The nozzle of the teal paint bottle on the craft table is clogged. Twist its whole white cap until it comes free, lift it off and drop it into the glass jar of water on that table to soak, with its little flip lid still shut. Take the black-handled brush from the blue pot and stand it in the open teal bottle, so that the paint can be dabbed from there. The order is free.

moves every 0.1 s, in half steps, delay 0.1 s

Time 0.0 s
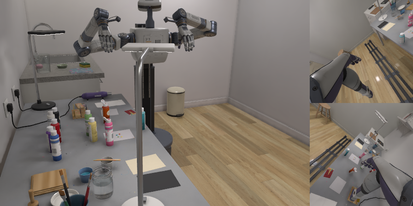C520 R429556643500600500535500406096t515488623i521606624m504606625r487607622l472604602e372563702 L544557664500600500465500594096t515512623i521394624m504394625r487393622l472396602e599532736

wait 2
Li501500500r500511501l500502501
Li502500500m501500500r500542494l502524507
Li502500500m502500500r502563467l506554496
Lr503551448l507561468
Ll505539455
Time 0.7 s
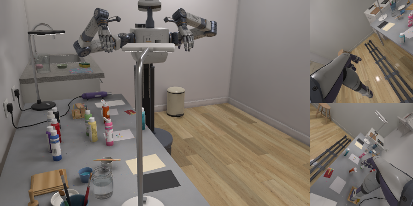C520 R429556643500600500535500406096t515488623i521606624m504606625r487607622l472604602e372563702 L544557664500600500465500594096t515512623i523395624m505394625r488437614l474423609e599532736

Ll501511465
Ll500499484
Lr500500495l500499494
Ll501500497
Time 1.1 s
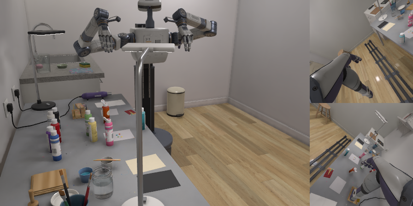C520 R429556643500600500535500406096t515488623i521606624m504606625r487607622l472604602e372563702 L544557664500600500465500594096t515512623i523394624m506394625r490460571l478461563e599532736

Ri501500500r500489501l500498501
Ri502500500m501500500r500458494l502476507
Ri502500500m502500500r502437467l506446496
Rm502500500r503449447l507439468
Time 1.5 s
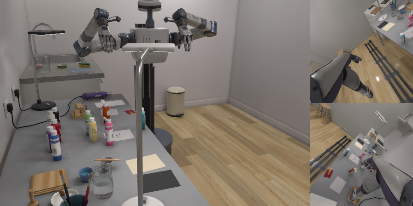C520 R429556643500600500535500406096t515488623i522605624m504606625r487590622l472598605e372563702 L544557664500600500465500594096t515512623i523394624m506394625r490460567l479461560e599532736

Rr502476456l505461455
Rr501496479l501489465
Rl500501483
Rr500500498
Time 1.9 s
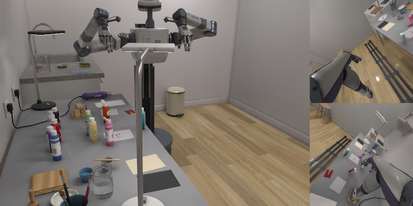C520 R429556643500600500535500406096t515488623i523606624m506606625r490539571l479538566e372563702 L544557664500600500465500594096t515512623i523394624m506394625r490460567l479461560e599532736

Rr500501496l501500497 B502500498
B508500493
Rr500500498 B516500486
Rr500500499 B524500478
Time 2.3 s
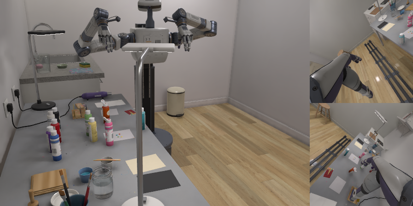C520 R428556642500600500534500406096t515488623i523606624m506606625r490540567l479539560e372563702 L543557663500600500466500594096t515512623i523394624m506394625r490460567l479461560e599532734

B532501472
B540502465
B546503460
B552504454
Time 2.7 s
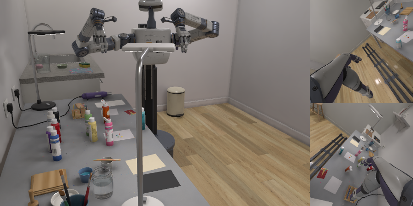C520 R421556635500600500526500403096t515488623i523606624m506606625r490540566l479539560e369563699 L537557646500600500474500596096t515512623i523394624m506394625r490460567l479461560e599532713

B558507450
B563510446
B565513444
B567516441
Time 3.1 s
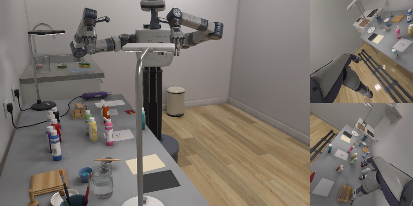C520 R409556623500600500512500401096t515488623i523606624m506606625r490540566l479539560e367563695 L525557617500600500488500599096t515512623i523394624m506394625r490460567l479461560e596532674

B568519440
B567523440
B566526440
B562527442
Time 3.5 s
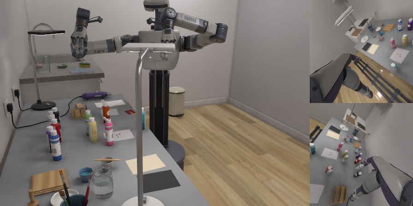C520 R397556613500600500494500400096t515488623i523606624m506606625r490540566l479539560e369563691 L510557585500600500506500600096t515512623i523394624m506394625r490460567l479461560e590532629

B558529445
B553529448
B547528453
B540527457
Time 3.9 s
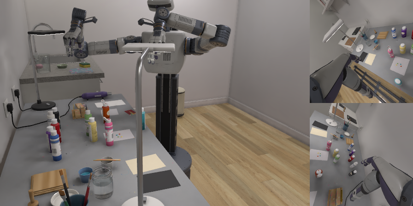C520 R389556606500600500477500403096t515488623i523606624m506606625r490540566l479539560e375563688 L497557560500600500523500597096t515512623i523394624m506394625r490460567l479461560e582532590

B534525463
B529522468
B522517475
B516513482
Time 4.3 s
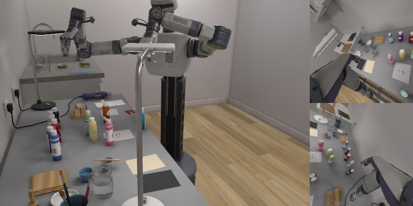C520 R386556604500600500466500406096t515488623i523606624m506606625r490540566l479539560e381563687 L487557546500600500534500594096t515512623i523394624m506394625r490460566l479461560e576532566

B509508489
hold
hold
hold
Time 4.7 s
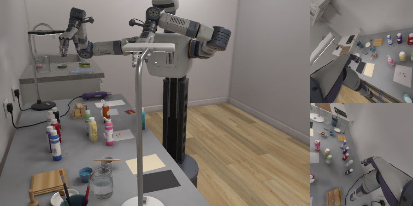C520 R385556603500600500462500407096t515488623i523606624m506606625r490540566l479539560e383563686 L484558541500600500538500593096t515512623i523394624m506394625r490460567l479461560e574532558

hold
hold
hold
hold
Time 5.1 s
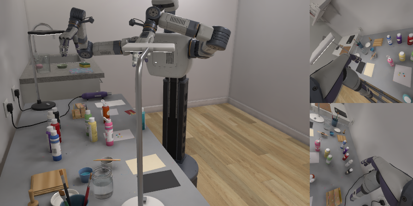C520 R385556604500600500462500407096t515488623i523606624m506606625r490540566l479539560e383563686 L484557542500600500537500593096t515512623i523394624m506394625r490460566l479461560e574532559

hold
hold
hold
R502500500t500501500i501499500m500499500 L502500500t500499500i501501500m500501500
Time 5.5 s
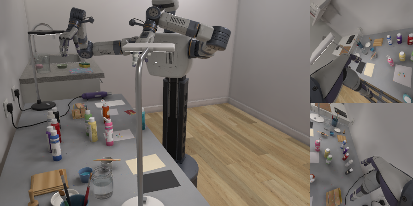C520 R385556604500600500462500407096t515488623i523606624m506606625r490540566l479539560e383563686 L484557542500600500537500593096t515512623i523394624m506394625r490460567l479461560e574532558

R512504503500500496500t500512501i500485501m500488500 L512502503500498500500t500488501i500515501m500512500
R529508507497500492500i500485501 L527506507500496500500i500515501
R551516508494500485500t500514501i500487500m500488500 L548512512500492500500t500486501i500513500m500512500
R571526506493500479500t500511500i500489500m500488500 L563518519500488500500t500489500i500511500m500512500
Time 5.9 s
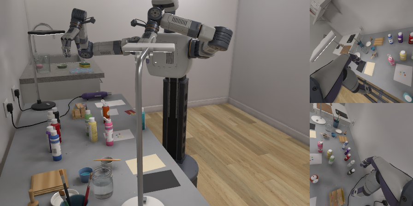C520 R389558604504600498462500407080t515499624i523591625m506596625r490540566l479539560e383564688 L488558543500600500536500593080t515501624i523409625m506405625r490460566l479461560e576533558

R586542494491498473500t500512500i500495500m500488500 L568528526500486500500t500488500i500512500m500512500
R592556481490498469500t500505500i500495500m500490500 L562538533502484500500t500487500i500512500m500512500
R589570467488496467500t500504500i500496500 L545546537502482498500t500488500i500505500m500512500
R583578456488496467500t500504500i500498500m500498500 L525552539502482498500i500505500m500505500
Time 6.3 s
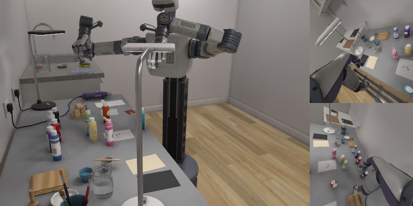C520 R407567602523597492464501407058t515510624i523584625m506582625r490540566l479539560e384565694 L501564548499600500526500597051t515487625i523422625m506419625r490460566l479461560e587535559

R576586449490498467500t501519498i500491499m500492498r500501498l500500498 L503556542500484500500t500498500m501505500e492492501
R574590447490498469500t500505500i500497500m500497500r500501500l500500499 L489560544500484500500t500502500i500501500m501501500e476486499
R571594451490498471500t500497500i500501500m500501500l500500501 L479560543500484500500t501492499i500504500m500506499r500499498l500500498e462478499
R573596455488498471500r500500501l500500501 L471566546502484498500t500498500i500501500m500501500r500499500l500500499e443488495
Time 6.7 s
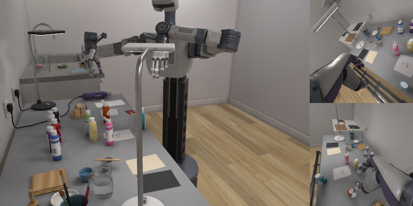C520 R424584591543589486466502406042t515520624i523577625m506577625r490541565l479539559e385572694 L501576557500600500514500599043t515483624i523425625m507425625r490460566l479461560e586535559

R574600461488498471500i500502500 L463568545502484498500t500490499i500505499m500505499r500499499l500500499e431486496
R575600469488498471500 L459570543500484500500t499502500i500499500m500498500r500500501l500500501e421488499
R578602477490498471500 L454572540500482500500e413496500
R580598482490498471500 L454574538500482500500e408498505
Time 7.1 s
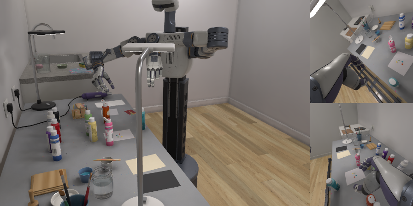C520 R440604583561577480468501405053t515513624i523581625m506581625r490541566l479539560e388586692 L494590566500600500502500600034t515477624i523428625m506428625r490460566l479461559e573532558

R583596488488498469500 L454578536500482500500e410512505
R586594494488498467500 L457582531500482500500e412530507
R580584496488498469500 L465578526500482500500
R570568498490498471500 L472568519500484502500
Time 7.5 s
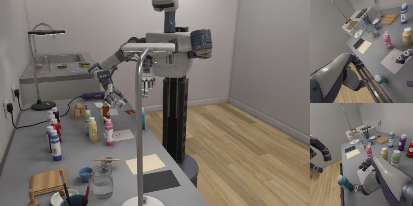C520 R458622581577560476470501405053t515513624i523581625m506581625r490541566l479539560e397602692 L485607573501600500489500599039t515480624i523426625m506426625r490460566l479461560e554535560

R552550498493498479500 L481550512500488502500
R534532498494500485500 L489534507500492500500
R518516500497500492500 L497518504
hold
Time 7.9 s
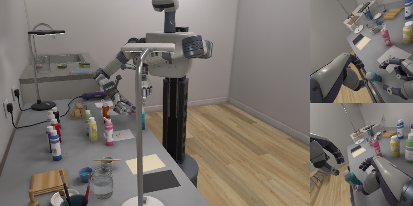C520 R468631580585547474471500404053t515513624i523580625m506581625r490541566l479539560e404612693 L482616576500600500481500598039t515480624i523426625m506426625r490460566l479461560e545542561

L500500500
hold
hold
R504502498 L500504500
R512506497 L500508500
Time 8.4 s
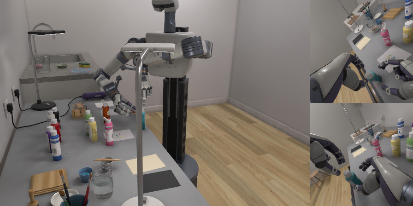C520 R468631580585547474471500404053t515513624i523580625m506581625r490541566l479539560e405612693 L482617576500600500481500598039t515480624i523426625m506426625r490460566l479461560e544543561

R521512493 L500516500
R529518492 L498524500
R537522490 L498532500
R539522489 L500534500
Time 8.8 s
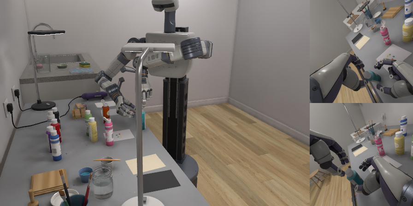C520 R473634578585547475471500404053t515513624i523580625m506581625r490541566l479539560e408616691 L481620576500600500481500598039t515480624i523426625m506426625r490460566l479461560e544545561

R535520490 L500530500
R529516492 L500526500
R521512493 L500518500
R514508496 L500512500
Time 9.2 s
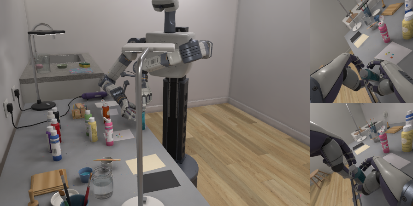C520 R480638576585547474471500404053t515513624i523580625m506581625r490541566l479539560e414622689 L481626576500600500481500598039t515480624i523426625m506426625r490460566l479461560e542548561

hold
R502500500
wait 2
Rt500506500i500495500m500495500 Lt500496500i500505500m500504500
hold
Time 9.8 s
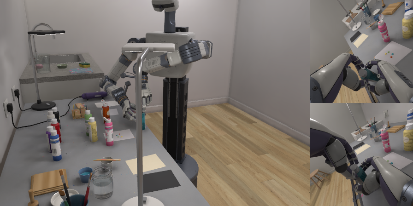C520 R481639576585547474471500404053t515513624i523580625m506581625r490541566l479539560e416624688 L481627576500600500481500598039t515480624i523426625m506426625r490460566l479461560e542549561

Ri500495500m500495500 Lt500496500i500505500m500504500
Rt500504500i500495500m500495500 Lt500497500i500505500m500504500
Rt500504500i500495500m500496500 Lt500497500i500505500m500504500
Ri500495500m500495500 Lt500497500i500505500m500504500
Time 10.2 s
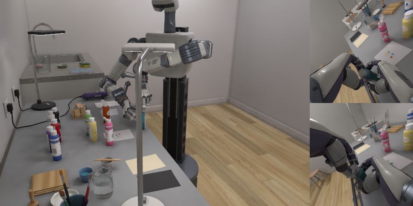C520 R481639576585547474471500404041t515519624i523574625m506575625r490541566l479539560e416624688 L481627576500600500481500598029t515475624i523432625m506430625r490460566l479461560e542549561

Rt499500500i500495500m501500500 Lt500497500i500505500m500504500
Rt500499500i500498500m500501500 Lt500496500i500505500m500504500
Rt501512498i500496499m500495498r500500499l500500499 Lt500501500i500506500m500504500
Rt502525494i499491498m499489497r500500497l501500497 Li500500499m500504500
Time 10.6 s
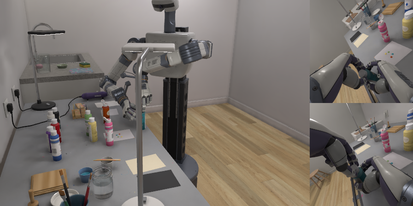C520 R481639576585547474471500404038t515519625i524570626m506573625r490541566l479539560e416624688 L481627576500600500481500598022t515473624i524438626m506436625r490460566l479461560e542549561

Rt503533490i498486496m499485495 Li500500499m500505500
Rt503530490r500500497l501501497 Lt500498500i500502499m500499500
Rt503530490i498485496m500484495r500500497l501500497 Lt501487497i499509498m500504498r500500498l500500499
Rl500500498 Lt502478494i498513497m499509496r500500497l501500497
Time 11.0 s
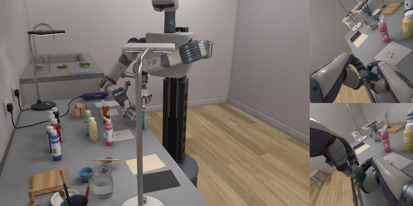C520 R481639576585547474471500404032t515523624i523569625m506571625r490540563l479539557e416624688 L481627576500600500481500598022t515475624i524438625m506438626r490460566l479461560e542549561

Rr500500497l500500498 L500500500500496500500t502478493i498513496m499511495
Rr500500497l500500498 L500500500500488500500t502478493i497514495r500500497l501500497
L500500500500478500500r500500497l501500497
Rr500501497l500501498 L500500502500466500500m500510496
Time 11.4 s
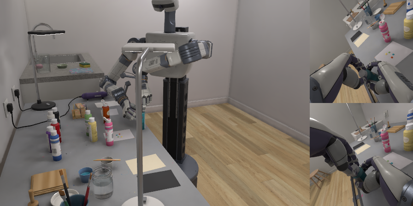C520 R481639576585547474471500404032t515524624i523569625m507571625r490540560l479539554e416624688 L481627576500600500478500597017t514472624i525440626m506439625r490460563l479461557e542550561

L500500502500450500500t504477492r500500497l500500498
L500500500500436500500t505478493l500500498e462496517
L500500500500422500500r499500497l500500498
Rr499501499l500501499 L498500500500412500500t505477493m499511495l500499498e475542509
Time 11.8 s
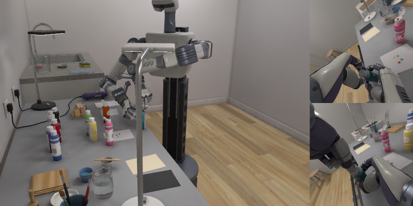C520 R481639576585547475471500404031t515523624i523569625m507571625r490541557l479540552e416623688 L481627576500600500447500585017t513472624i524440626m506439625r491460560l479461554e537552563

L500500500500402500500t504478493m500510496r500499498e487568506
L502500498500394500500t503475492i497515495l500499499
L500500500500388500500t503472490i497516494m500512495l500499499
L500500500500386500500t504470488i497518493m499513494r499499499e504526500
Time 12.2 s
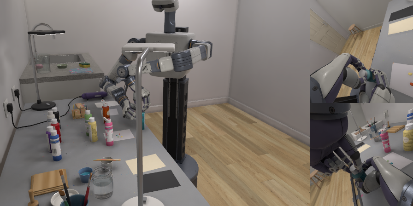C520 R481639576585547474471500404031t515524624i523569625m507571625r490542556l478541551e416624688 L481627576500600500406500533017t515472624i524440626m506439625r490459557l479460552e533561565

L500500500500388500500l500499499e511494495
L500500498500388500500r499499499e519458490
L500500498500386502500r500498499e534464482
L500500498500386502500
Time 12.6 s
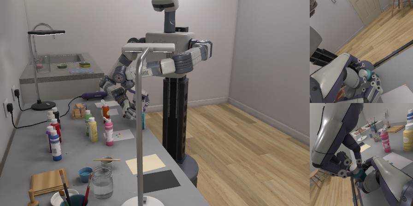C520 R481639576585547474471500404031t515524624i523569625m507571625r490542556l478541551e416623688 L481627576501600500411501455016t515471624i526441626m506439625r490459556l478459551e534561564

L502500498500386502500
L502500498500386500500e589518471
L502500498498386500500
L502500498498388500500
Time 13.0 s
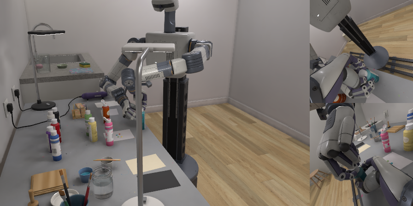C520 R481639576585547474471500404031t515524624i523569625m507571625r490542556l478541551e416624688 L481627576501600500471500404016t515471624i526441626m506439625r490457556l478459551e548561559

L502500498498394502500
L502500500498404502500
L502500500498424502500i495518492
L502500500500448502500
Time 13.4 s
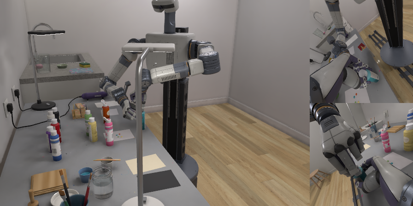C520 R481639576585547474471500404031t515524624i523569625m507571625r490542556l478541551e416625688 L481627576501600500544500410016t515471624i526441626m506439625r490457556l478459551e567560555

L502500500498470502500
L502500500
L502500500498498500500
hold
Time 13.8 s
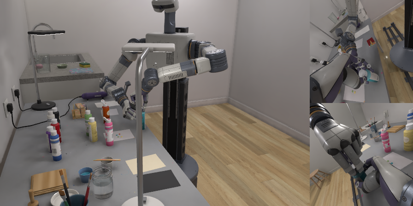C520 R481639576585547474471500404031t515524624i523569625m507571625r490542556l478541551e416625688 L481627576500600500566500424016t515471624i525441626m506439625r490457556l478459551e573558555

hold
Lt502485496i498510497m500507498
Lt500501500i500501500m500501500
Lt500502500i500498500m500498500
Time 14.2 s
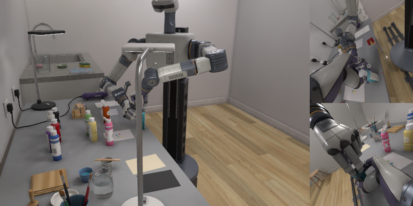C520 R481639576585547474471500404031t515524624i523569625m507571625r490542556l478541551e416625688 L481627576500600500566500424017t515471624i525441626m506439625r490457556l478459551e573558555

L500502498500504500500t500504500i500496500m500496500
L500502498500512500500t500508499i501487499m500489499r500501502l500501501
L500502500500522500500t500508500i500485499m500487500r500503503l501502505
L500500502500542500500t500504500i498489499m500491500r500502506l500501504
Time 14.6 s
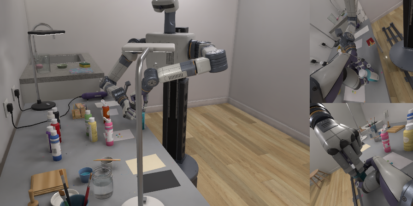C520 R481639576585547474471500404031t515524624i523569625m507571625r490542556l478541551e416625688 L481627576500600500563500422027t515476624i525435626m506434625r490457556l478459551e572558555

L500500500500566500500i498497500m500498500r500501504l500501503
L498500500500588500500i499502500m500501500l500501505
L498500500500604500500t500499500r500500502
L498500500498614500500r500500502
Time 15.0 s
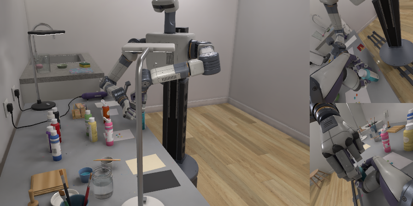C520 R481639576585547474471500404031t515524624i523569625m507571625r490542556l478541551e416625688 L482627576500600500525500403040t515481624i524425625m506426625r490459561l478461556e563562556

L498500500498618498500r500500502
L500500502498618498500r500500502
L500500500500618498500r500500502
L500500498498618498500r500500502
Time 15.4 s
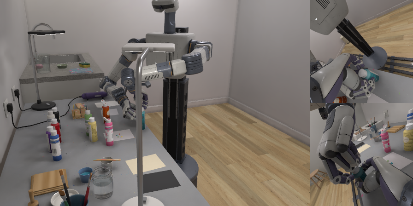C520 R481639576585547474471500404031t515524624i523569625m507571625r490542556l478541551e416625688 L481627576499600500447500415039t515480624i524426625m506426625r490460564l478461559e543562560

L500500500498618498500e454500522
L500500500498618500500e473514513
L500500500500616500500
Re500500502 L500500500498618500500e496488502
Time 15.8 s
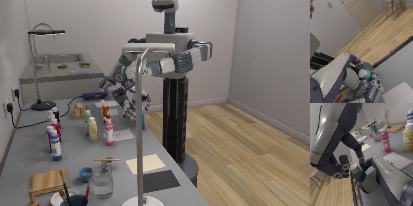C520 R481639576585547474471500404031t515524624i523569625m507571625r490542556l478541551e416625688 L481627576500600501402500482039t515480624i524426625m506426625r490460566l478461559e533562565

L500498500498618500500
L500500500498618500500e511446495
L500500498500616500500
L500500500500602498500e529442490
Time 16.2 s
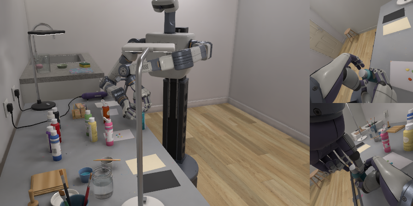C520 R481639576585547474471500404031t515524624i523569625m507571625r490542556l478541551e416625688 L481627576499600500421500561039t515480624i524426625m506426625r490460566l478461559e534556564

L502500502500588498500
L500498500500566500500
L500500500500542500500
L500500500500520500500
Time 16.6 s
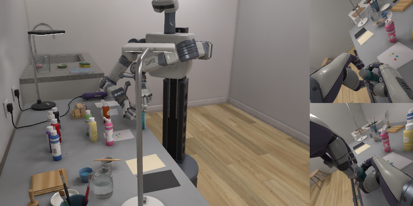C520 R481639576585547474471500404031t515524624i523569625m507571625r490542556l478541551e416625688 L481627576500600500472500596039t515480624i524426625m506426625r490460566l478461559e540547562

hold
Rt502529491m499483494r500501500
L500500500500500500500
hold
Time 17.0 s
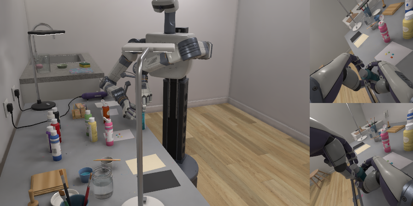C520 R481639576585547474471500404031t515524624i523569625m507571625r490542556l478541551e416625688 L481627576500600500481500598039t515480624i524426625m506426625r490460566l478461559e541546562

Lt500496500i500504500m500505500
L498500500
Lt500496500i500504500m500505500
L496500502t500496500i500504500m500505500
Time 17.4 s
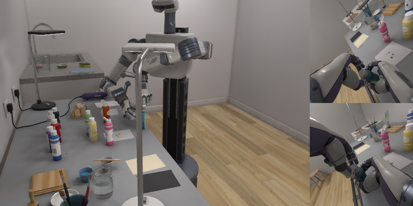C520 R481639576585547474471500404031t515523624i523569625m506571625r490543556l478541551e416625688 L481627576500600500481500598032t515477624i524430625m506431625r490460566l478461559e541546562

Li500504500m500505500
Lt500496500i500504500m500505500
Lt500496500i500504500m500505500
Lt500496500i500504500m500500499
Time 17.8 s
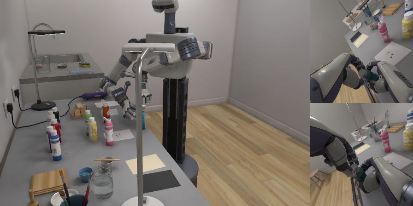C520 R481639576585547474471500404031t515523624i523569625m506571625r490543556l478541551e416625688 L481627576500600500481500598023t515473624i524435625m506436625r490460566l478461559e540546562

L500500500500494500500t500501500i500504500m500499500
L500500500500482500500i500505500
L500502500500462500500t501493498i499502499m500504499
L498502502500438500500t502483496i498506498m500509497r500500497l501499498
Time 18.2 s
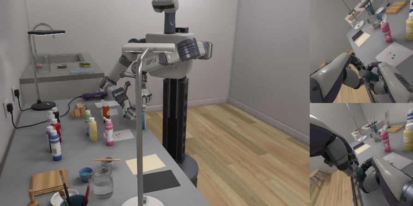C520 R481639576585547474471500404032t515523624i523569625m506571625r490543556l478541551e416625688 L481627576500600500473500596022t515474624i524438626m506435625r490460566l478461559e540546562

L498500502500416500500t501484496m500508497l501499497
L498500500500400500500t501484496i499508498m499508497r500500497e475564507
L500500500500390500500t501482494i499510496m499510496r500500497l501499498e483580506
L502500500502386500500t502479493i498511496m499512495r500500497l501499498
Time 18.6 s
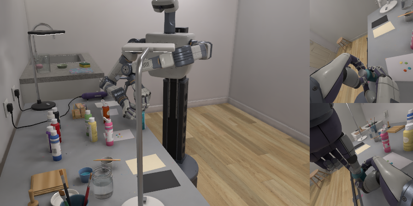C520 R481638576585547474471500404031t515523624i523569625m506570625r490543556l478541551e416625688 L481627576500600500422500563018t515470624i524438625m506436625r490460563l479460556e534554564

L502500500500384500500t502476491i498512495m500513494l500500498e495532505
L500500500500384500500t502473490i497514495m500514494r500500497l500500498
L500500500500386500500t502472489m500514494l500500498e513514494
L500500500500386500500r500499497l500499498e523482489
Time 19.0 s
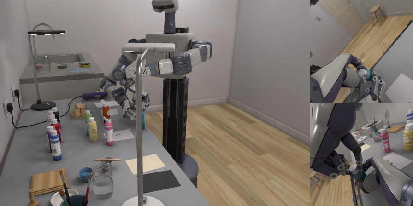C520 R481638576585547474471500404031t515523624i523568625m506570625r490543556l478541551e416625688 L481627576500600500401500486017t515470624i524438625m506437625r490460559l479460554e532564565

Re500498498 L500500500500386500500l500499498e534466482
L500500500500384500500
L500500500500384502500r499499499l500499499
L500500500500384502500
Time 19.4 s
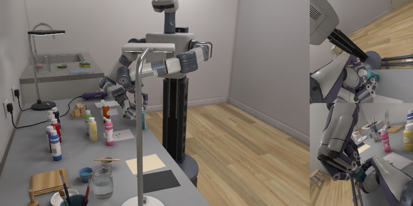C520 R481638576585547474471500404031t515523624i523568625m506570625r490543556l478541551e416625688 L481627576500600500442500418017t515470624i524438625m506437625r490459557l478459552e539561562

L502500500500386500500
L500500500500384500500r500499499
L500500500500392502500
L500500500500404502500
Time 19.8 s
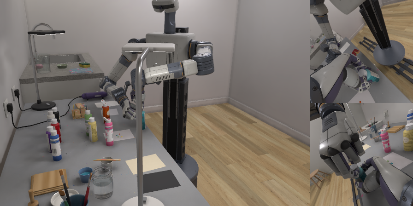C520 R481638576585547474471500404031t515523624i523568625m506570625r490543556l478541551e416625688 L481626576501600499519499402017t515470624i524438625m506437625r490458556l478458551e558562556

L500500500502422502500
L498500500502446502500
L498500500500468502500
hold
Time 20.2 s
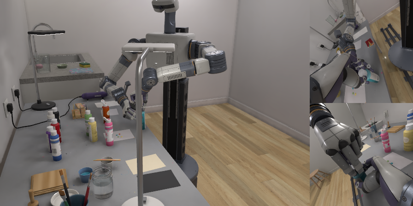C520 R481638576585547474471500404031t515523624i523568625m506570625r490543556l478541551e416625688 L481626576500600500563500423017t515470624i524438625m506437625r490457556l478458551e572559555

L498500500500498500500t501472489
hold
hold
Lt500485496i499507498m500507497
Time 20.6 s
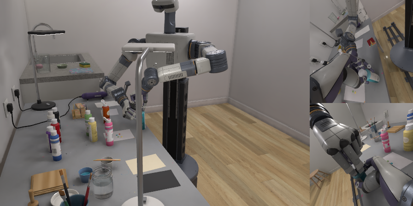C520 R481638576585547474471500404031t515523624i523568625m506570625r490543556l478541551e416625688 L481626576500600500566500425017t515470624i524438625m506437625r490457556l478458551e573559555

Lt501500500i500500501m500501500
Lt500502500i500498500m500498500
L500500498500504500500t500504500i500496500m500496500
L500502498500512500500t500509500i500490500m500490500r500501502l500501501
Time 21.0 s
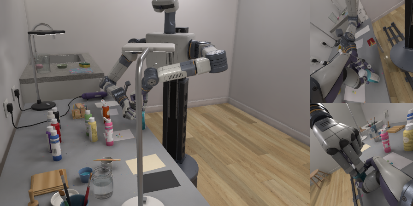C520 R481638576585547474471500404031t515523624i523568625m506570625r490543556l478541551e416625688 L481626576500600500565500424021t516472624i524436625m506436625r490457556l478458551e573559555

L500502500500522500500t500509500i500489500m500491500r500503503l501502505
L500500502500542500500t500505500i500493500m500494500r500502506l500501503
L500500500500564500500i500498500r500501504l501501505
L498500500500588500500r500500503l501501504
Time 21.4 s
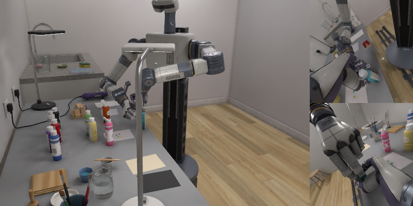C520 R481638576585547474471500404031t515523624i523568625m506570625r490543556l478541551e416625688 L481626576500600500547500412039t515480624i524426625m507426625r490460560l478460555e570560555

L498500500500606498500r500500502
L498500500500614498500r500500502l500501502
L500500500500618500500r500500502
L500500500500618500500r500500502l500500501
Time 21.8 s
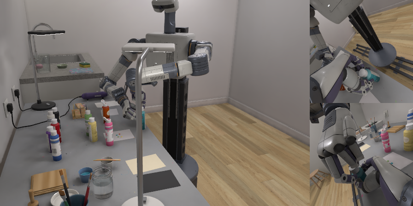C520 R481639576585547474471500404031t515523624i523568625m506570625r490543556l478541551e416625688 L481626576500600500476500403039t515480624i524426626m507426625r490460564l479461559e552563558

L500500500498618500500r500500502
L500500500498616498500
L500500500498616498500e454496522
L500500500498616498500
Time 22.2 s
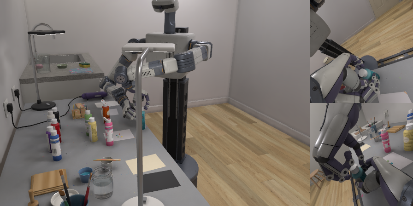C520 R481638576585547474471500404031t515523624i523568625m506570625r490543556l478541551e416625688 L481626576500600501412500453039t515480624i524426626m507426625r490460566l478461559e536561563

L500502500498618500500e485500508
Re500502500 L500500498498618500500e498494500
L500500500500618500500e511492495
L500498500498618500500e515454492
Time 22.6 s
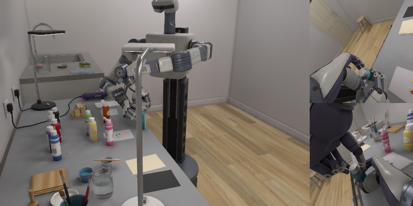C520 R481638576585547474471500404031t515523624i523568625m506570625r490543556l478541551e416625688 L481626576500600500405500533039t515480624i524426626m507426625r490460566l478461559e532561565

L500500500498616500500e516414496
L500500500500602500500e520410498
L500500500502590498500
L500500500500566498500e533484488
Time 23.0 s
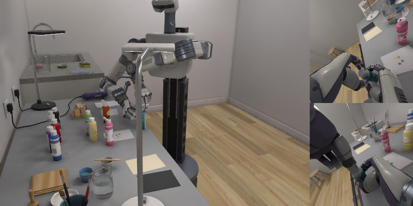C520 R481639576585547474471500404031t515523624i523568625m506570625r490543556l478541551e416625688 L481627576500600500456500590039t515480624i524426626m507426625r490460566l478461559e535547564

L500500500500542500500
L500500500500520500500
L500498500500506500500
hold
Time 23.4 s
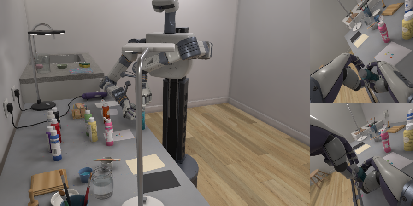C520 R481639576585547474471500404031t515523624i523568625m506570625r490543556l478541551e416625688 L481626576500600500481500598039t515480624i524426626m507426625r490460566l478461559e540545562

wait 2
Lt500495500i500506500m500505500
hold
Li500506500m500505500
Lt500496500i500506500m500505500
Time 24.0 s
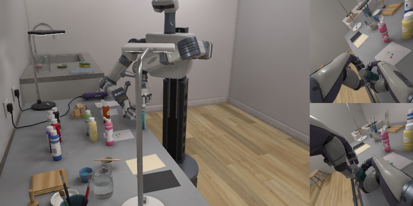C520 R481639576585547474471500404031t515523624i523568625m506570625r490543556l478541551e416625688 L481626576500600500481500598032t515477624i524431626m507430625r490460566l478461559e540545562

Lt499496500i500506500m500505500
Li500506500m500505500
Lt500496500i500506500m500505500
Lt500499500i500502500m500501500
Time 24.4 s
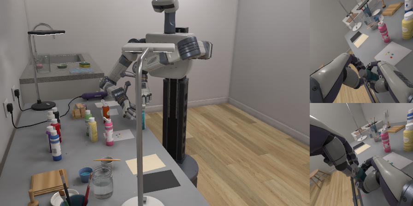C520 R481639576585547474471500404031t515523624i523568625m506570625r490543556l478541551e416625688 L481626576500600500481500598022t515473624i524437626m507435625r490460566l478461559e540545562

Lt501488497i499506498m499505498r500499499l500500499
Lt502476492i498511495m499510495r500500497l501500497
Lt503469487i497515493m499514493
Lt504471488i497515494r500500497
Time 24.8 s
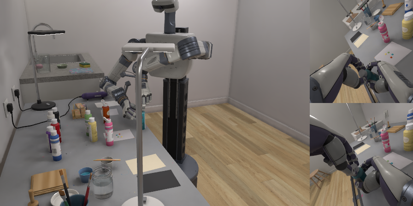C520 R481639576585547474471500404031t515523624i523568625m506570625r490543556l478541551e416625688 L481626576500600500481500598018t515471624i524439626m506437625r490460564l479461558e540545562

L500500500t504471488i497516494m500515493r500500497l501499498
Lm500515494l501500498
L500500502r500500497l500500498
Lt502474490i496515495m499513494l500500498
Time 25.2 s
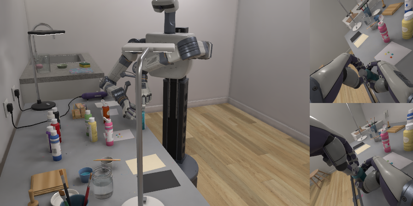C520 R481639576585547474471500404031t515523624i523568625m506570625r490543556l478541551e416625688 L481626576500600500481500598016t515469624i525439625m506437625r490460561l479460555e540545562

Rt503530490i500487496 Lt502480493i497512496m499511495r500499497l500500498
Lm499511496l500499498
L500500500500494500500l500499498
L500500500500482500500r499499498
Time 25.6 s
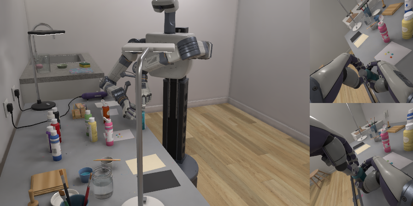C520 R481639576585547474471500404031t515523624i524568625m506570625r490543556l478541551e416625688 L481626576500600500481500598017t515470624i524439625m506437625r490459558l479460553e540545562

L500500500500462500500
L498500500500440500500
L498500500500418500500r500498499l500499499
L498500500500400502500e476574505
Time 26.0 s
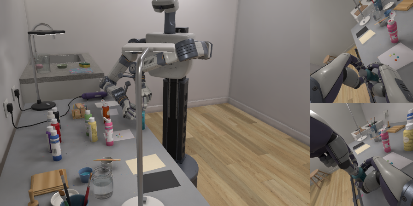C520 R481639576585547474471500404031t515523624i525568625m506570625r490543556l478541551e416625688 L481626576500600500457500590017t515470624i525439625m506437625r490459556l478459551e537548563

L500500500500390502500t502477492i497514495m500512495e486588504
L502502500502386500500t502474490i497516494m500514494e485562508
Re500502500 L500500500502386500500t503471488i496517493m500515493e489528507
L500500502500386500500
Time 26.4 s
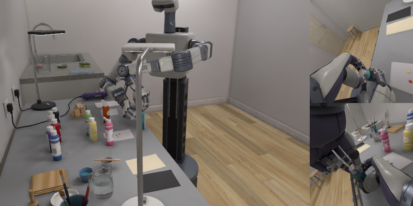C520 R481639576585547474471500404031t515523624i525568625m506570625r490543556l478541551e416624688 L481626576500600500407500537017t515470624i525439625m506437625r490457556l478458551e533561565

L500500502500386500500e511520495
Rt504530490m499484493 L500500500500386500500e521482489
Re500502498 L500502498500386500500e532466482
L500500500500386502500
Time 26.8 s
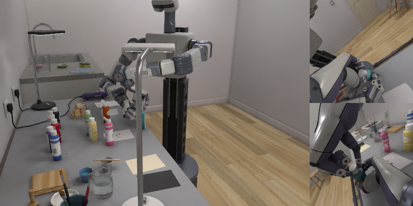C520 R481638576585547474471500404031t515523624i525568625m506570625r490543556l478541551e416624688 L481626576500600500409500458017t515470624i523439625m506438625r490457556l478458551e534563564

L500500500500384502500
L500500500500386502500
L502500500500386500500
L502500500500386500500
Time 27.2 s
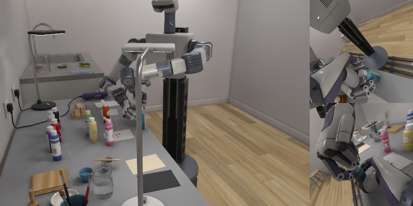C520 R481639576585547474471500404031t515523624i525568625m506570625r490543556l478541551e415624688 L481626576500600499468499405017t515470624i523439625m506438625r490457556l478458551e547561559

L500498500502392502500
L500496500500402502500t502471488i498517494
L500494500500420502500
L498492500500444502500
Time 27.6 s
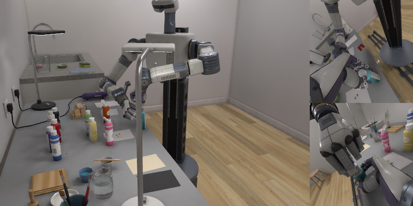C520 R481639576585547474471500404031t516523624i525568625m506570625r490543556l478541551e416624688 L481626576500600500542500409017t515470624i523439625m506438625r490457556l478458551e566560555

L498492500502468502500
L498494500500486500500
L500496500
Lt501478493i497512496m500511496
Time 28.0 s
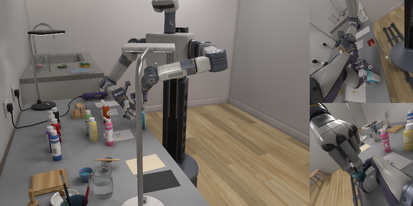C520 R481639576585547474471500404031t516523624i525568625m506570625r490543556l478541551e416624688 L481624576500600500565500424016t515470624i524439625m506438625r490457556l478458551e573557555

L500498500500500500500t501480493m500510496
hold
L500500500t502479493i498512496
Rt502523494i498490498m499488496
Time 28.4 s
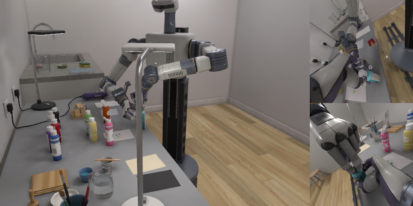C520 R481639576585547474471500404031t516523624i525568625m506570625r490543556l478541551e416625688 L481624576500600500566500425017t514470624i524439626m507437625r490457556l478458551e573557555

Rt501508499i499497500m500496499 L500500500
Rt500499500i500501500m500501500 L500498500
Rt500497500i501503500m500503500 L500494500
Rt500496500i501505500m500505500 L500492500
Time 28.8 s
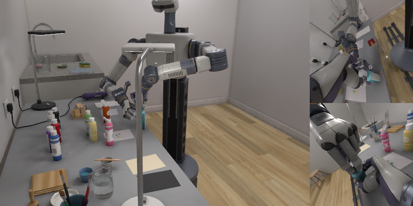C520 R481639576585547474471500404034t516521625i524569625m506571625r490543556l478541551e416625688 L481624576500600500566500424017t514470624i524439626m507437625r490457556l478458551e573557555

R496498500t500491500i500511500m500511500r500499502l500500503 L500490500
R492496503t499492500i499509500m500508500r500498506l500499503 L500490500
R484492504t499496500m500504500r500498506l501498506 L500486500
R475486507r500500502l500499504 L500482500
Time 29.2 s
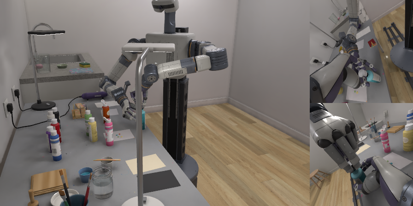C520 R480638576585547474471500404052t516513625i524579625m506581625r490541559l478541553e415624688 L481622576500600500565500424017t514470624i524439626m507437625r490457556l478458551e573556555

R463478510r500499503 L503474494500494500500
R455472513r500499503l500500502 L506468485500490500500t503479493
R453466512 L512466464500482502500
R459462511r500500502 L517468444502474502500
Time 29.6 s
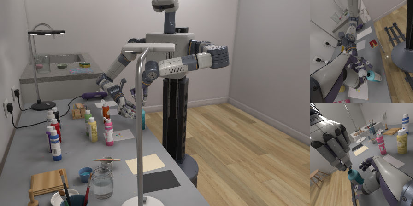C520 R473634578585547474471500404053t515513625i524581625m506581625r490540564l478540557e409618691 L481617575500600500568500427017t514470624i524439626m507437625r490457556l478458551e575553555

R467458508l501500501 L526478416502468500500
R476458505 L532488399500466500500
R484458502 L535500387500468500500
R490462501l500499501 L537508385500472500500
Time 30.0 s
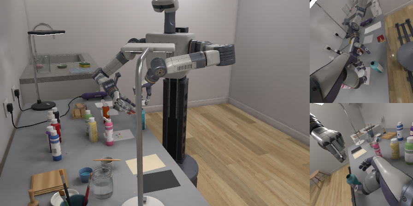C520 R466626580585547474471500404053t515513625i524581625m506581625r490540565l479540559e402611693 L486612560499600500582501442017t514470624i524439626m507437625r490457556l478458551e583551556

R494460499 L536514383500474500500
R494462499 L534514383500476500500t504477493m499511495
R498460498 L532514383500476500500t504476491i497513495m499512494
R498460498 L533514385498478500500t504473490i497515494m499513494
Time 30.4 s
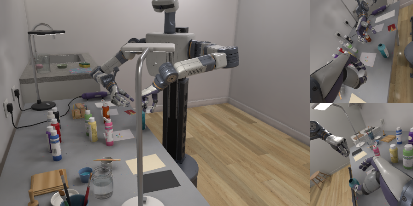C520 R465618580585547474471500404053t515513625i524581625m506581625r490540566l478539560e400607692 L493614535499600501591501459017t515470624i524439626m507437625r490457556l478458551e587554556

R498462498 L530512396498478500500t503471489i497516494m499513494
R500468498 L526510412498482500500t503470488m499514494
R500476498 L516506436500486498500
R500484500 L511504456500490498500
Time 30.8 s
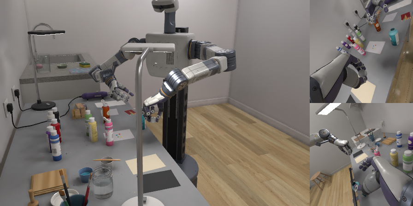C520 R464610580585547474471500404053t515513625i524581625m506581625r490540566l478539560e398606690 L499617514498600501596502473016t515470624i524440626m505438625r490457556l478458551e583558556

L506502479
hold
R500498500 L500500500498500500500
hold
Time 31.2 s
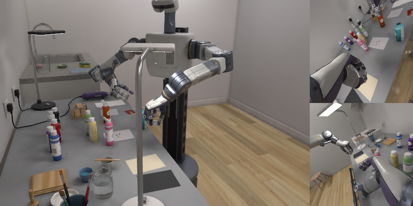C520 R464608580585547474471500404053t515513625i524581625m506581625r490540566l478539560e398605690 L500617508499600501597501478016t515470624i524439626m505438625r490457556l478458551e581558555

hold
B502502498
B508507491
B516515482
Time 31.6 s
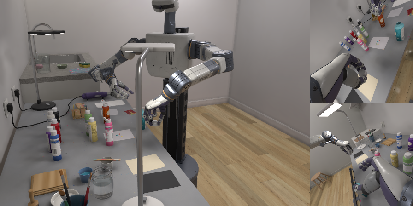C520 R464608580585547474471500404053t515513625i524581625m506581625r490540566l478539560e398605690 L500617508499600500597501477016t515470624i524439626m505438625r490457556l478458551e581558555

B524523473
Lt502471488i497517493 B532530465
B537537458
B541544452
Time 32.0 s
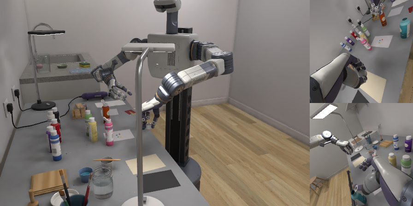C520 R462608573582547468464500407053t515513625i524581625m506581625r490540566l478539560e403605687 L492617499499600500595501470016t515470624i524439626m505438625r490457556l478458551e576558539

B542548449
B541551448
B540552448
B536551450
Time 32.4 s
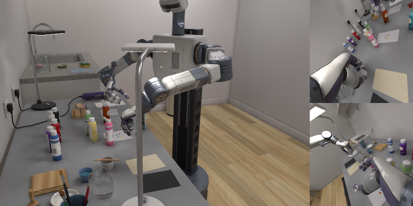C520 R458608559577547456450500413053t515513625i524581625m506581625r490540566l478539560e418605681 L477617481499600500590501456016t514470624i525440625m505438625r490457556l478458551e566558509

B531549453
B525543459
B519536467
B514527475
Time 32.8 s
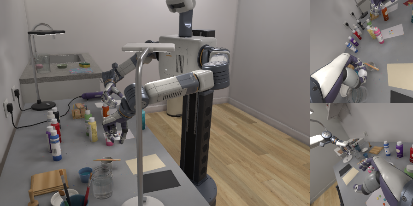C520 R456608547570547446438500421053t515513625i524581625m506581625r490540566l478539560e433605674 L464618467499600501583501444016t514470624i525440625m505438625r490457556l478458551e556558483

B509518484
B503508493
hold
hold
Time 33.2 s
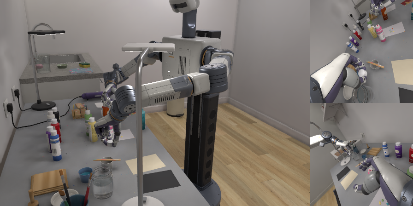C520 R456608543567547442434500425053t515513625i524581625m506581625r490540566l478539560e440605671 L459618463499600501580501440016t514470624i525440625m505438625r490457556l478458551e552558473

hold
hold
hold
hold
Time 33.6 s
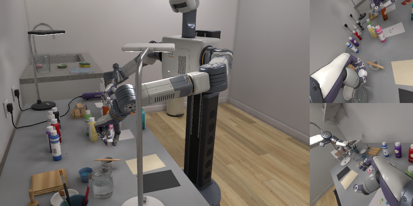C520 R456608544567547442434500424053t515513625i524581625m506581625r490540566l478539560e440605671 L459617464499600500580501440016t514470624i525440625m505438625r490457556l478458551e552558474

Lt504471488i495517493m501514493
hold
hold
hold
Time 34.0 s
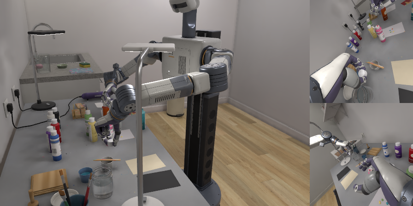C520 R456608544567547442434500424053t515513625i524581625m506581625r490540566l478539560e440605671 L459617464499600500580501440017t514470624i523440625m506438625r490457556l478458551e552558474

R500494500 L498502486500496500500i498517493m499513494
R500486500 L494506468500492500500
R498472498 L491514445500484500500
R496460497 L487524427500478500500
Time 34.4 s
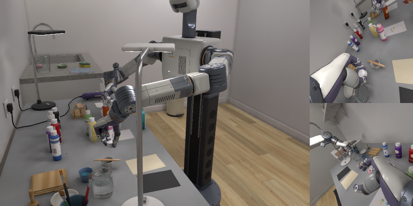C520 R456607544567547442434500425053t515513625i524581625m506581625r490540566l478539560e440605671 L459618461499600501581501442017t514470624i523440625m506438625r490457556l478458551e551559474

R496452498 L486532419498472500500
R496450498 L487538425498470498500
R496458500 L489534445498474498500
R498468500 L494528466498480500500
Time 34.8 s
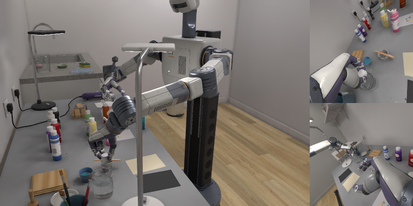C520 R455598543567547442434500425053t515513625i524581625m506581625r490540566l478539560e437602669 L456624446500600500590500457017t514470624i523440625m506438625r490457556l478458551e543564478

R500484502 L496516484
R500494500
R500500500
hold
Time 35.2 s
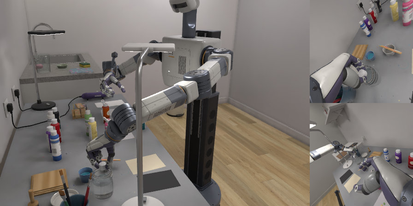C520 R455593543567547442434500424053t515513625i524581625m506581625r490540566l478539560e435601668 L455628441500600500594500466017t514470624i523440625m506438625r490457556l478458551e539566480

hold
R500500500 Lt502484495i499509497m500507497
Lt500501500i500501500m500501500
Lt500502500i500498500m500498500
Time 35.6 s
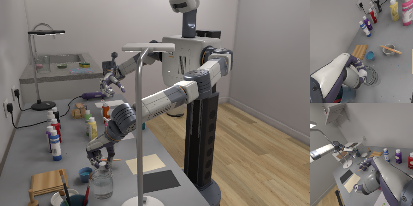C520 R455593543567547442434500424053t515513625i524581625m506581625r490540566l478539560e435601668 L455628441500600499594500465017t514471624i524439625m506438625r490457556l478458551e539566480

Lt500503500i499496500m500496500
Lt500506500i500490500m500491500r500501502l500501501
Li500489500m500491500r500503503l501502505
Lt501503500i500494500m500495500r500502506l500501504
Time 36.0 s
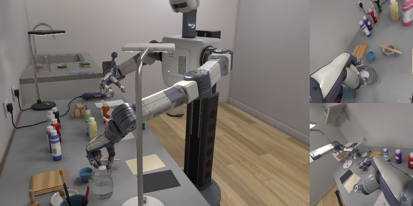C520 R455593543567547442434500424053t515513625i524581625m506581625r490540566l478539560e435601668 L455628441500600499594500465029t514476624i524432626m506431625r490458557l478459551e539566480

Lm501500500r500501504l501502504
L500496500498500500500i500501500l501501504
L500488500496500500500r500500502l501501504
L500480500486504504500r500500502l500499503
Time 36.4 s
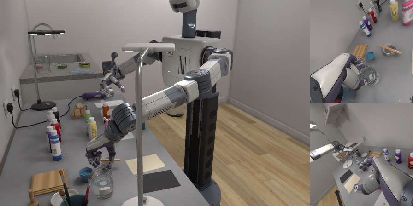C520 R455594543567547442434500424053t515513625i524581625m506581625r490540566l478539560e435601668 L455627441499600498594500465034t515478624i524429626m507429625r490459561l479461557e540566479

L500476500475508509500r500500502l500500502
L498476496463510512500r500500502
L495478491452514518500r500500502
L490488485444516521500r500500502
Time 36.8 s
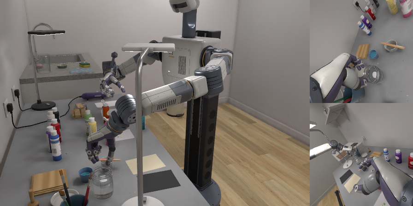C520 R455593543567547442434500424053t515513625i524581625m506581625r490540566l478539560e435601668 L455622440492597479592499460034t515478624i524429626m507429625r490460564l479461559e549561475

L487498479440518521500
L485504476438520522500
L485510472440518521500
L482512470444516521500
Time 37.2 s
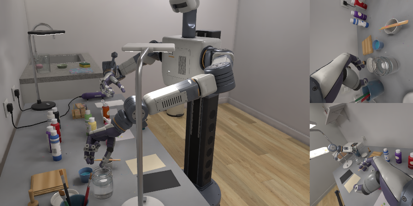C520 R455594543567547442434500424053t515513625i524581625m506581625r490540566l478539560e435601668 L451621434473578443586494450034t515478624i524429626m507429625r490460566l479461560e557558472

L482514470450516518500
Re500500500 L485512474458514515500e498522500
L487512479463512514500e506552499
L488512481467512512500e519578504
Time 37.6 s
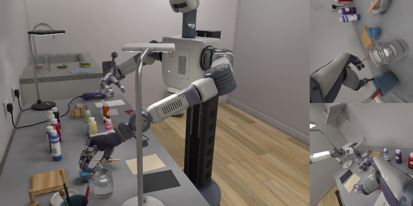C520 R455594543567547442434500424053t515513625i524581625m506581625r490540566l478539560e435601668 L447623428458551425582487445034t515478624i524429626m507429625r490460566l479461560e558560472

L489512477463512512500e517590508
L491510475461510515500e512586513
L492508481467510512500e502568514
L492506487475508509500
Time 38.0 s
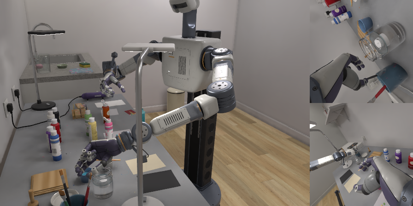C520 R455593543567547442434500424053t515513625i524581625m506581625r490540566l478539560e435601668 L444624423448528419579481442034t515478624i524429626m507429625r490460566l479461560e561576473

hold
L500502496
L500500498498500500500
L500500500
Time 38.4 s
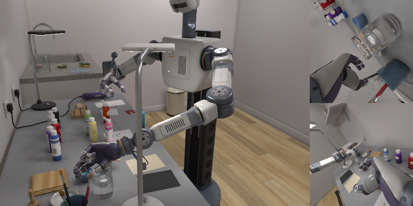C520 R455593543567547442434500424053t515513625i524581625m506581625r490540566l478539560e435601668 L444624422445519419578478442034t515478624i524429626m507429625r490460566l479461560e561582475

hold
hold
hold
L495502495t500496500i500506500m500505500
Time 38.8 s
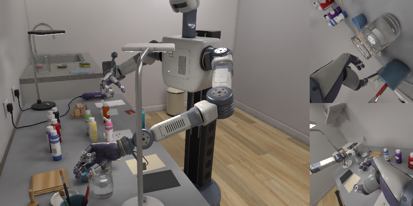C520 R455594543567547442434500424053t515513625i524581625m506581625r490540566l478539560e435601668 L444624422445519419578478442034t515478624i524429626m507429625r490460566l479461560e561582475

L490502487
L485504478500500502500t500496500e464476502
L480504470t499500500m500501500e450474506
L478506464t500493499i500504499m499504499r500500499l500499499e437476514
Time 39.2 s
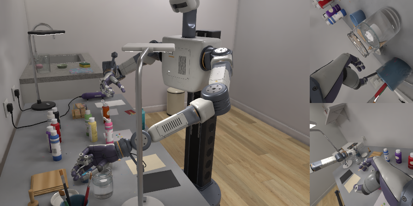C520 R455593543567547442434500424053t515513625i524581625m506581625r490540566l478539560e435601668 L441625419445518419579479442024t515474624i524435626m507434625r490460566l479461560e557579475

L475504461t500498500i500500499m500501500r500500501l501500500
L480504466500500502500t501493499i499503499m500504499r500500499l500500499
L483500472t500501501i500498501m500498501r500500501l500500501
L488502481500500500500
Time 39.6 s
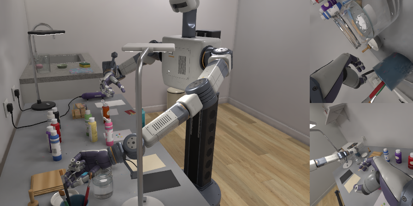C520 R455594543567547442434500424053t515513625i524581625m506581625r490540566l478539560e435601668 L437625412444518419579480442017t515469624i523437625m506437625r490460565l479461559e543576479

L493500489
L497500494i500499500
hold
hold
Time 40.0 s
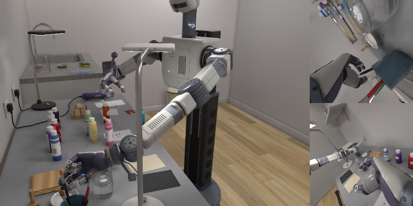C520 R455593543567547442434500424053t515513625i524581625m506581625r490540566l478539560e435601668 L435625409444518419579479442022t515471625i524435626m506434626r490460566l478461560e537577483

hold
Lt500494500i500506500m500506500
hold
Lt500494500i500506500m500506500
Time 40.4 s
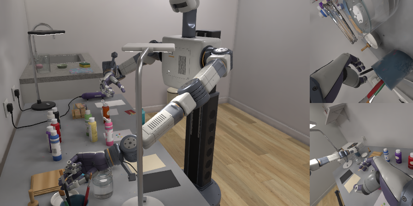C520 R455593543567547442434500424053t515513625i524581625m506581625r490540566l478539560e435601668 L435625409445518419579479442017t515469625i524437626m506437626r490460566l478461560e537577483

Lt500494500i500506500m500506500
Lt500495500i500506500m500506500
Lt500495500i500506500m500506500
Lt500497499i500502499m500502499
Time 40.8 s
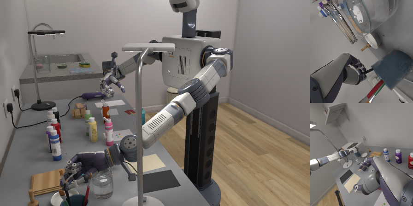C520 R455593543567547442434500424053t515513625i524581625m506581625r490540566l478539560e435601668 L435625410445518419579479442005t515464625i524444626m506444626r490460566l478461560e537577483

Lt501492497i499503498m500503498r500500498l501500498
L498498500t501491497r500500497l501500497
L498492502t501490497i499504499m500504498
L497480504t501492498m500505498r500500497l500500497
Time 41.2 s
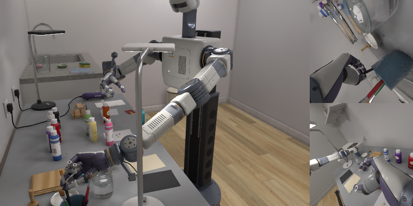C520 R455594543567547442434500424053t515513625i524581625m506581625r490540566l478539560e435601668 L435625410445518419579479442004t515463625i524444626m506444626r490460564l479461558e537577483

L495464505i499505499r500500497
L489446507
L485430510r500499498l500499498
L483426512
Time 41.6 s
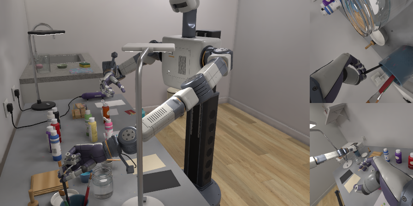C520 R455593543567547442434500424053t515513625i524581625m506581625r490540566l478539560e435601668 L434617411445518419579479442004t515463625i524445626m507445626r490460561l479461555e539571481

L485428512
L489442509
L493458505
L494476503
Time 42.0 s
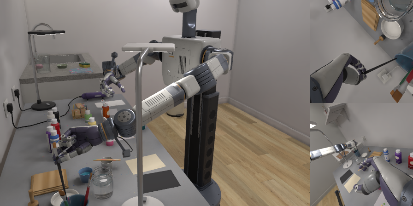C520 R455593543567547442434500424053t515513625i524581625m506581625r490540566l478539560e435601668 L431604413445518419579479442004t515463625i524445626m507445626r490459560l479460554e541561478

hold
hold
hold
R500498500505500495500t500508500i500492500m500492500 L502494504505502505500
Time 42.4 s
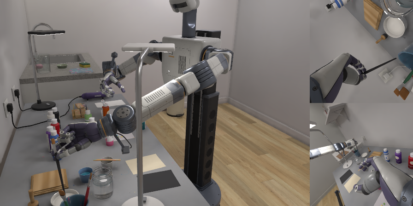C520 R455594543567547442434500424053t515513625i524581625m506581625r490540566l478539560e435601668 L430602413445518419579479442004t515463625i524445626m507445626r490459560l479460554e541558478

R498494500511498489500t500512500i500488500m500488500 L503486506511502511500
R498490500522498479500t500512500i500488500m500488500 L507478509522504519500
R498488502531498472500t500511500i500495500m500490500 L508470517531506526500
R496484502540496463500t500504500i500495500m500495500 L514464529539508536500
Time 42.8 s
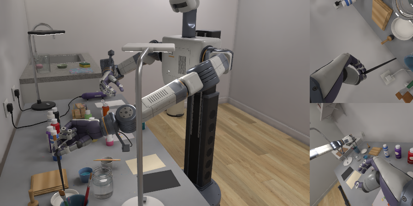C520 R455592544572545448436515425030t515524625i524569625m506569625r490540566l478539560e433599666 L431598415441521422579493439004t515463625i524445626m507445626r490459560l479460554e543558477

R496482502545496456500t500504500i500496500m500497500 L519460538545508541500
R496482502549496454500t500507498i499495499m500497499l501501499 L524462551547510543500e572532477
R495482505551496454500t500501499i500499500m501500500l501500500 L526466563550510544500e576540483
R495482507551494454500t499500500m500500501 L531472575550510544500e577554487
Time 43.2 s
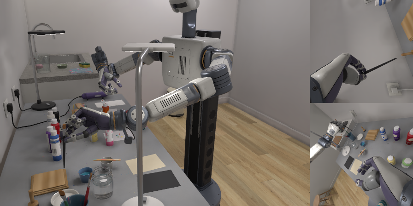C520 R454588545586535462449556435018t515531624i523564625m506564625r490540566l479539559e428596656 L435591425430527434571535439004t515463625i524445626m507445626r490459560l479460554e555560473

R495482507549494456500t500498501m500501501 L532474585548510545500
R497484506549496456500 L535478592547510543500
R495482507549496456500i500499500 L538480600547510543500
R497484506547496456500 L541484606547510543500
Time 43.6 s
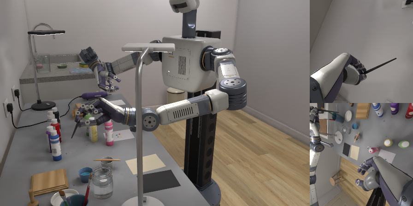C520 R454584547595515474475588459020t515530625i524565625m506565626r490540566l479539560e424592646 L441586442418525448551573454004t515463625i524445626m507445626r490459560l479460554e570572471

R497484506547496456500 L541488610547510543500
R499484506547496456500 L540492614547510543500
R499486506547496456500 L540494614547510541500e522552519
R501488506545496456500 L540494618545510541500e511552521
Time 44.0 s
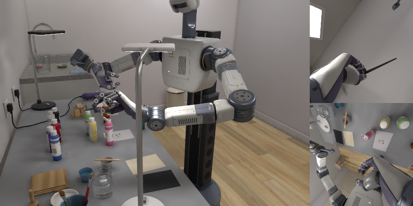C520 R454580548597492478506599490020t515530625i524564625m506565626r490540566l479539560e422590638 L450583465409515461524595481004t515463625i524445626m507445626r490459560l479460554e580585474

R501488506545496458500 L538494616545508541500e501556524
R503488506545496458500 L536496619545510541500
R503488506545496456500 L536496619545510541500
R504490503545496456500 L536494619545510541500
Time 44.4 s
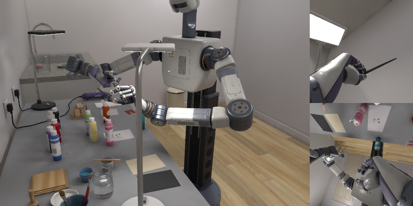C520 R454576549592471474535591522020t515530625i524564625m506565626r490540566l479539560e423591633 L459581489405501469497599513004t515463625i524445626m507445626r490459560l479460554e582596479

R506488503545496456500 L537494620547510541500e462578553
R508488503547496456500 L536492619547510541500e451578562
R510490501547496456500 L536492617547510543500e446580573
R510492501541496459500 L530490603543508539500e447574577
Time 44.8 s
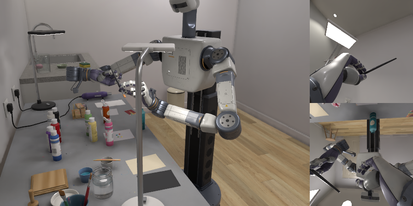C520 R455573550580453463559564549020t515530625i524564625m506565626r490540566l479539560e424594632 L467579512405484472473585546004t515463625i524445626m507445626r490459560l479460554e575612489

R508494501536496465500 L524490586534506534500e450558572
R506496499527498475500 L516492565525506525500
R504496500518500484500 L511496543518504516500
R504498498509500491500 L507498521
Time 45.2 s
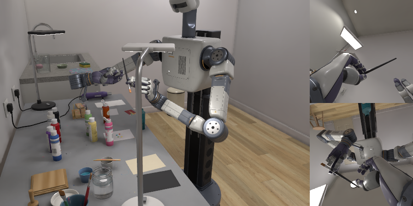C520 R456571549570446453570536562020t515530625i524564625m506565626r490540566l479539560e426597634 L472577528409471471459565565004t515463625i524445626m507445626r490459560l479460554e566625504

R502500500 L503498508502502504500
hold
hold
L498500500
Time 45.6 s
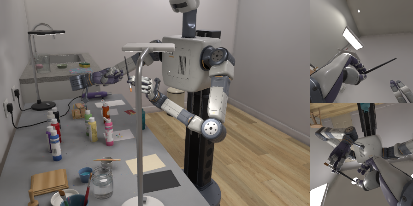C520 R456571549568445452571533563020t515530625i524564625m506565626r490540566l479539560e426598634 L473576530409470471458562567004t515463625i524445626m507445626r490459560l479460554e565626507

hold
B500499501
B497493509
B492483524
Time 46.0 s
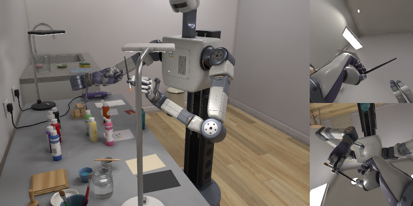C520 R456571549569445452570533563020t515530625i524564625m506565626r490540566l479539560e426598634 L473576530409470471458562567004t515463625i524445626m507445626r490459560l479460554e565626507

B487470540
B481460554
B476454563
B473452569
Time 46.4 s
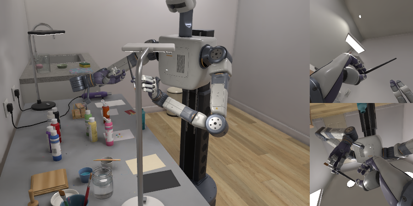C520 R459571551574445461562533572020t515530625i524564625m506565626r490540566l479539560e420598632 L478576534414470460450562561004t515463625i524445626m507445626r490459560l479460554e571626520

B471455567
B471460561
B474467552
B480477539
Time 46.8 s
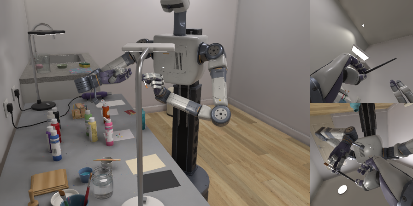C520 R467571557580445477547533582020t515530625i524564625m506565626r490540566l479539560e412598628 L489576544423470444439562550004t515463625i524445626m507445626r490459560l479460554e582626548

B488488522
hold
hold
hold
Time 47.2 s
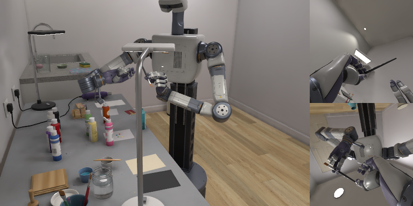C520 R470571559582445481542533585020t515530625i524564625m506565626r490540566l479539560e410598627 L492576547426470439436562546004t515463625i524445626m507445626r490459560l479460554e586626560

hold
hold
hold
hold
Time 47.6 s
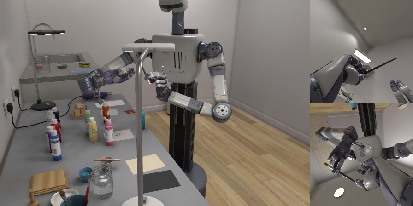C520 R469571559581445481542533585020t515530625i524564625m506565626r490540566l479539560e410598627 L492576547426470439437562546004t515463625i524445626m507445626r490459560l479460554e586626560

R500500498
hold
hold
R506496499
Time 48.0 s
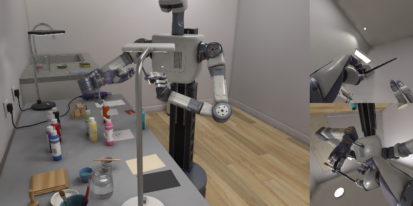C520 R469571558581445481542533585020t515530625i524564625m506565626r490540566l479539560e410598627 L492576547426470439437562546004t515463625i524445626m507445626r490459560l479460554e586626560

R512492497
R523484493502498500500
R531478492
R535474492502498500500
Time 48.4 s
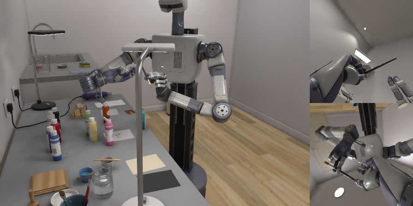C520 R473569558582445481541532585020t515530625i524564625m506565626r490540566l479539560e410598625 L492576547426470439437562546004t515463625i524445626m507445626r490459560l479460554e586626560

R537474490
R533476492
R526482495
R518488496
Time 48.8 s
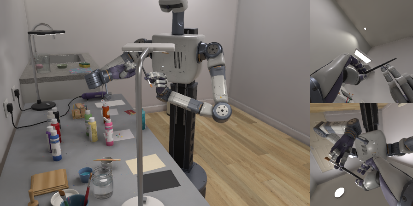C520 R480564556582445481541532586020t515530625i524564625m506565626r490540566l479539560e412597621 L492576547426470439437562546004t515463625i524445626m507445626r490459560l479460554e586626560

R510492497
R504496498
hold
R500500500
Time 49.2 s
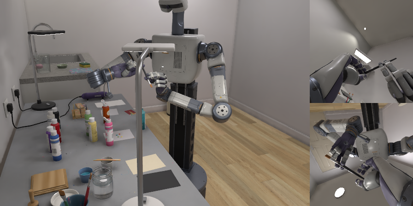C520 R481562555582445481541532586020t515530625i524564625m506565626r490540566l479539560e413597620 L492576547426470439437562546004t515463625i524445626m507445626r490459560l479460554e586626560

hold
Lt501490497i500503499r500499499
Rt500506500i500495500m500494500
hold
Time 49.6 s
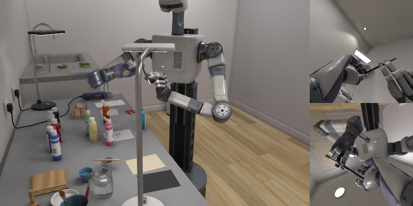C520 R482562555582445481541532586019t515530625i524564625m506565626r490540566l479539560e413597620 L492576547426470439437562546004t515463625i524445626m507445626r490458559l479460554e586626560

Rt500506500i500494500m500494500
Rt500506500i500494500m500494500
Rt500505500i500494500m500494500
Rt500505500i500494500m500494500
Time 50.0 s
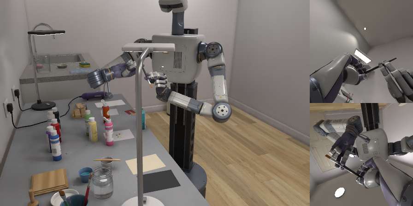C520 R481562555582445481541532586005t515537625i524557626m506557626r490540566l479539560e413597620 L492576547426470439437562546004t515463625i524444626m507445626r490458559l479460554e586626560

Rt500504499i499498499m500498499
Rt500505498r500501499l500501499
Rr500501498l500500498
Rl500500498
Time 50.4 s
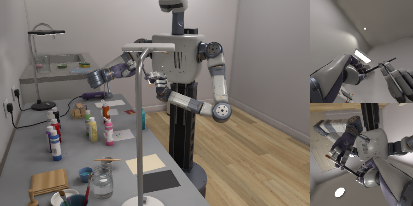C520 R481562555582445481541532586004t515537625i524556626m507556626r490540565l479539559e413597620 L492576547426470439437562546004t516463625i524444626m507445626r490458559l479460554e586626560

Rr500500498l500500498
hold
hold
Lt500495499i500502499m499502499
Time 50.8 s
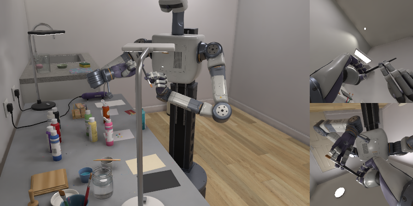C520 R481562555582445481541532586004t515537625i524556626m507556626r490540563l479539557e413597620 L492576547426470439437562546004t516463625i524444626m507444626r490458559l479460554e586626560

Lt499500500i500501500m500501500
Lt500502500i500498500m500498500
Lt500504500i500495500m500496500
Lt500509499i501489499m500489499r500501502l500500501
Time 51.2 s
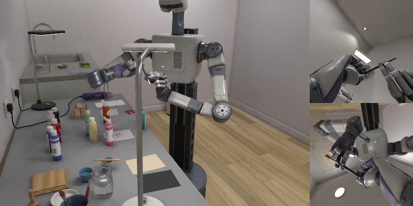C520 R481562555582445481541532586004t515537625i524556626m507556626r490540563l479539557e413597620 L492576547426470439437562546007t515465625i524443626m507443626r490458559l479460554e586626560

Lt500509499i499490499r500500502l500500502
Lt500506500i499494500r499500503
Lt500502500m500498500r499500503l500500502
hold
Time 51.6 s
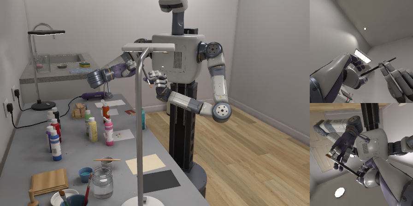C520 R481562555582445481541532586004t515537625i524556626m507556626r490540563l479539557e413597620 L492576547426470439437562546026t515474625i524433625m507433625r490458562l478460556e586626560

Lt500499500r500500502l500500502
L502502502r500500502
L509504507
R500500500502500500500 L518506514r500501501l501500501
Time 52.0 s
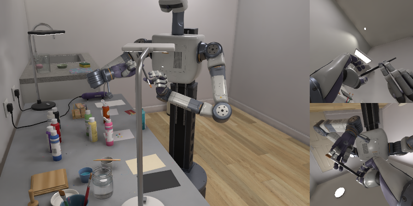C520 R481562555582445481541532586004t515537625i524556626m507556626r490540563l479539557e413597620 L492577547426470439437562546025t515473625i524433626m507433625r490458564l478460558e586626560

R500502502502500502500 L527510523r500501501
R501508508507500505500 L530510529
R500518516512498513500 L532508532500500502500l500501501
R498530531521498524500 L528502533
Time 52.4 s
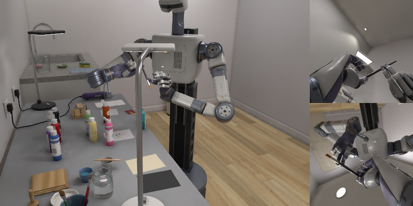C520 R482564556583448479540530587004t515537625i524556626m507556626r490540563l479539557e412597621 L498578552426470439437562546025t515473625i524433626m507433625r490459566l479460559e590627562

R495542545530500533500 L522496532500500504500
R495554557537502536500 L514488529502500504500
R494564565541504537500 L510484529503500506500e491506507
R494568565541506535500 L509484527e491504505
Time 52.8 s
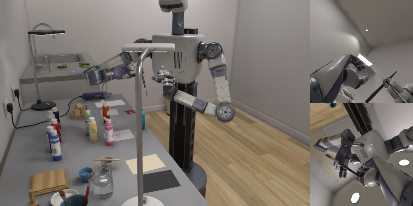C520 R481574565591473470535518592004t515537625i524556626m507556626r490540563l479539557e406593631 L502577558427469439435560547025t515473625i524433626m507433625r490460566l478461559e593629565

R493564557538508530500 L509484525500502504500
R495554543529508523500 L508486519500502504500
R497538527520506514500 L506490515500500504500
R497524512513504507500 L503496508
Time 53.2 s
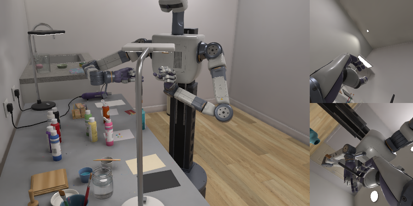C520 R480587575592499461539503592004t515537625i524556626m507556626r490540563l479539557e400588645 L504574563427467439434557548025t515473625i524433626m507433625r490460566l478461559e591630567

R498510504506502503500
L500500500
hold
R500500500
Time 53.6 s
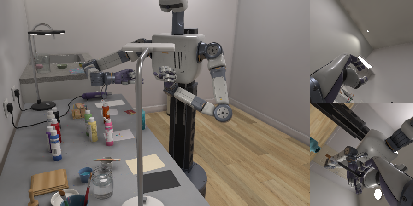C520 R480589576592502460540499592004t515537625i524556626m507556626r490540563l479539557e400587648 L504574563428467439433557548025t515473625i524433626m507433625r490460566l478461559e590631568

hold
R500506500
R500510500498500498500
R500516500
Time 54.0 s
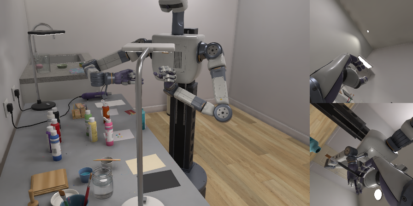C520 R480590577592502460540499592004t515537625i524556626m507556626r490540563l479539557e400587648 L504574563428467439433557548025t515473625i524433626m507433625r490460566l478461559e590631568

R500520502498500498500
R500520502
R500516502
hold
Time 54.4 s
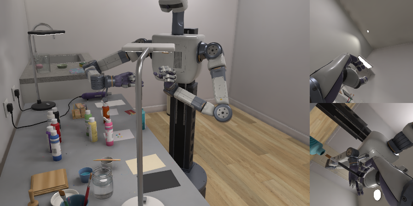C520 R480594577592501460540500592004t515537625i524556626m507556626r490540563l479539557e400589648 L504574563428467439433557548025t515473625i524433626m507433625r490460566l478461559e590631568

hold
hold
R500504500
R500508500
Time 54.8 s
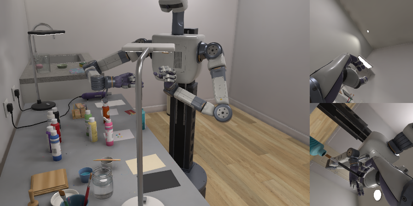C520 R480594577592501460540500592004t515537625i524556626m507556626r490540563l479539557e400589649 L504574563428467439433557548025t515473625i524433626m507433625r490460566l478461559e590631568

R502516500
R502524500
R502538500
R502548500498500502500
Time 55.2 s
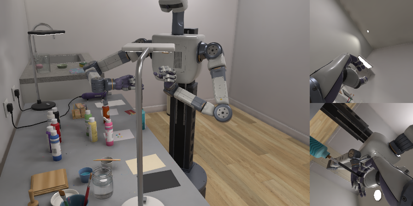C520 R481598577592501460540500592004t515537625i524556626m507556626r490540563l479539557e401590648 L504574563428467439433557548025t515473625i524433626m507433625r490460566l478461559e590631568

R502558500499500506500e504510498
R504566502499500508500e503508496
R502568500499500510500e505512495
R502568500499500510500
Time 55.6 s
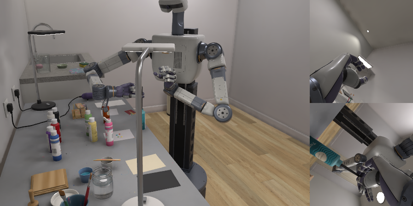C520 R481611577592504460540503592004t515537625i524556626m507556626r490540563l479539557e402593648 L504574563428467439433557548025t515473625i524433626m507433625r490460566l478461559e590631568

R500556500499500508500
R500544502499500506500
R500530500500500504500
R500518500
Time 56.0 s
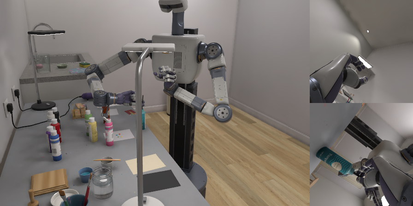C520 R481622577591508460540505592004t515537625i524556626m507556626r490540563l479539557e403596647 L504574563428467439433557548025t515473625i524433626m507433625r490460566l478461559e590631568

hold
hold
hold
Rt500502499i500499499
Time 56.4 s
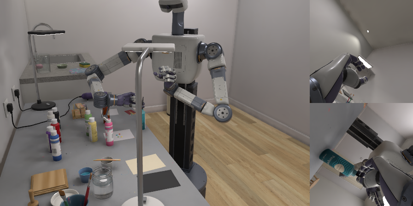C520 R481623577591509460539505592004t515537625i524556626m507556626r490540563l479539557e404597647 L504574563428467439433557548025t515473625i524433626m507433625r490460566l478461559e590631568

Rt501500500i500499500m500499500
Rt500498500i500502500m500502500
Rt500496500i500505500m500505500
Rt500490500i500511500m500512500r500500501l500500501
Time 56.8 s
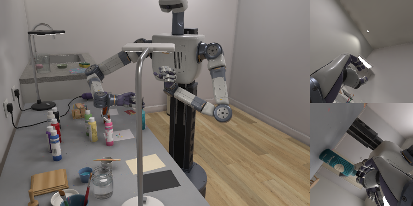C520 R481623577591509460540505592006t515536625i524557626m507557626r490540563l479539557e404597647 L504574563428467439433557548025t515473625i524433626m507433625r490460566l478461559e590631568

Rt500488500i500512500m500513500r500500502l500500502
Rt500491500i500508500m500509500
Rr500500502
Rt500499500
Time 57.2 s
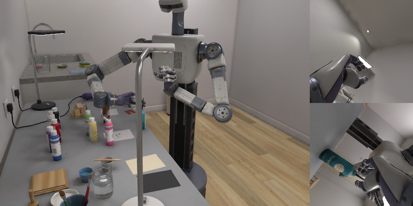C520 R481623577591509460540505592030t515524625i524569625m507570626r490540565l478539559e404597647 L504574563428467439433557548025t515473625i524433626m507433625r490460566l478461559e590631568

Rm500500499l501500501
hold
hold
R496500500
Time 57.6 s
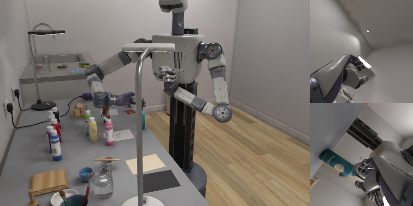C520 R481623577591509460540505592031t515524625i524569625m507570625r490540566l479539559e404597647 L504574563428467439433557548025t515473625i524433626m507433625r490460566l478461559e590631568

R490496503
R483488506
R473478511
R464464516
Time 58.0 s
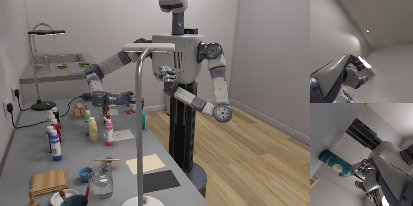C520 R479621578591509460540505592031t515524625i524569625m507570625r490540566l479539560e403596648 L504574563428467439433557548025t515473625i524433626m507433625r490460566l478461559e590631568

R456450519
R456442519
R461442515
R473450511
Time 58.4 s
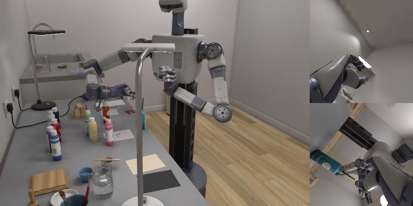C520 R470611582591509460540505592031t515524625i524569625m507570625r490540566l479539560e400589654 L504574563428467439433557548025t515473625i524433626m507433625r490460566l478461559e590631568

R483462506
R490478503
hold
hold
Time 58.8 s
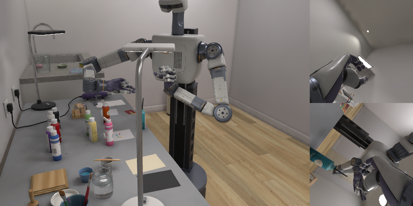C520 R467604583591509460540505592031t515524625i524569625m507570625r490540566l479539560e398585657 L504574563428467439433557548025t515473625i524433626m507433625r490460566l478461559e590631568

hold
hold
hold
hold
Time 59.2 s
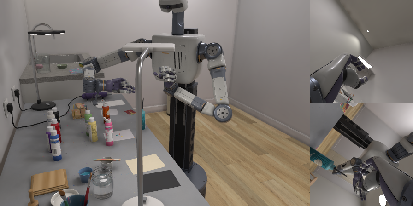C520 R467604583591509460540505592031t515524625i524569625m507570625r490540566l479539560e398585657 L504574563428467439433557548025t515473625i524433626m507433625r490460566l478461559e590631568

hold
hold
hold
hold
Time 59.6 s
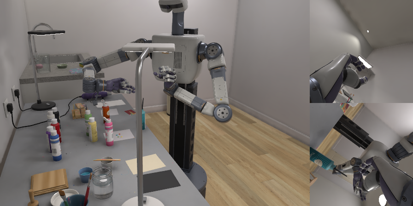C520 R467604583591509460540505592031t515524625i524569625m507570625r490540566l479539560e398585657 L504574563428467439433557548025t515473625i524433626m507433625r490460566l478461559e590631568

hold
hold
hold
hold
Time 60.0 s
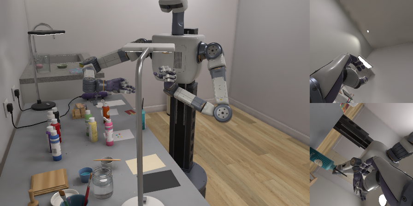C520 R467604583591509460540505592031t515524625i524569625m507570625r490540566l479539560e398585657 L504574563428467439433557548025t515473625i524433626m507433625r490460566l478461559e590631568

hold
hold
hold
hold
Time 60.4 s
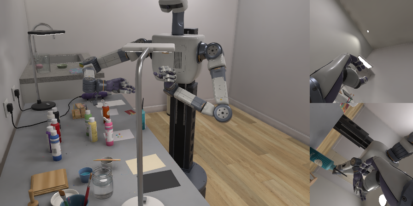C520 R467604583591509460540505592031t515524625i524569625m507570625r490540566l479539560e398585657 L504574563428467439433557548025t515473625i524433626m507433625r490460566l478461559e590631568

done
